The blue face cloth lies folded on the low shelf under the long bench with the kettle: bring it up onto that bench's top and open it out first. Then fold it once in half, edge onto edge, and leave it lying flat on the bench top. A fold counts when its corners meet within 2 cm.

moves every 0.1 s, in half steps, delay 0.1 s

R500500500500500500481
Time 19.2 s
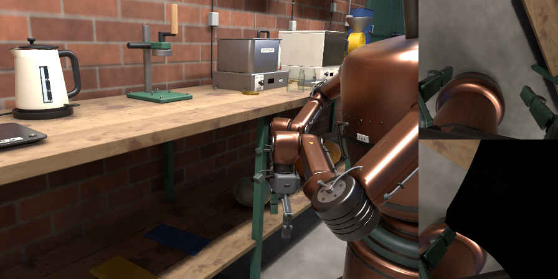C515 R572646591500600500492500600138e631554652 L559638501500600500492500600138e572579413

R506502487500498500500
R518504468500496500460
R530512441500494500460
R537524418500490500460 L500500500
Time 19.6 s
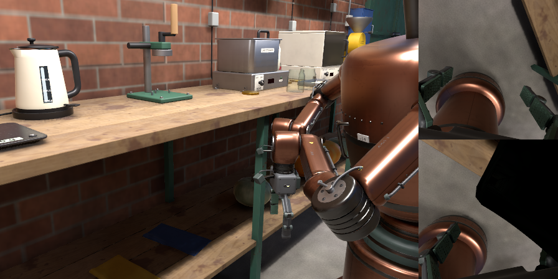C515 R574646588500600500491500600115e632556652 L559638501500600500492500600138e572579413

R498502506500500500460
R497502503500500500462
hold
hold
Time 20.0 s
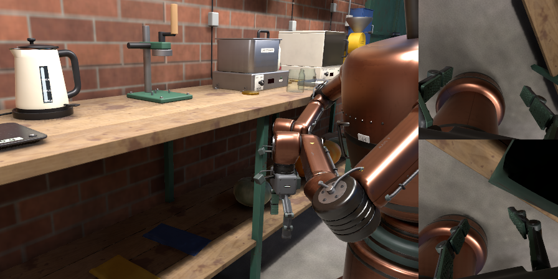C515 R574646588500600501491499600078e632556652 L559638501500600500492500600138e572579413

hold
R500500500
R504496498
R507490495
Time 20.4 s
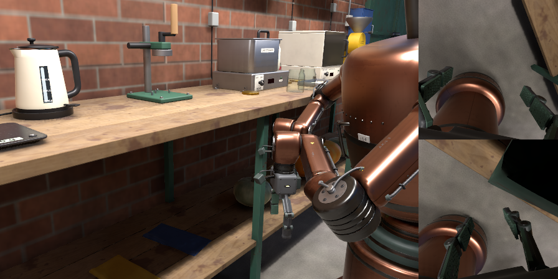C515 R575646588500600501491499600068e632556652 L559638501500600500492500600138e572579413

R508488494
hold
R499510504
R506524511500494500500
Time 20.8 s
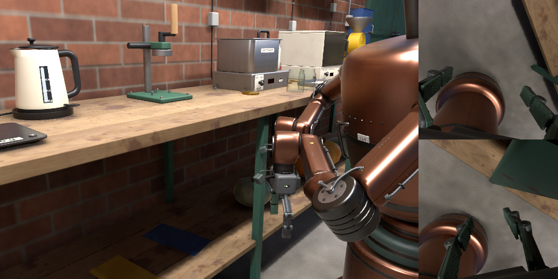C515 R576644587500600501491499600068e632556652 L559638501500600500492500600138e572579413

R528546514502484501500
R563568510503468500500e534502500
R596586512503454500500e547498501
R623592508503442500500e557492502
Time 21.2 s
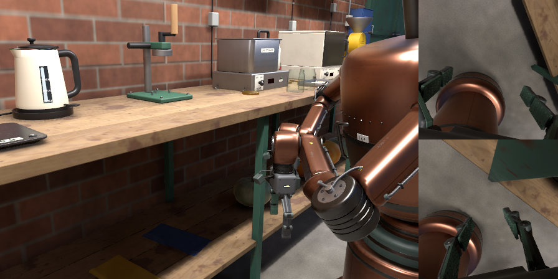C515 R583655589500600502476498597068e636556652 L559638501500600500492500600138e572579413

R643588500500436500500e561490500
R650576492498436499500e559490499
R638556485496442499500e551488499
R607536484494456498500
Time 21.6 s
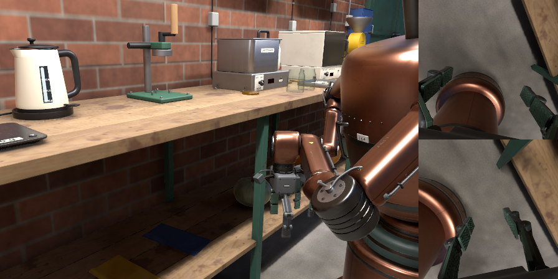C515 R608668589499600502442498582068e647555652 L559638501500600500492500600138e572579413

R564518490496474499500
R528508495
hold
hold
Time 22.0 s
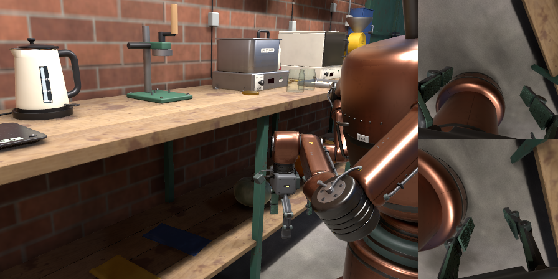C515 R616671587499600500433500574068e650554651 L559638501500600500492500600138e572579413

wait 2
R493500499500498500500
R483502496502498501500
R468504491502496504500e501524490
R451508484503494508500e507540482
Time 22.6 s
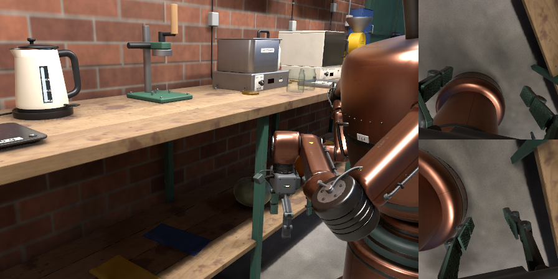C515 R615671587499600500433499574068e649555651 L559638501500600500492500600138e572579413

R433510479504492511500e510554474
R416510472504490514500e507570464
R401508467505488515500e507580456
R391504464507488517500e506592444
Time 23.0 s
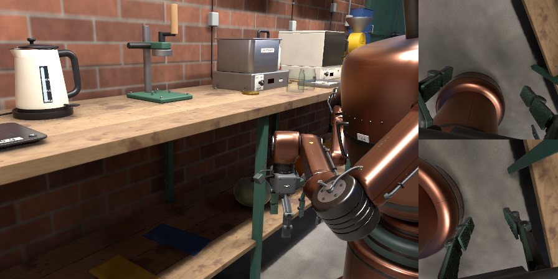C515 R603673583493600502429494570068e651566646 L559638501500600500492500600138e572579413

R384500463510488516500e502598433
R381496460509490514500e497604421
R382492459511490512500e492604411
R388488458509490508500e487604402
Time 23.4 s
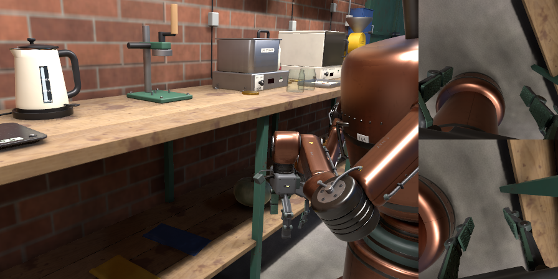C515 R583673577484599506425484565068e650583633 L559638501500600500492500600138e572579413

R396486458509492505500e484600393
R405482454507492501500e479594387
R419480450504492498500e475586383
R433480449502492494500e473576381
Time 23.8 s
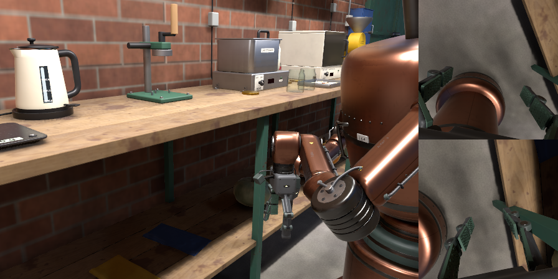C515 R565670569482598509422480560068e646600615 L559638501500600500492500600138e572579413

R445480450499492492500e472564383
R457482449498492487500e471554384
R468482448495492488500e471542390
R478486449493490486500e473534400
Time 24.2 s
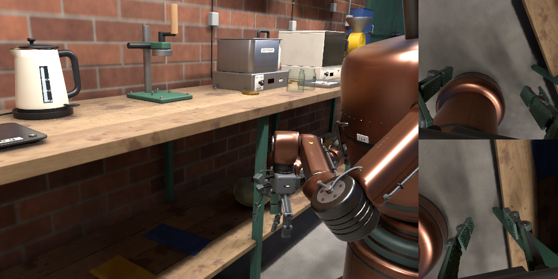C515 R556667561487599508419485556068e641610595 L559638501500600500492500600138e572579413

R483486453495492488500e475526412
R490488460494492489500e479518426
R492490467495494490500e485512442
R497492476495494493500e490508460
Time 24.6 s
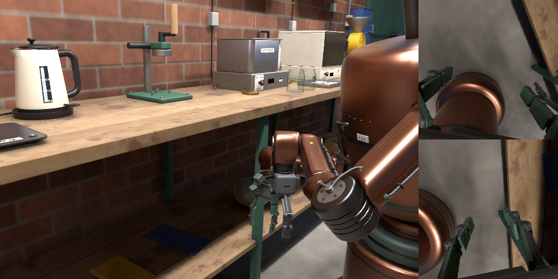C515 R553665553494600503415494552068e638613581 L559638501500600500492500600138e572579413

R497496485e493504475
hold
hold
hold
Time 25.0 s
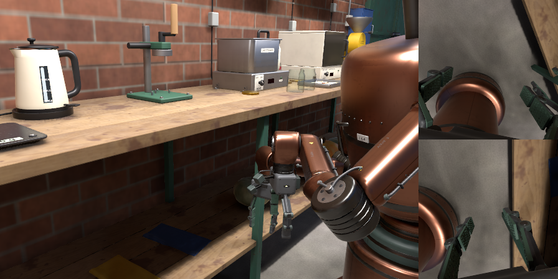C515 R553664550497600502414496550068e637614578 L559638501500600500492500600138e572579413

hold
R502502501 L500502500
R503512500e497510513 L500514500e515536505
R503532500e493526523 L502532501e525574511
R503552500500500497500e489542531 L503554500500500497500e535608515
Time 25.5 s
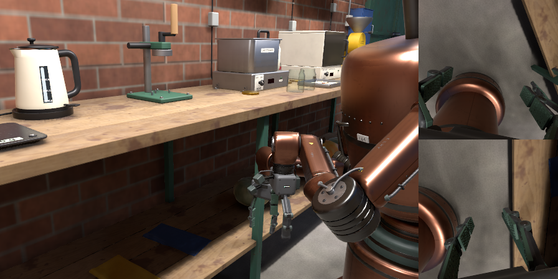C515 R553666550497600502414496551068e637615580 L559640501500600500492500600138e574584414

R503566500e488548532 L503566500e535616517
R502562501e488548529 L501562498e531610516
R500558500e490548526 L502558501e527602518
R497550500e489546525 L499550502e525598519
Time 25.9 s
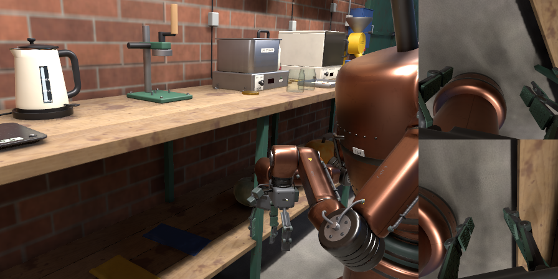C515 R553677550498600502414497551068e635623585 L559651501502600500492500600138e580603416

R497544500e488546526 L500546500e530598523
R497530500500500503500e485542529 L497530500500500503500e532596530
R497512500e488526526 L498514499e532570528
Le520538520
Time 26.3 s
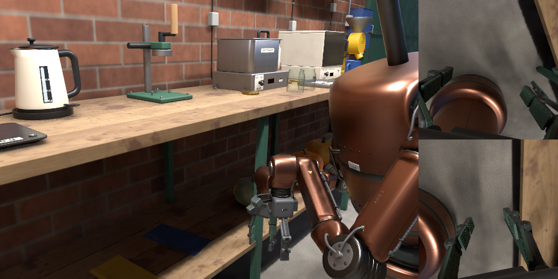C515 R553684550497600502414496551068e633631589 L559657501501600501492499600138e585619421

hold
L502500501499500502500
hold
hold
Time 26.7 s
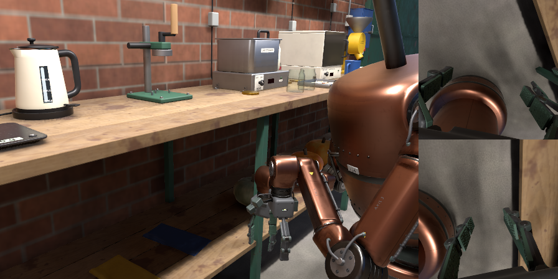C515 R553683550497600502414496551068e632631590 L559657501500600500492500600138e586620422

R500502500
R486502507502500501500
R460502518503502505500e479504490
R425502538506504508500e462506480
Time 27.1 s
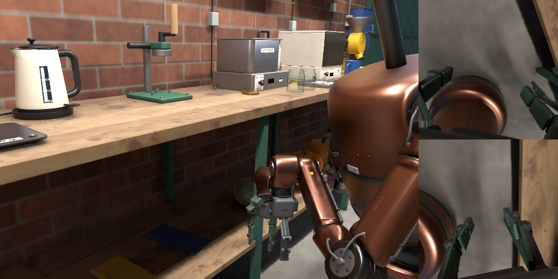C515 R551683551496600503414495551068e631631590 L559657501500600500492500600138e586620422

R391500559509506511500e444510467
R364498578512508513500e426508460
R346496594514510515500e412508452
R340496605514510512500e401504443
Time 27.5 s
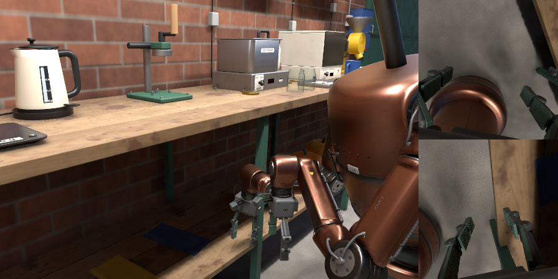C515 R529684563490599508417487554068e619632584 L559657501500600500492500600138e586620422

R345496609512510508500e391498437
R359500605509508505500e386490430
R377506592504506501500e389482427
R401518571501504496500e393476425
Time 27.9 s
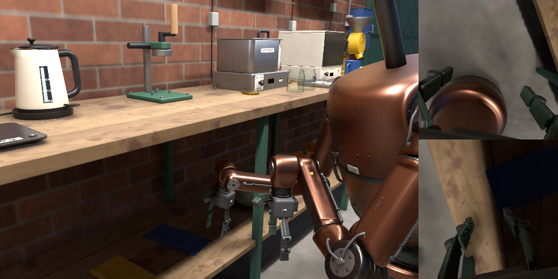C515 R504684581488598513420482557068e600631573 L559657501500600500492500600138e586620422

R422528544497500492500e398470425
R442538515492496491500e408466426
R458540490489490488500e420464430
R472540471486488488500e433464437
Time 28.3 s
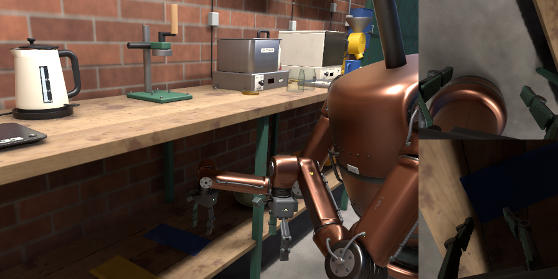C515 R493689586494599508418490557068e583625561 L559657501500600500492500600138e586620422

R483536459488488490500e445468447
R490530457488488492500e460474457
R493522465492490493500e474482469
R497512479e485490481
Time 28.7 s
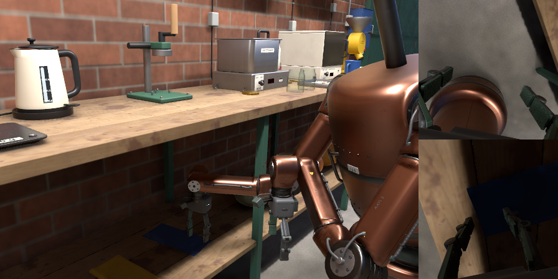C515 R490695579499600501414499551068e574620553 L559657501500600500492500600138e586620422

R499504492498498499500
hold
hold
hold
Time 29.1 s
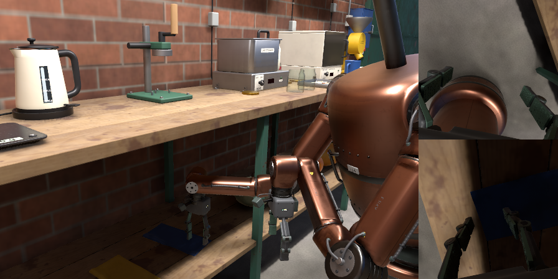C515 R490696578500600500414500551068e573620552 L559657501500600500492500600138e586620422

R500500500500500500464
R500502503
R502504507
R504506511
R504506511
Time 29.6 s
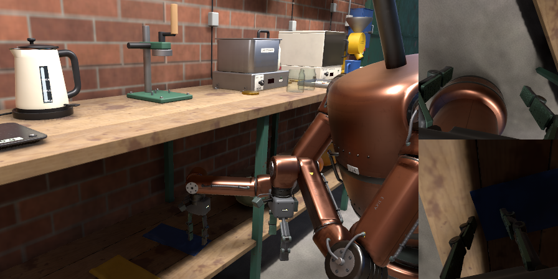C515 R490696579500600500414500551047e574620553 L559657501500600500492500600138e586620422

R504508511
R502510510
R503510508
R500512506
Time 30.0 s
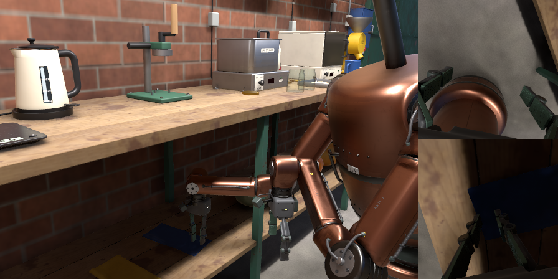C515 R491698581500600500414500551032e574620554 L559657501500600500492500600138e586620422

R500512503
R500514500
R500514500
R500514500
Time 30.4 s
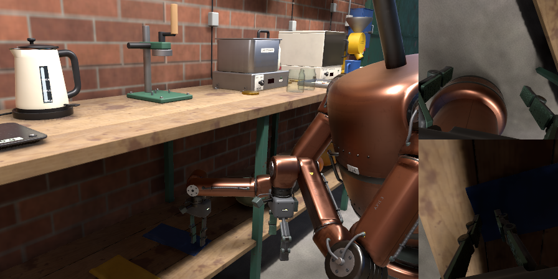C515 R491700581500600500414500551032e573620554 L559657501500600500492500600138e586620422

R502514501
R501514498
R500512500
R500500500
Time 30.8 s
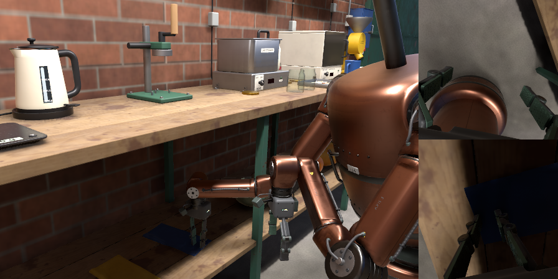C515 R491702581500600500414500550032e573620555 L559657501500600500492500600138e586620422

hold
hold
R501500498
hold
hold
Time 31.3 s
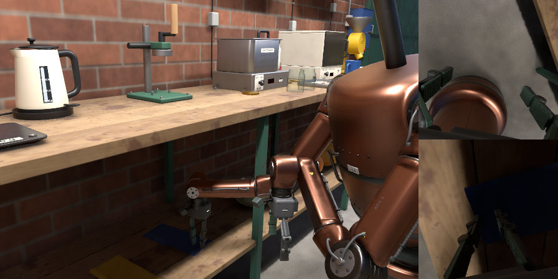C515 R491702581500600500414500551032e573620555 L559657501500600500492500600138e586620422

R501504498
R501508498500500500494
R500510497
R500510497500500500490
hold
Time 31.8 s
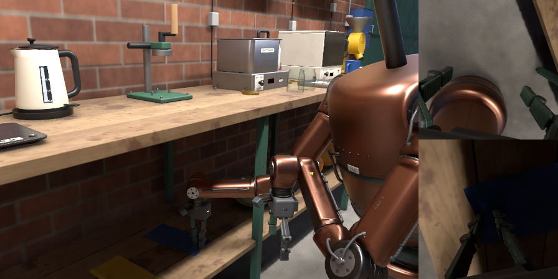C515 R491702581500600500414500550022e573620555 L559657501500600500492500600138e586620422

R502508501500500500495
R502508501
R500508500502500501495
hold
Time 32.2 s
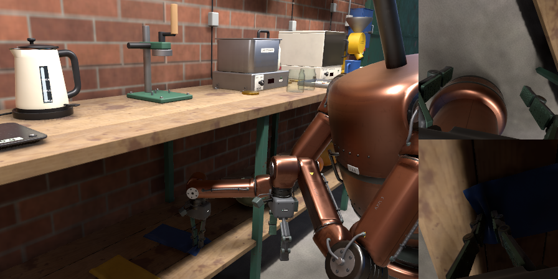C515 R491702581501600500414501550014e573620555 L559657501500600500492500600138e586620422

R503508500502500501494
R503508500
R503508500499500502495
hold
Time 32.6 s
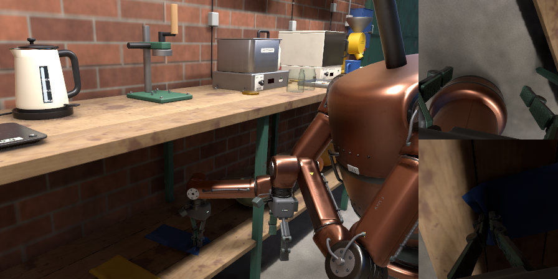C515 R491703581500600500414500550007e573620555 L559657501500600500492500600138e586620422

hold
R502504501
R501500498500500500490
hold
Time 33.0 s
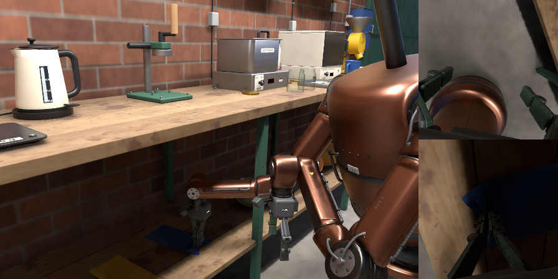C515 R491703581499600500414500550003e573620555 L559657501500600500492500600138e586620422

hold
hold
R503490500
R507480498
R514460493
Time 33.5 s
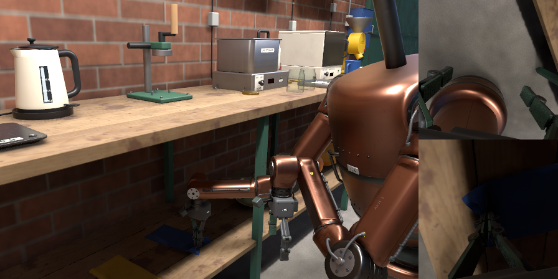C515 R491702581500600500414500550002e574620554 L559657501500600500492500600138e586620422

R516450490
R514458491
hold
hold
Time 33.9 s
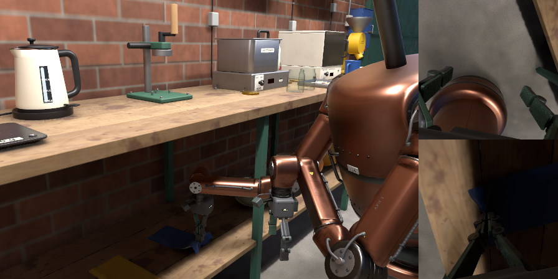C515 R493695579499600500414499550002e577622552 L559657501500600500492500600138e586620422

hold
hold
hold
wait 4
R499498502e506506527
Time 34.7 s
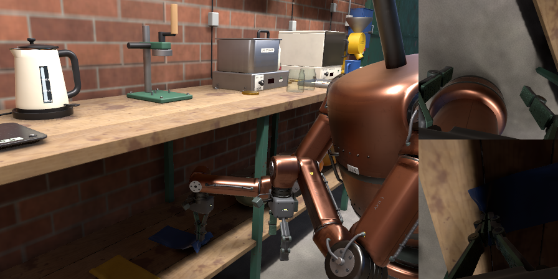C515 R493695579500600500414500550002e577622552 L559657501500600500492500600138e586620422

Re514512552
Re519516572
Re520514578
Re517510581
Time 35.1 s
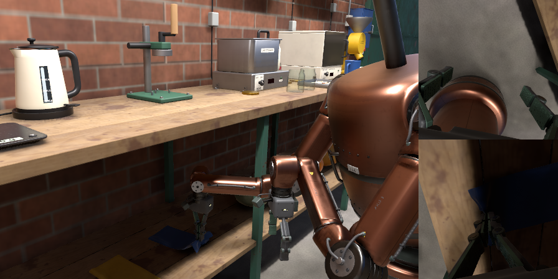C515 R493695579500600501414499550002e580624561 L559657501500600500492500600138e586620422

Re514504584
Re510498586
Re506492587
Re503486588
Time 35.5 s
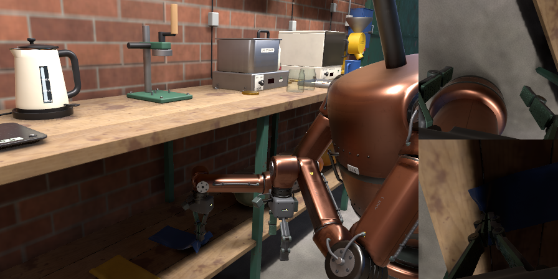C515 R493695579500600501414499550002e582624576 L559657501500600500492500600138e586620422

Re498480588
Re493476587
Re489470586
R499498502500500500500
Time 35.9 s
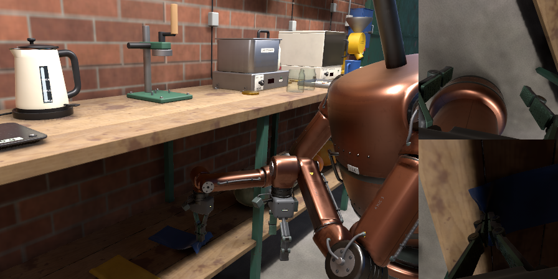C515 R493695579500600500413500550002e582622586 L559657501500600500492500600138e586620422

hold
R500500500
hold
hold
R500498500
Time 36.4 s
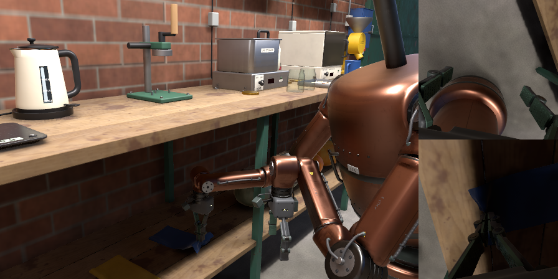C515 R493695579500600501413500550002e582622586 L559657501500600500492500600138e586620422

R501498498
R508500497502500501500
R522502493
R537504487502498504500
R555504482502498507500
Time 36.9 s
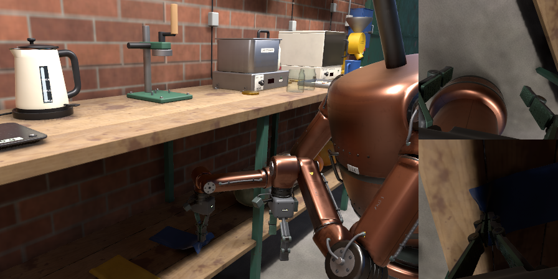C515 R496695578499600501413499550002e585623586 L559657501500600500492500600138e586620422

R571504477503498508500
R587500470503498508500
R599492462505500510500
R612482457505502510500
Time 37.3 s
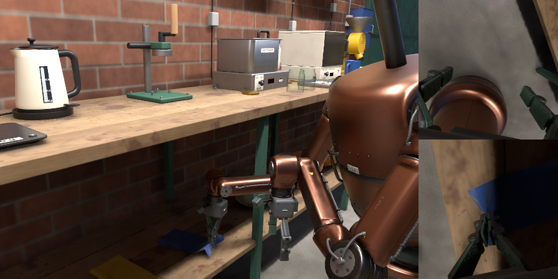C515 R510695573494600503413493549002e601629587 L559657501500600500492500600138e586620422

R622470455506506511500
R627458454506508511500
R632446455506512511500
R629434461506516511500
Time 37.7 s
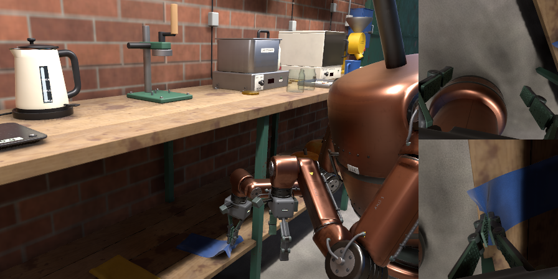C515 R531689565486599507416484552002e625632585 L559657501500600500492500600138e586620422

R625426469505520510500
R616420476506522508500
R604422484506522508500
R586430490506520505500
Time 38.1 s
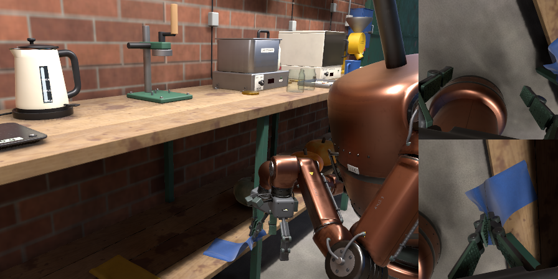C515 R551676560481597512424477561002e645631581 L559657501500600500492500600138e586620422

R566444497505518504500
R545460500503514503500
R526478501
hold
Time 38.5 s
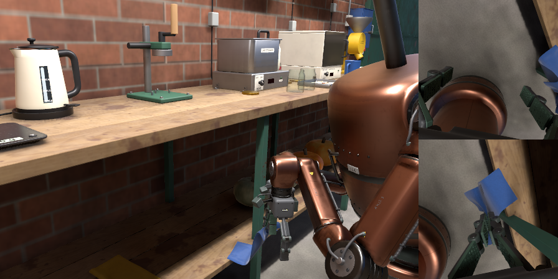C515 R561668560480597516430474567002e653629578 L559657501500600500492500600138e586620422

hold
hold
hold
L485484490502508504500e476480476
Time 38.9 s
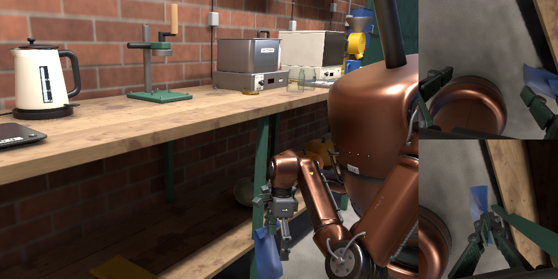C515 R561668560480597516430474567002e653629578 L559657501500600500492500600138e586620422

L469466478506516508500e451456450
L446442464509528514500e417416415
L437428456511534515500e406384395
L429420451512540516500e406360386
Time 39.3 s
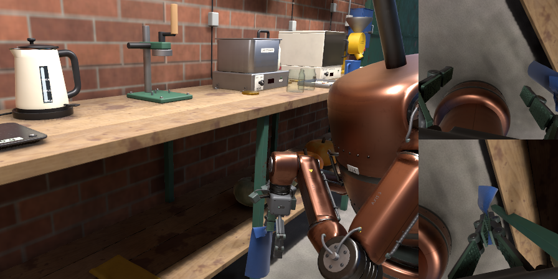C515 R561668560480597516430474567002e653629578 L552649496494600504506496600138e575609410

L427416450512540516500e434370393
L425418449512540516500e466394405
L425416449512540516500
L425418449512540516500
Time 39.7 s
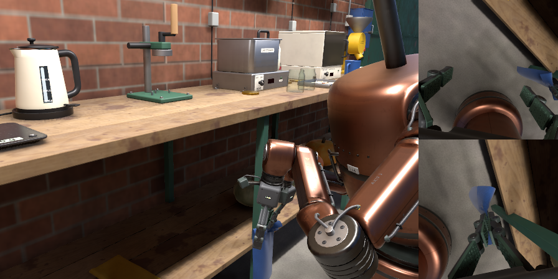C515 R561668560480597516430474567002e653629578 L539635488486598514530491595138e567589393

L427418450512540516500e518442428
L427418450512538516500
L427418450513538519500
L425418449513538519500
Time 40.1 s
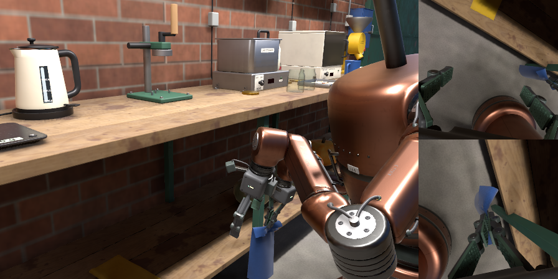C515 R561668560480597516430474567002e653629578 L526621479481595525552488584138e570578381

L427418450513540519500
L427418450511540518500
L427418450511540518500
L427418450513540519500
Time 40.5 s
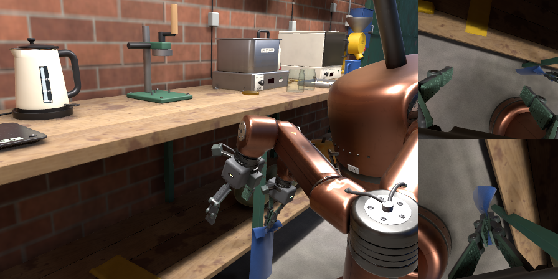C515 R561668560480597516430474567002e653629578 L514607470479590537572489568138e574567371

L427416450513540519500
L427416450513540519500
L427416450513538519500
L428418448511538518500
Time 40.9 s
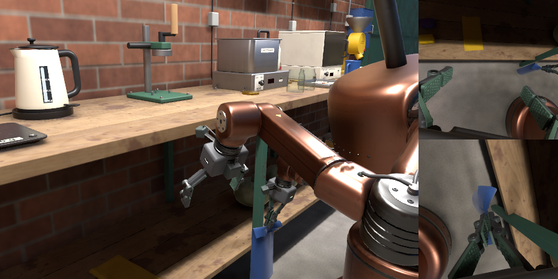C515 R561668560480597516430474567002e653629578 L501593462480585549587493549138e575559367

L431420451511538518500
L440432459511534515500
L455448469508526512500
L473468482
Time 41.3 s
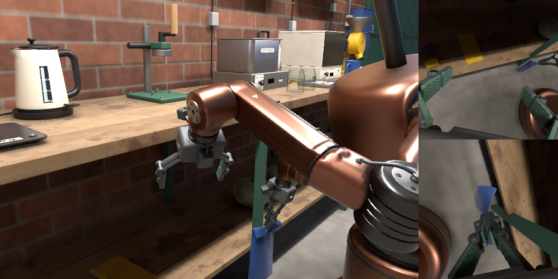C515 R561668560480597516430474567002e653629578 L490581454483579558596498529138e573555368

L488484492502506504500
hold
hold
hold
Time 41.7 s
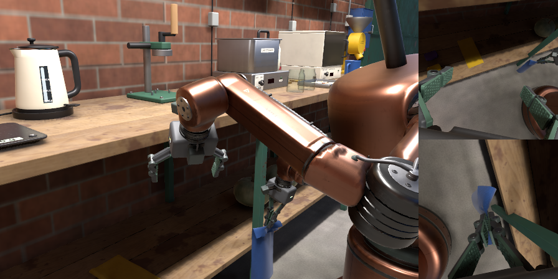C515 R561668560480597516430474567002e653629578 L489579453484579560596500527138e572555369

hold
hold
hold
hold
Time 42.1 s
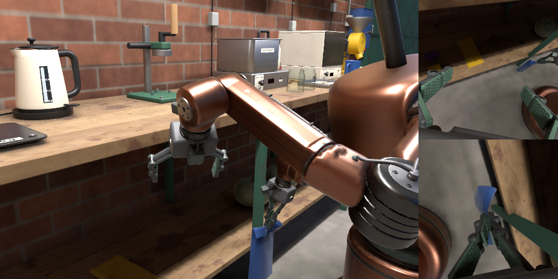C515 R561668560480597516430474567002e653629578 L489579453484579560596500527138e572555369

hold
hold
hold
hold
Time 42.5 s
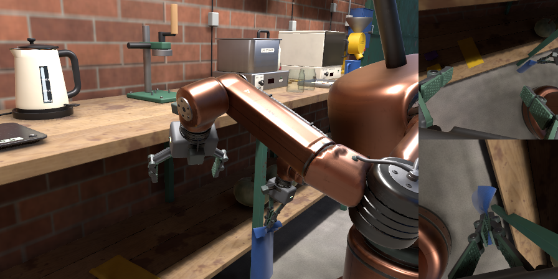C515 R561668560480597516430474567002e653629578 L489579453484579560596500527138e572555369

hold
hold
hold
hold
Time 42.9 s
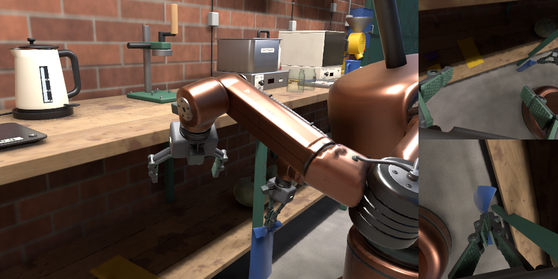C515 R561668560480597516430474567002e653629578 L489579453484579560596500527138e572555369

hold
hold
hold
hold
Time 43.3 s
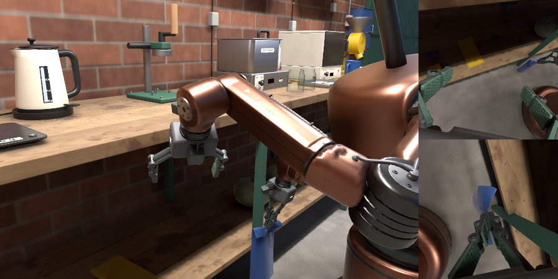C515 R561668560480597516430474567002e653629578 L489579453484579560596500527138e572555369

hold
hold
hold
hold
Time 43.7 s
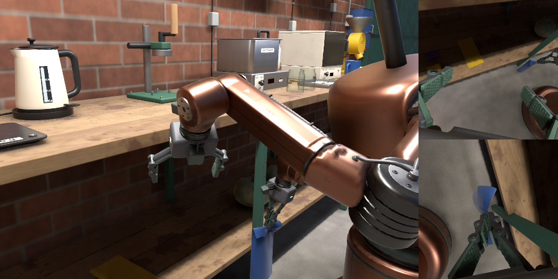C515 R561668560480597516430474567002e653629578 L489579453484579560596500527138e572555369

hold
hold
R500494500 L502492501
R500484500e496488505 L502482501e502492507
R497472500e496478505 L503468500499500502500e504482511
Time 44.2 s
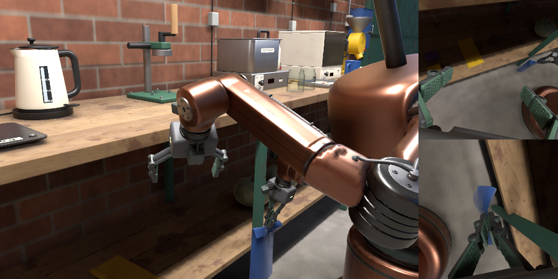C515 R561667560480597516430474567002e653629578 L489579453484579560596500527138e572554369

R497460500e497464503 L503458500e507472514
R500452500e500458500 L503450500e508460515
R500444500e498454499 L500444500e508454518
R500436500502500501500e496452499 L501434498e508446518
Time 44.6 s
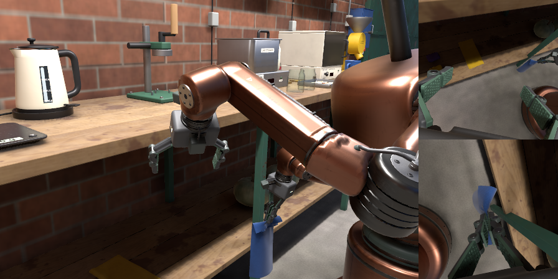C515 R561660560480597516430474567002e652622579 L489571453483579559596501527138e573548371

R500434500e496452499 L502432501e507446517
R500438500e498452499 L500438500e507446517
R500444500e498452499 L500446500e508448515
R500446500e498452499 L500448500e511450515
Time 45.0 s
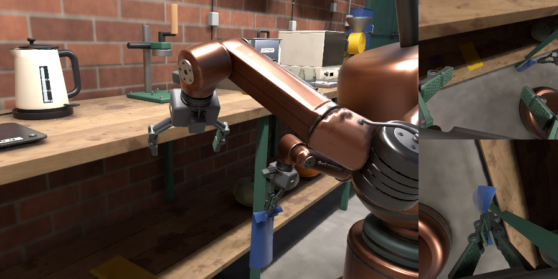C515 R561649560479596517430473567002e652614578 L489560453483579559596501527138e574539375

R500446500e498452499 L500446500e509450514
R502448501e500452500 L502448501e509450514
R502450501e500452500 L502450501e509450514
R502452501e502452501 L502452501e509450514
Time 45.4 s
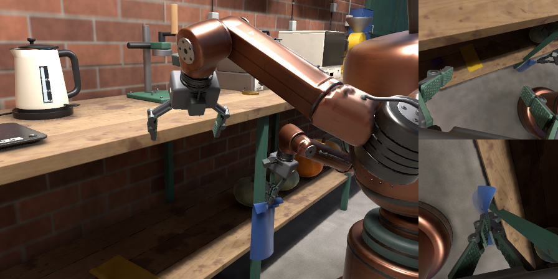C515 R561640560479596517430473567002e651606578 L489551453483579559596501527138e576530377

R500452500e500450500 L500452500e509452514
R500450500e500450500 L500448500e509450514
R500448500e500450500 L500448500e509450514
R500448500e501450498 L500448500e509450514
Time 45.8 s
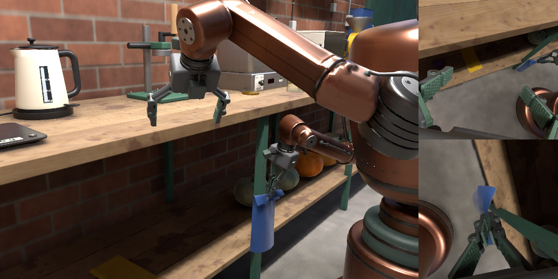C515 R561632560479596517430473567002e651597578 L489542453483579559596500527138e577521380

R500448500e500450500 L500448500e507448514
R502450501e500450500 L500450500e508448512
R503450500e500450500 L500450500e508450512
R503450500e500450500 L500452500e507450514
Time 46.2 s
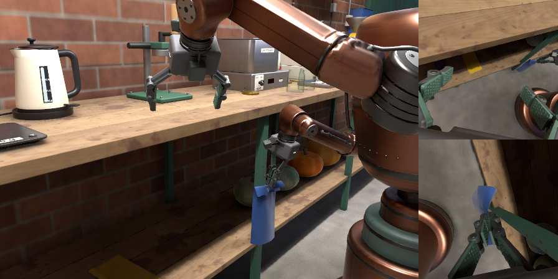C515 R561623560479596517430473567002e651589578 L489534453483579559596500527138e578512382

R500452500e500450500 L500452500e507452514
R500450500e500450500 L500450500e507450514
R500452500e500450500 L502452501e507452514
R502450501e500450500 L500452500e505450512
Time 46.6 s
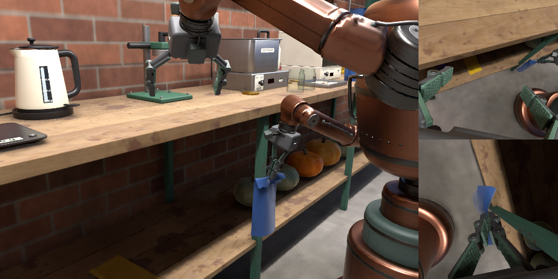C515 R561615560479596517430473567002e651580578 L489525453483579559596500527138e579504385

R502450501e500450500 L500452500e505452512
R502450501498500499500e500450500 L500452500e504452514
R500450500e500448500 L500450500e504452514
R501450498e499446502 L500448500e504450514
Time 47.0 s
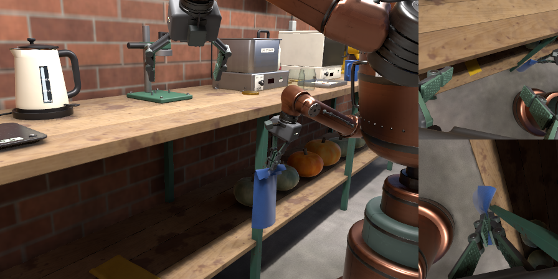C515 R561606560480597517430474567002e651572578 L489517453483579559596500527138e580496387

R501450498e502446501 L500450500e504450514
R500456500e503446503 L500458500e504454514
R502466501e505452504 L500468500e504462514
R502476501e503464503 L500478500e502476513
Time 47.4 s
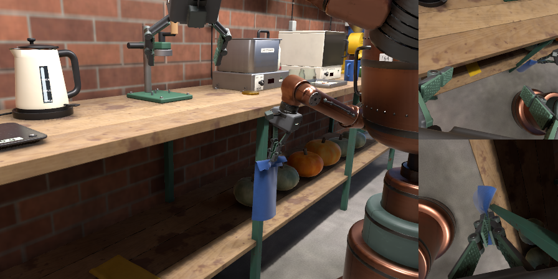C515 R561598560480597516430474567002e652563579 L489509453483579559596501527138e580488389

Re503482503 L499490502501500498500
hold
hold
hold
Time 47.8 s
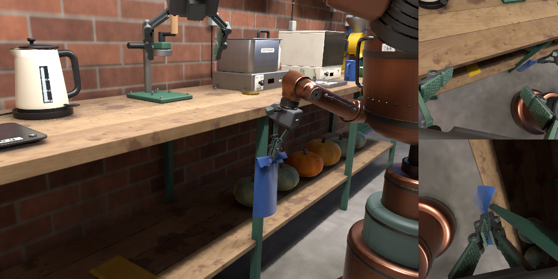C515 R561596560480597516430474567002e652560579 L489508453484579560596500527138e580487391

hold
hold
hold
hold
hold
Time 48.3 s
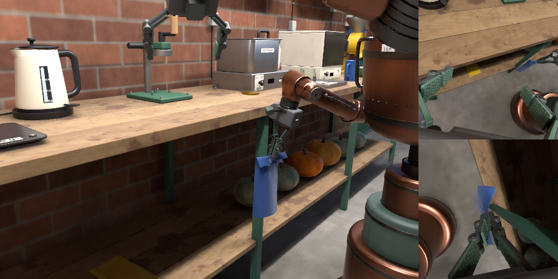C515 R561596560480597516430474567002e652560579 L489507453484579560596500527138e580486390

hold
R498498499
R494496495
R488492490501498498500e476498506
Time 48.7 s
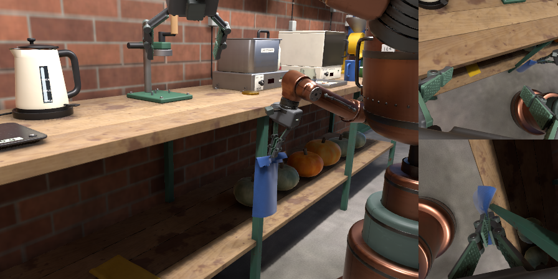C515 R561596560480597516430474567002e652560579 L489507453484579560596500527138e580486390

R480488483501496498500e461496511
R473482479501494496500e447494518
R467478471500492497500e435494517
R461472466498492496500e422490520
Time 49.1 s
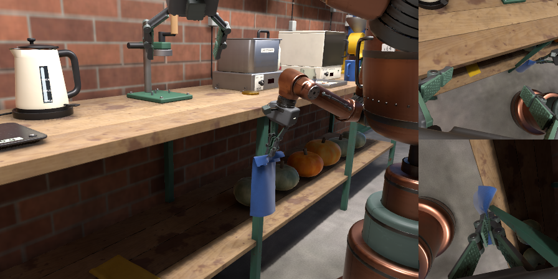C515 R557593556481597516428475564002e644560581 L489507453484579560596500527138e580486390

R456468459501490496500e409486522
R454462455500490494500e399476531
R459462459501488496500e392464552
R466464463500490494500e387450572
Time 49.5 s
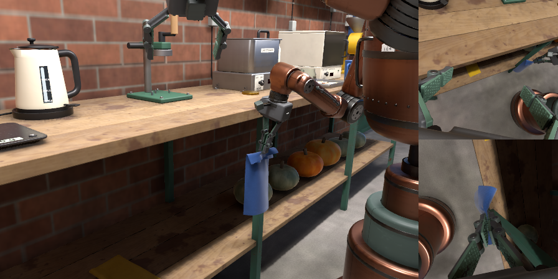C515 R549588549483597516423476560002e627556586 L489507453484579560596500527138e580486390

R471466467500490494500e382436581
R471462464500490494500e376422575
R469454460500488494500e372414559
R469446457499486492500e374408541
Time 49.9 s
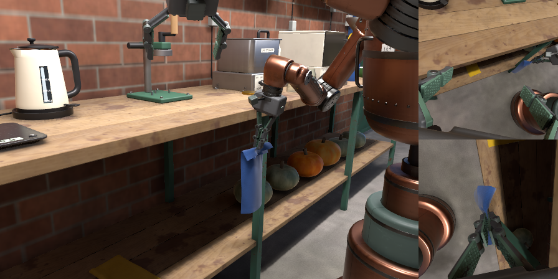C515 R544581543484597517419478555002e606544598 L489507453484579560596500527138e580486390

R470436455501486490500e377404526
R473428458502484489500e381396515
R480418465502486489500e387388511
R491408477502488486500e396378516
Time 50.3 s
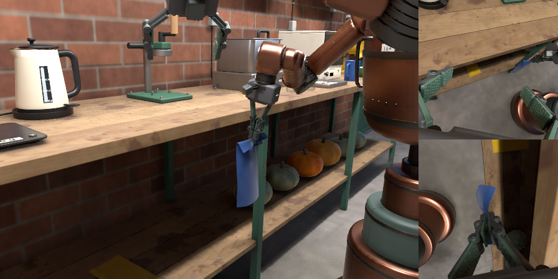C515 R539570536488598517414481547002e586527602 L489507453484579560596500527138e580486390

R503396497503492484500e410370525
R516386522504498483500e428362538
R529382546504506483500e451364553
R537388561504514483500e470366562
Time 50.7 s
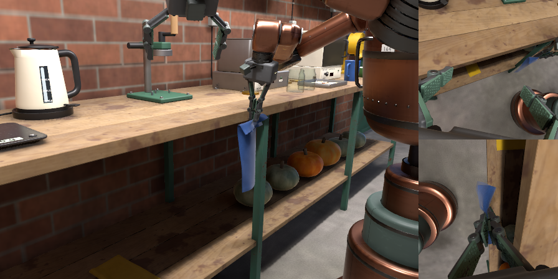C515 R540552538496598520412487545002e572505608 L488507453484579560596500527138e580486390

R541400565505518485500e486370565
R541412562505520485500e497376561
R541422557503520487500e507384556
R539430553502520489500e515398553
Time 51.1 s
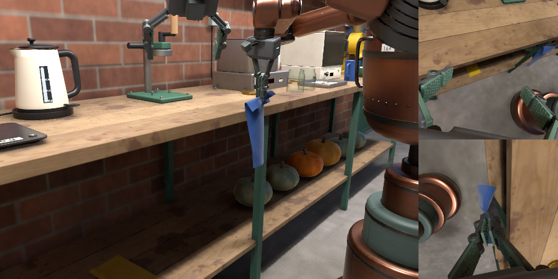C515 R547536549505597522416492554002e571483618 L489507453484579560596500527138e580486391

R537440546501518490500e519410545
R533448539501516493500e520424538
R529458531500514494500e521438531
R524466524501512496500e516452522
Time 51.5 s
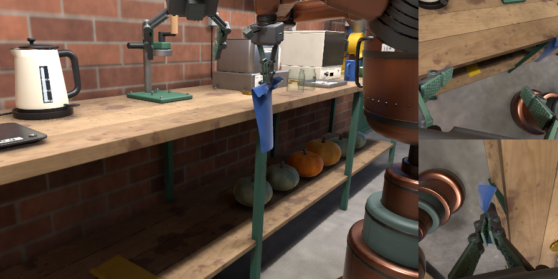C515 R553526556512597522422495562002e575469626 L489507453484579560596500527138e580486391

R520476517501508496500e512466516
R512484510e506478508
R506492505500502497500
hold
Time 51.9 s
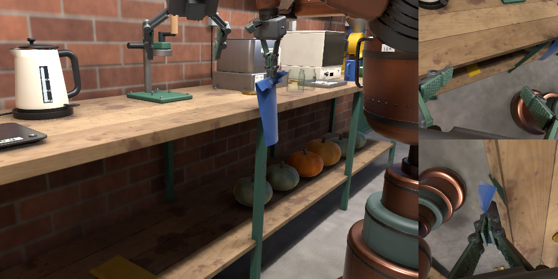C515 R555523558514597522424496565002e576464628 L489507453484579560596500527138e580487390

hold
hold
hold
R497500503 L503500503500500500492
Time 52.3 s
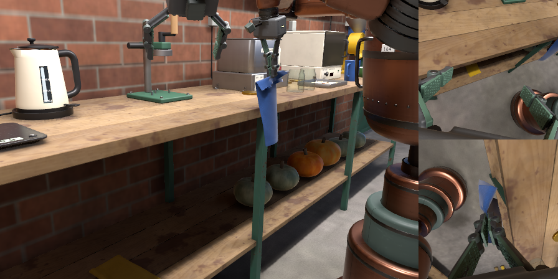C515 R555523558515597522424497565002e576464628 L489507453484579560596500527138e580486390

R480506517502500507500e509482511 L510504519497496500500
R457512537502500513500e520462520 L518508540496492499479
R431518562504500520500e532464533 L530514566494488498500
R412522580505498525500e538480536 L538518584493484496479
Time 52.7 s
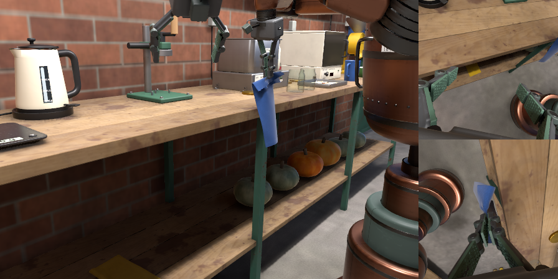C515 R549525563509597523424492565002e579460630 L491508458482580557595500530116e581488390

R403528590506498529500 L543522593493482496500
R399530592507498532500 L544522596493482496478
R401532589506498529500 L544524596493482496500
R407534586505496525500 L542522595494482495480
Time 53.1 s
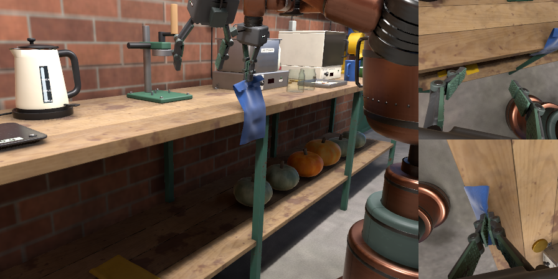C515 R532530578493596526426478564002e585461636 L498512474478583551591500541090e581492393

R412538580501496520500 L541522596494482495500
R416540575500496516500 L542522595493482496477
R419542572497498513500 L544522596493482496500
R421544572498498511500 L544522596493482496479
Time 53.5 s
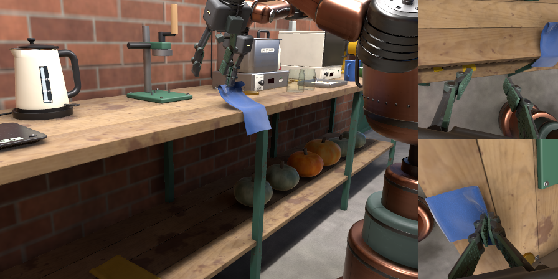C515 R518537592485595526427471562002e589464639 L505516491474586545586499551063e578496400

R421544572498498511500 L542522595493482496500
R421546572498496511500 L542522595493482496477
R420544571497496513500 L542522595493482496500
R423544568497496513500 L542520592494484495486
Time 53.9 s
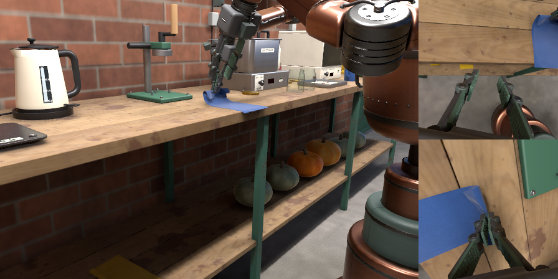C515 R504544604479595524428468562002e590467640 L512520507472588538580500560037e573498412

R435538557 L537518580494486495500
R448530545499498507512 L530514560495488496500
R466518526 L518508534
R481510513499500504525
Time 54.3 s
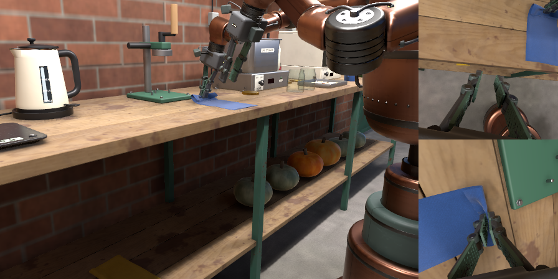C515 R494550613475594523429466562011e589471639 L518523519471590533575500566030e570498422

R492504503500500503500
R495500503
R496496505
R495490506
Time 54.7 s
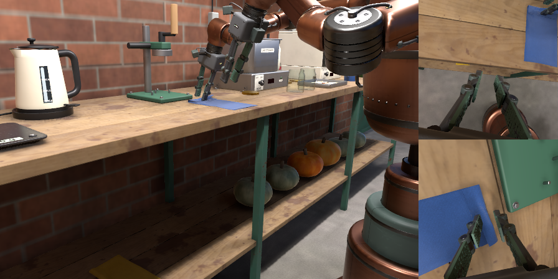C515 R493550614474594523429465562030e588471639 L518523519471590533575500566030e570498422

R496478505e497484500
R496466502
R498456499 L500498500
R501458498
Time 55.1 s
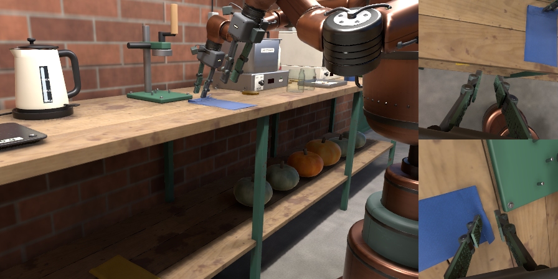C515 R492546614474594523429465561030e588469639 L518523519471590533575500566030e570499422

R503468500
hold
R501496498
hold
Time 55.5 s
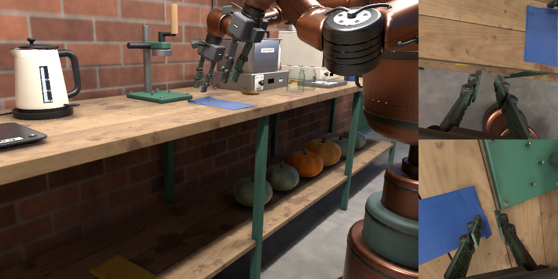C515 R492542615474594523429465561030e589467639 L518523519471590533575500566030e570499422

hold
hold
R503500500497508503500 L508504518498500499500
R507502501495518503495 L515508537497498497500
R510502504492532506500 L526514565497496497500
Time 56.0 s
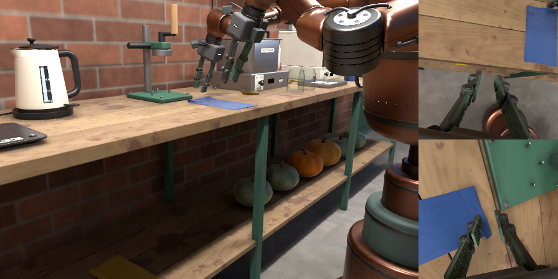C515 R492542614474594523431465563030e589467639 L518523521472590532575500566030e570499425

R515504505489540506494 L530518582495494496500
R516504503488544508500 L533520590495496496500
R514504502486544509497 L533522593495496496500
R514502502488544511500 L535520591495496496500
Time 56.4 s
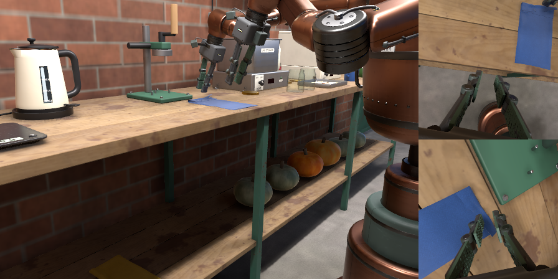C515 R494543615475594523449467579022e590468640 L523527534473592529573500568030e568498438

R516504503488544511500 L535520591495494496500
R516504503488544508497 L535520591495494496500
R516504503488546508495 L533520593495494496500
R514502502488546508500e505498504 L535520594
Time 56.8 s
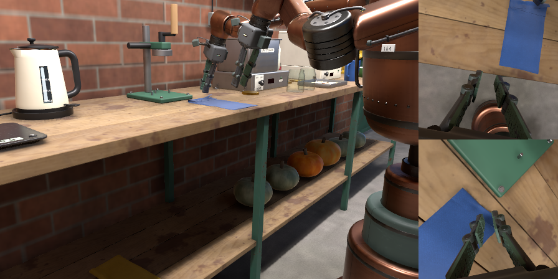C515 R497543616475594522473471592016e592469642 L529530550475593525571500570030e568497454

R514504502488546508497 L533520593497496497500
R514502502488544508500 L535520591497496497500
R514504502486544509500 L535520591495494496500
R516504503488544511500 L535520591497494495500
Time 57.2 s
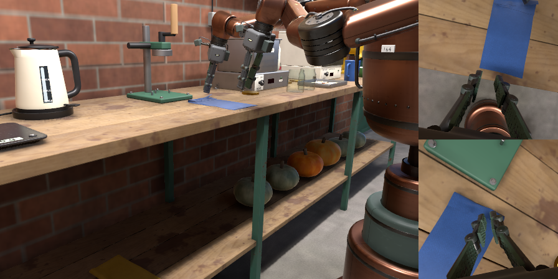C515 R499544616477595522501478597012e594469643 L535534566476595522569500572030e571495470

R516504503488544511496 L535520591497494495500
R516502503488544508500 L536524590495496496500
R514502502488544508500 L534528585495496496500
R514504502488546508500 L528532569e536482574
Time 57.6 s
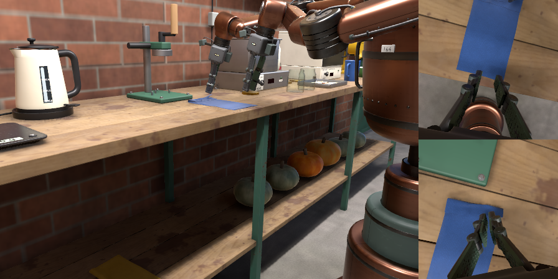C515 R502545617477595521527486595006e596470644 L541538582479596518567500574030e577492487

R514504502488546508494 L518534550e524484545
R514502502488546508500 L509538526e513496519
R516504500488542508500 L504542511e508508507
R514504502491536508500 L503540503
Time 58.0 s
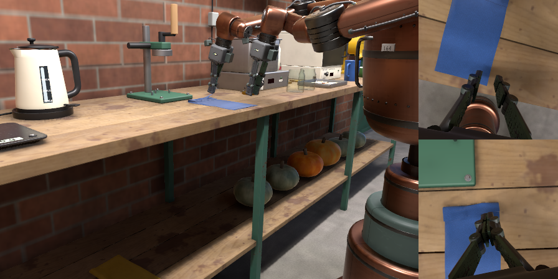C515 R504546617478595520553494585000e598470645 L544544590480596517566501575030e580490493

R510502501492528506500 L502532501
R506500500496518505500 L501518498
hold
hold
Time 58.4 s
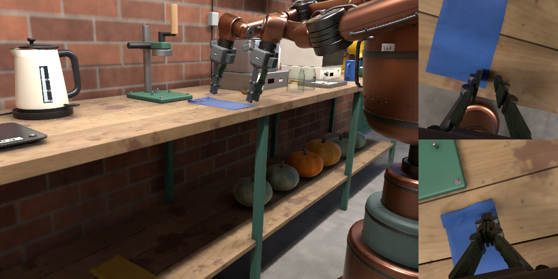C515 R506546617478595520566500575000e599470646 L544550591480596517566500575030e581493493

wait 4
R501498498
hold
hold
L500500497
L499502492
L498504487
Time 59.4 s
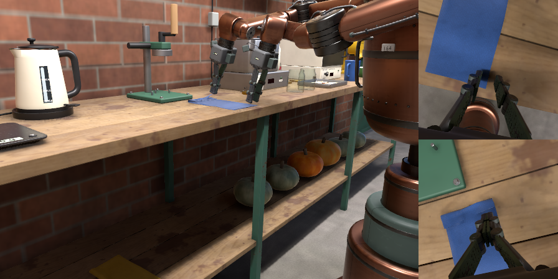C515 R506546617478595520566500575000e599470646 L544550591480596518566500575030e581493493

L498506487
L498508493
L501510498
L500512500
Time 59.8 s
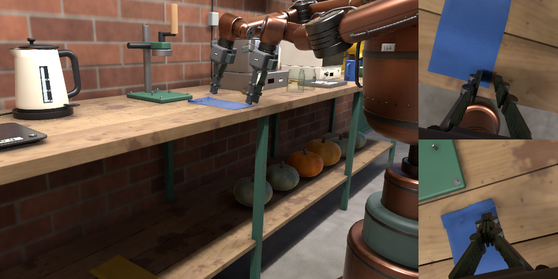C515 R506546617478595520566500575000e599470646 L543551589480596518566500575030e580494491

L501514498
L501514498
L501498498
hold
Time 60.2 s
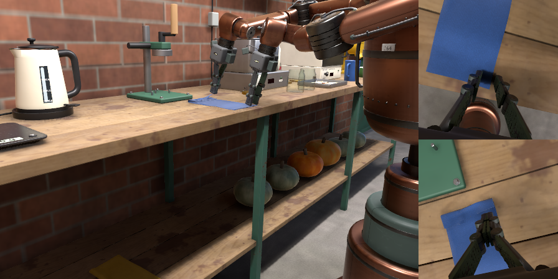C515 R506546617477595520566500575000e599470646 L543552589479596518566501575030e581494491

L502498501
hold
hold
hold
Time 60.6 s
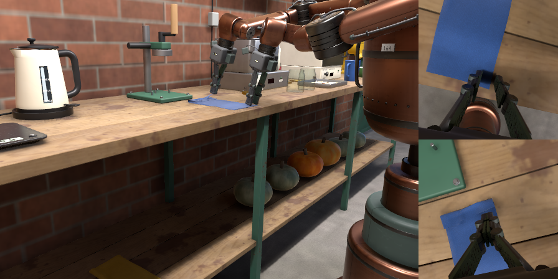C515 R506546617478595520566500575000e599470646 L543552589479596517566500575030e581494491

R500502500
R502504501
R502510504
R502512504
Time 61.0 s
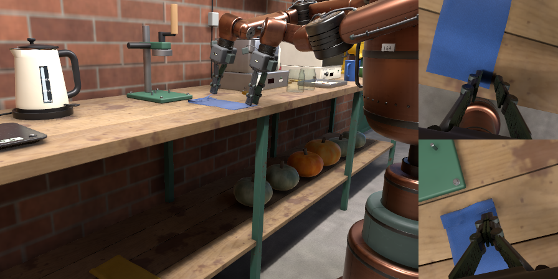C515 R506547618478595520566500575000e599470646 L543552589480596518566500575030e581494491

R502514504
R502512501
R502512501
R500512500
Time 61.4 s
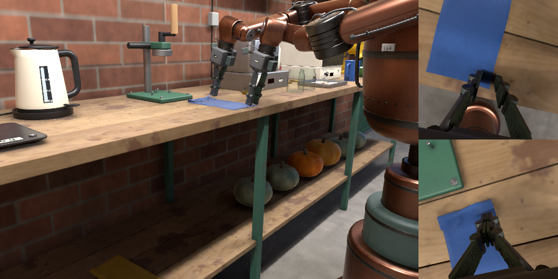C515 R506549618478595520566500575000e599471646 L543552589480596518566500575030e581494491

R500514500
R501512498
R501512498
R501510498
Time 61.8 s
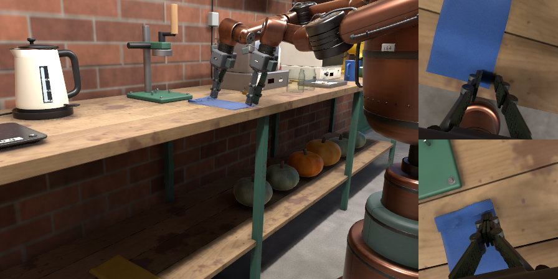C515 R506551618478595520566500575000e599473646 L543552589480596518566500575030e581494491

R500510500
R500510500
R501498498
R500498500
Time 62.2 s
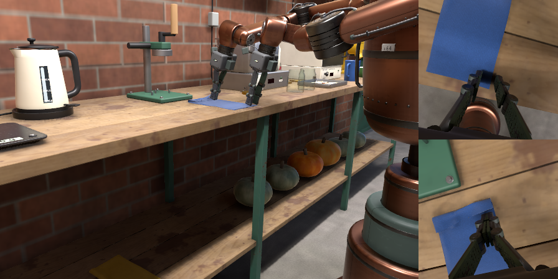C515 R506552618477595520566500575000e599473646 L543552589479596518566500575030e581494491

hold
R500500500
hold
hold
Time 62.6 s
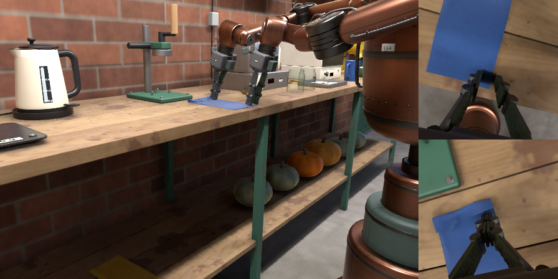C515 R506552618478595520566500575000e599473646 L543552589480596518566500575030e581494491

R489500509
R477500520
R463500534
R455500540
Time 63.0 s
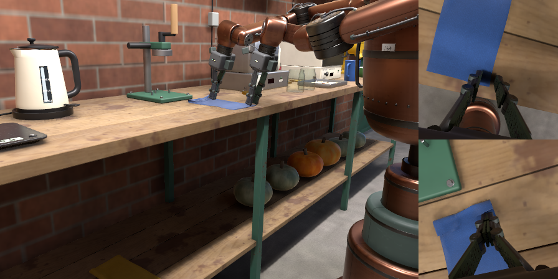C515 R503552621478595520566500575000e598474645 L543552589479596518566500575030e581494491

R451500545
R448500545
R447500546
R449498543
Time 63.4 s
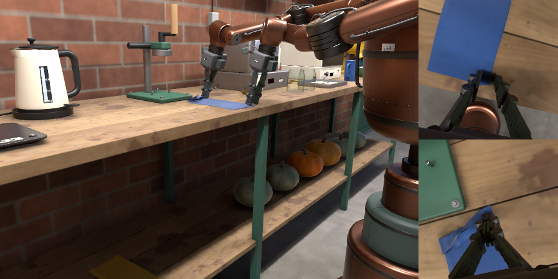C515 R494552629478596519566500575000e593476642 L543552589479596518566500575030e581494491

R465490531
R484478515502500501530
R511472496
R534472485
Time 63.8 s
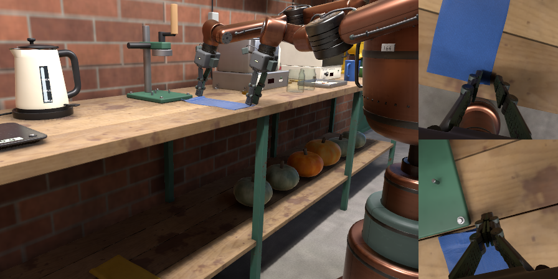C515 R490550633478596520566500575003e591475640 L543552589479596518566500575030e581494491

R548482478
R548492475
R533498484
hold
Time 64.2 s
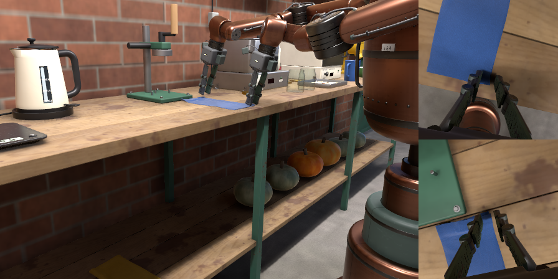C515 R498548629477595520566500575030e597473644 L543552589479596518566500575030e581494491

hold
hold
hold
R500498497
R497500495
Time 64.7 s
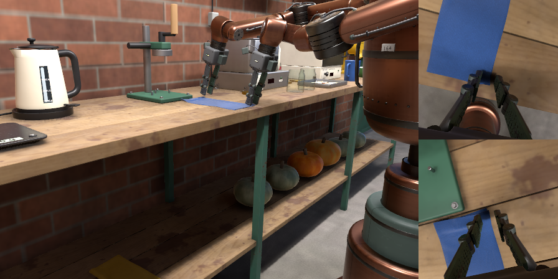C515 R498548629478595520566500575030e597473644 L543552589480596518566500575030e581494491

R495500490
R495502488
R496504489
R498508493
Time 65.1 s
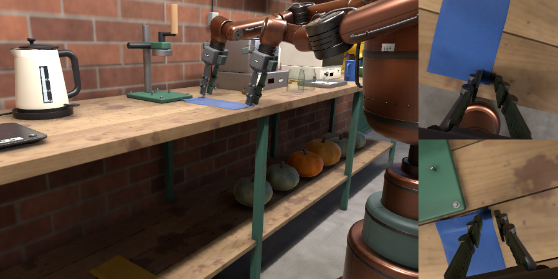C515 R497548627478595520566500575030e596473644 L543552589479596518566500575030e581494491

R498512499
R500514500
R500514500
R501512498
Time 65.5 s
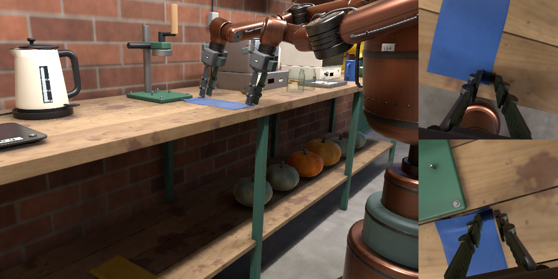C515 R497550627478595520566500575030e596475643 L543552589479596518566500575030e581494491

R500512497e498500499
R501514498
R501514498
R501518498
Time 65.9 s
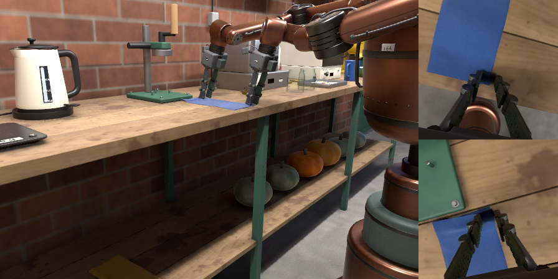C515 R497552627477595520566500575030e595475643 L543552589479596518566500575030e581494491

R501498498
R502498501
hold
hold
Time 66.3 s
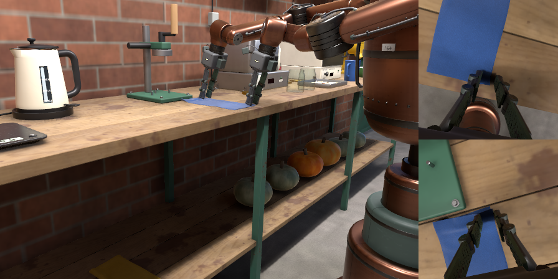C515 R497552627478595520566500575030e595474643 L543552589480596518566500575030e581494491

R501500498
hold
R500500497500500500493 L498500499500500500494
R498500496 L497500495
R495500493500500500487 L495500493500500500487
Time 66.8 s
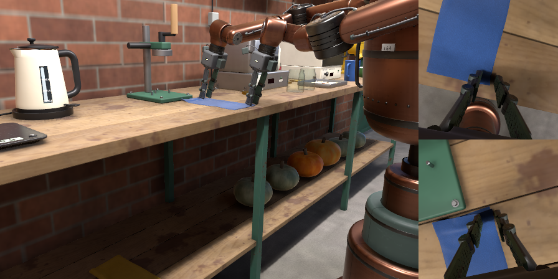C515 R497552627478595520566500575029e595475643 L543552589480596517566500575028e581494491

R495500493 L494500492
R495500490500500500490 L494500492500500500491
R497498492 L494500492
R494498492500500500493 L495500490500500500493
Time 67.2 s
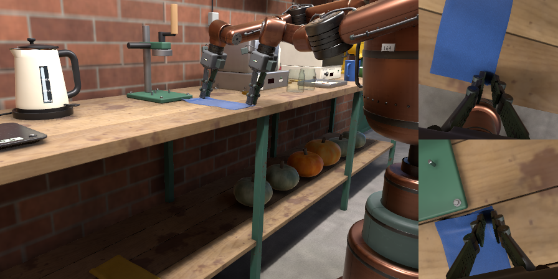C515 R496552626478596520566500575010e594475642 L542552588480596517566501575010e580494490

R494498492 L495500490
R494498492 L495500490
L495500493500500500495
R497498495 L497498495
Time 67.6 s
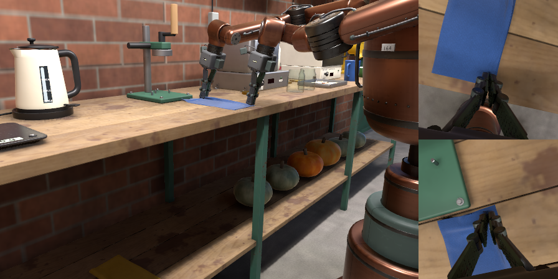C515 R495552624478596520566500575006e593476642 L541552586480596517566500575002e579495489

R498496496 L497496497
R497492495 L498492496
R495484493 L497484495
R494474492 L495476493
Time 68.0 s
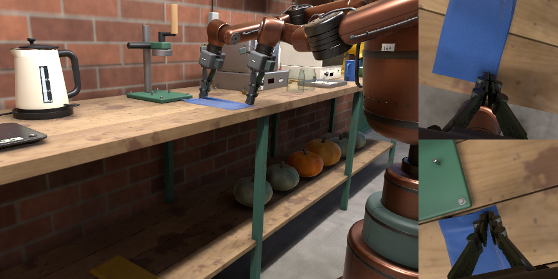C515 R495551624478596520566500575006e593476641 L541551586480596517566501575001e579494488

R494466489 L492466491
R495468490 L492468491
R497478495 L495478493
L498490496
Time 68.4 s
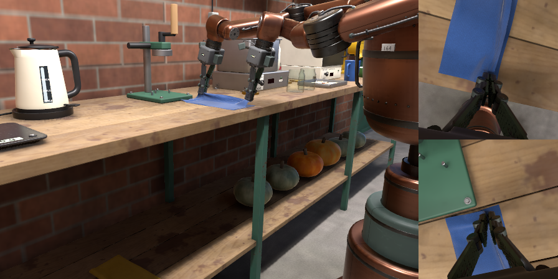C515 R494546622478596520566500575006e592474641 L539546584480596517566500575001e578492487

hold
hold
hold
R488482484 L489482485
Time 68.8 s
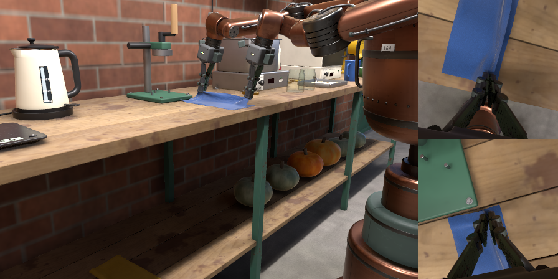C515 R493546622478596520566500575006e592474641 L539546584480596517566501575001e578492487

R475464468502498501500 L475464471500498500500
R455444445 L454446447
R443440429500496500500 L440440429501496498500
R430448418 L429450417
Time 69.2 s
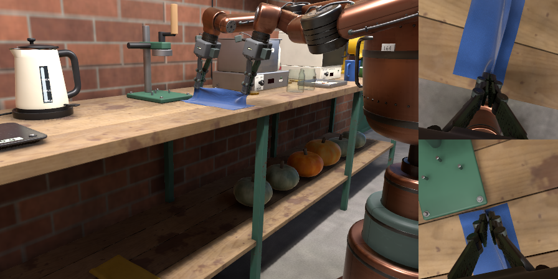C515 R487538615477595519565500576006e585473636 L533538577479596517565500576001e574490482

R424464410 L423464409
R421484405 L420486406
R421498405e421508402 L418500405e475496428
R426514409e429510401 L424514410
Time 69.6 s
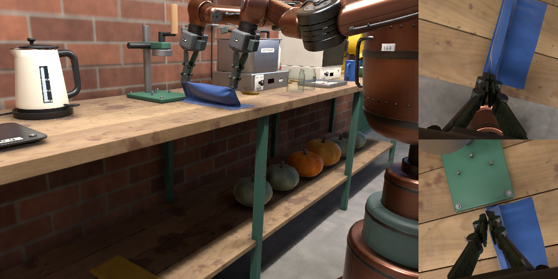C515 R474534600478596519565500576006e571475621 L519534562480596518565500576001e569489470

R430526418502500501500e439512402 L429526417
R441538428e450518409 L440538429
R447548438 L446548437
R454556444 L451554444
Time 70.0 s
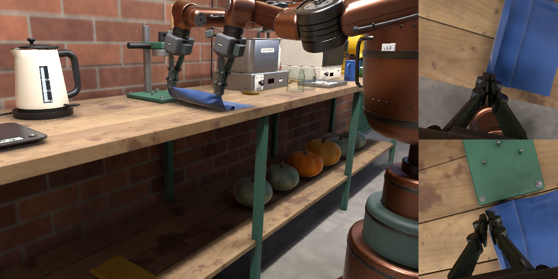C515 R463540586478596519565499576006e562477604 L508540549480596518565500576001e567490461

R457558449 L455556448
R463550457 L463550457
R472538468502500501509 L474540466502500501513
R483522480 L483522480
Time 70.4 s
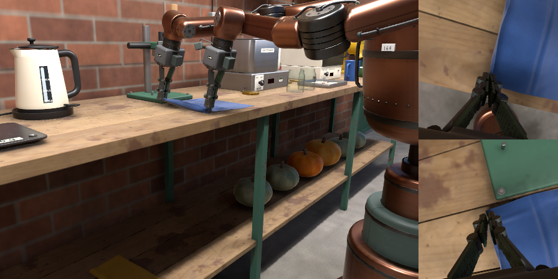C515 R456549579478596519565499576009e557481590 L501549541480596518565500576003e567494457

R491510486500500503519 L491510486500500503525
R492502491 L494502492
R494498492 L494498492
R494494492 L494494492
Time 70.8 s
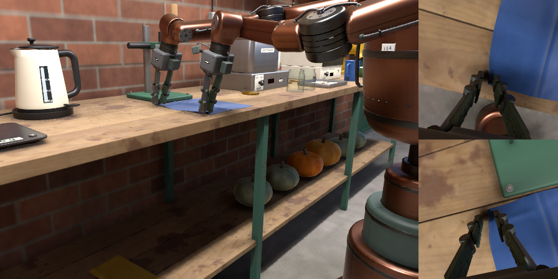C515 R454550577477595519565500576028e556481586 L500550539479596518565500576028e567495456

R495488493 L494486492
R497476495 L497476495
R500466497 L500464497
R500460500 L502460501
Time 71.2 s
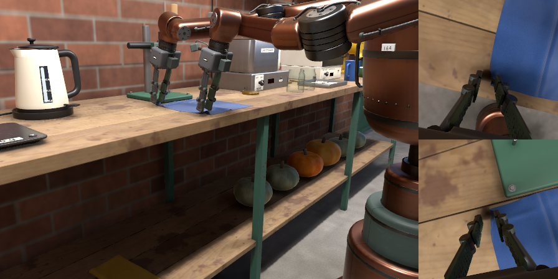C515 R453547576477595519565500576028e555480585 L499547538479596518565500576028e567493455

R502464501 L502464501
R500474500 L500476500
hold
L501496498
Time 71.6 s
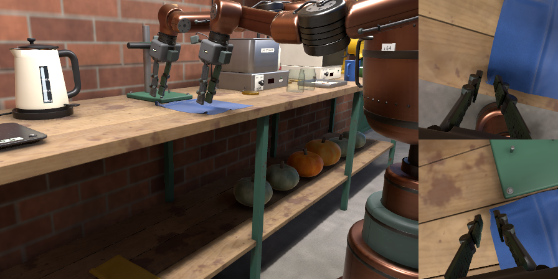C515 R453542576477595519565500576028e555478586 L499542538479596518565500576028e566491455

hold
hold
R506518500 L502518501
R508536499 L502536504500498500500
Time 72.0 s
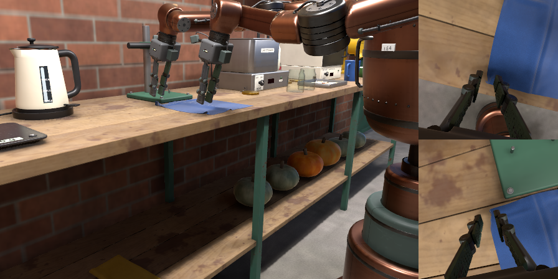C515 R453542576477595519565500576028e555478586 L499542538479596518565500576028e566491455

R510546498 L503546505
R507540498500498500500 L503540505
R504532498 L503530503
R503524500500500500494 L503526500500500500494
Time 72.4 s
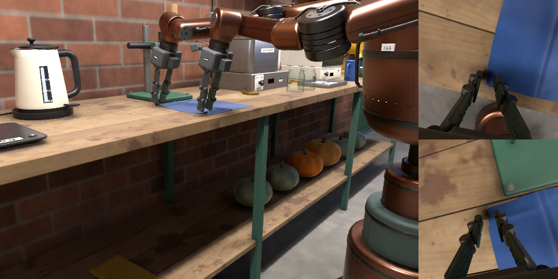C515 R455550576477595519564500577028e556482587 L499550539479596518564500577028e567494456

R502516501 L503518500
R505510504500500500490 L503510503500500500489
R506504505 L506502505
R508500507500500500491 L508502507500500500491
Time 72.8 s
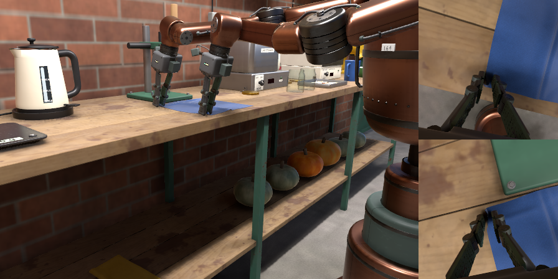C515 R455552576477595519564500577016e557483587 L500552539479596518564500577015e568496457

R506500508e503494515 L508500507
R506500508500500500494 L505500507500500500494
R506498508 L505500507500500500495
R508500507 L506500508
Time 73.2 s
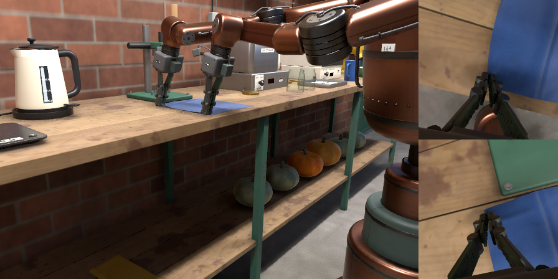C515 R456552577477595519564500577003e557483590 L500552540479596518564500577002e568496457

R506498505500500500495 L508498507
R505498504 L506498505
R503496503 L505496504
R503496503 L503496503
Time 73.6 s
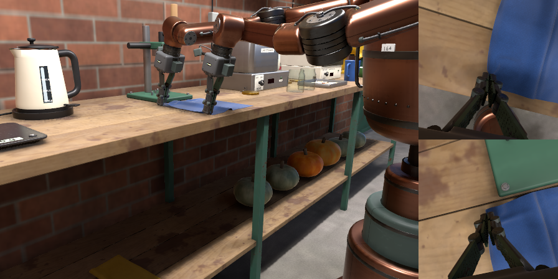C515 R457552578477595519564500577002e558483592 L501552541479596517564500577002e568496458

R505488504 L505488504
R506480505 L506480505
R508470507 L508470507e493480499
R508464509 L508464509
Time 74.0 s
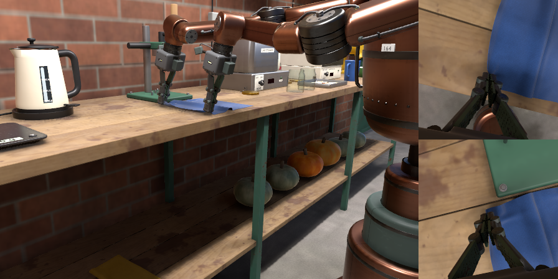C515 R458550579477595519564500577001e558482594 L502550542479596518564500577002e568495458

R506472505 L506472505
R505484504
hold
R500498500
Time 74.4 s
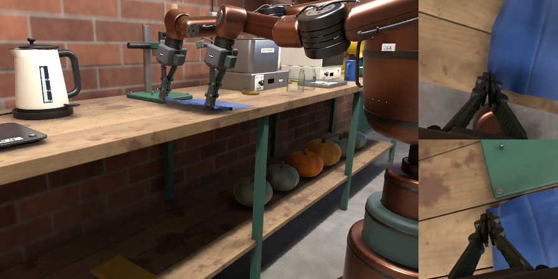C515 R459546580477595519564500577001e559480596 L503546543479596517564500577002e567493458

hold
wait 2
R511480512 L512480513
R523462528 L526460528
R542440552 L543440551
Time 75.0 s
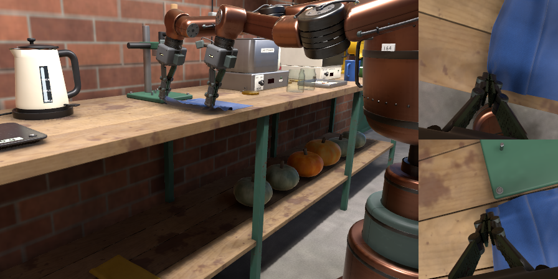C515 R459545581477595520564500577001e560479599 L503545544479596518564500577002e567492459

R557436568 L559436567
R568448583 L569448579
R574466591 L576466587
R579488595500502497500e568480602 L579488592
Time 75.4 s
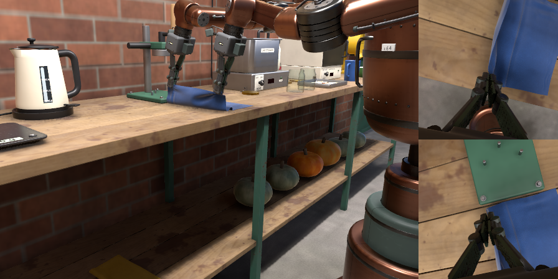C515 R468535592476595520564500577001e568475616 L513535555479596518564500577002e568488466

R579504595 L580504594
R573520587 L573518584
R563530576 L563530574
R554540566 L554540563
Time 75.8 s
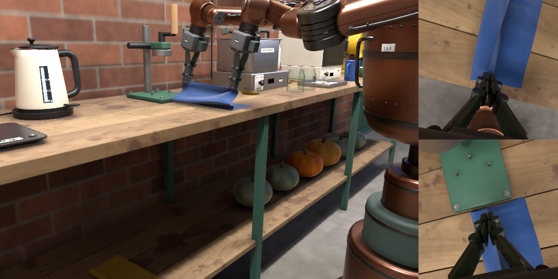C515 R481536608477595520565500576001e580473631 L526536571479596517564501577002e572489478

R548544558 L551546557
R540542548 L542542547
R531532538 L532532536
R519518521 L518518519
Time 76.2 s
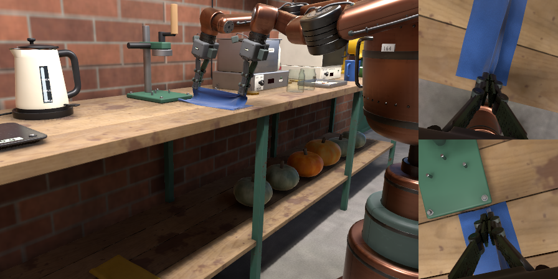C515 R489543618477595520565500576001e588474638 L534543580479596517564500577002e576492485

R509508508
hold
hold
hold
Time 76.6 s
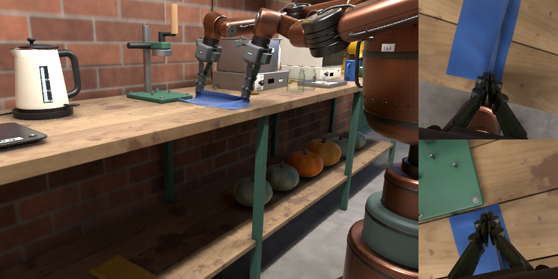C515 R491545620477595520565500576001e589475639 L536545582479596517564500577002e577493486

R503506505500498500500 L506506508
R506512511500496500500 L511514518500498500500
R510518516500494500500 L517520526500496500500
R511520520 L518520529500494500500
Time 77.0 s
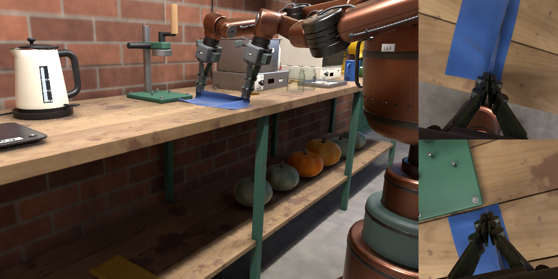C515 R491546621477595519564500577001e590475640 L537546584479596517564500577002e578493488

R511520520500494500500 L518518529500494500500
R510518516500494500513 L516518524500494500513
R509512514 L513512519
R508506509500498500524 L512506513500498500525e506494511
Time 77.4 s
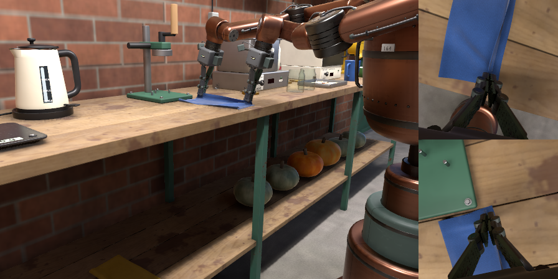C515 R493550624477595518561500579007e593475641 L540550588478596516561500579004e581493493

R508500507 L508500509e500486503
R508498507 L508498507e496484502
R508494507 L506494505e494482500
R506490508 L505490507e496482499
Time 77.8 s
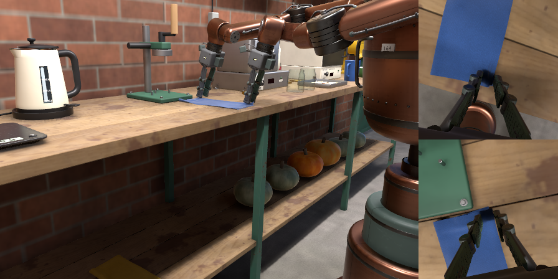C515 R494550626477595518561500579028e594475642 L541550590478596516561500580028e581491494

R505490504 Le497484500
L502494501
hold
L501498498
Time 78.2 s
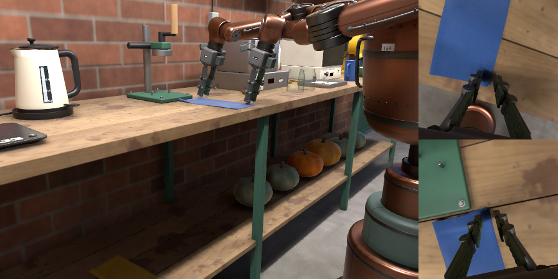C515 R495549627477595518561500579028e595474643 L542549591478596516561500580028e581489494

hold
R501492498 L501492498
R501464498 L501464498
R503430497500500500516 L503432497502500501516
R508404491 L509406492
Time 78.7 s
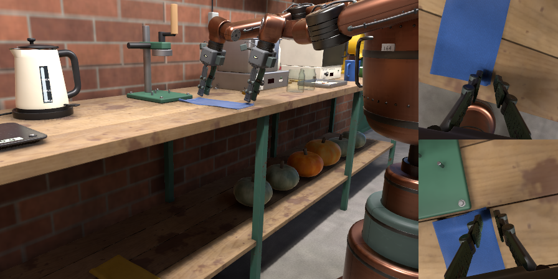C515 R495546627477595518561500579028e595472643 L542546591478596516561500580028e580487494

R517398483500500500540 L519400485500500500540
R528402474 L529402475500500500536
R533412471e519452511 L532412469e474470472
R527440478 L527440475
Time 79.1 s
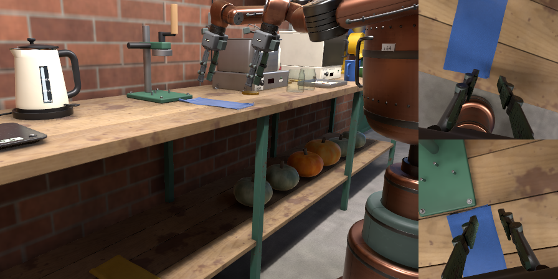C515 R498530624476595518561500579056e598465645 L545530588478596517561500580053e576482490

R516468488
L504494495
hold
hold
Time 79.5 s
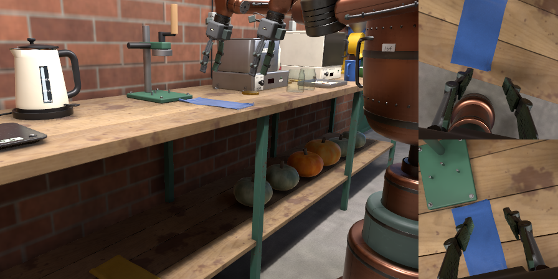C515 R501524622476595518561500579069e599462646 L547524586478596517561500580068e574480488

hold
hold
hold
hold
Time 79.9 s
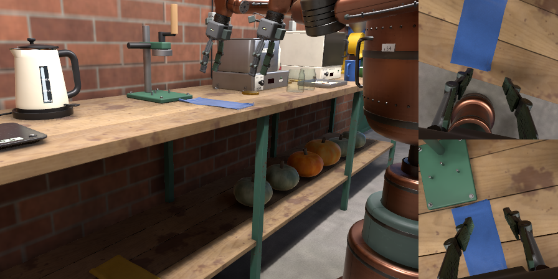C515 R501524622477595518561500579069e598462646 L547524586478596517561500580068e575480488

hold
hold
hold
hold
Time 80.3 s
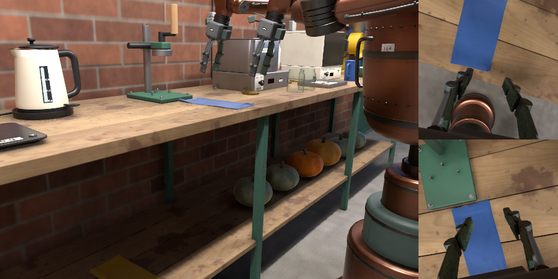C515 R501524622477595518561500579069e598462646 L547524586478596517561500580068e575480488

hold
hold
hold
hold
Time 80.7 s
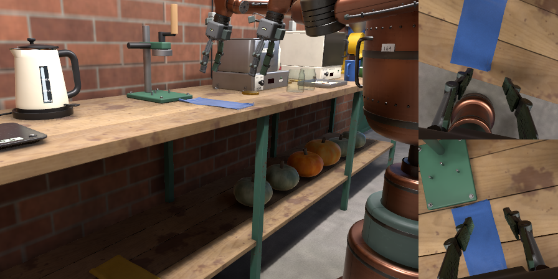C515 R501524622477595518561500579069e598462646 L547524586478596517561500580068e575480488

hold
hold
hold
hold
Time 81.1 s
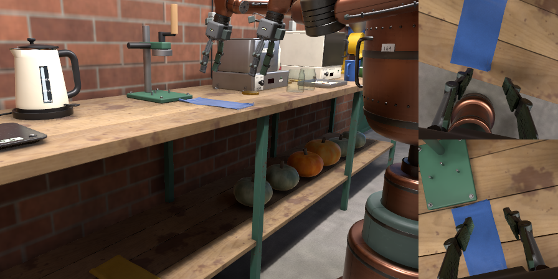C515 R501524622477595518561500579069e598462646 L547524586478596517561500580068e575480488

done
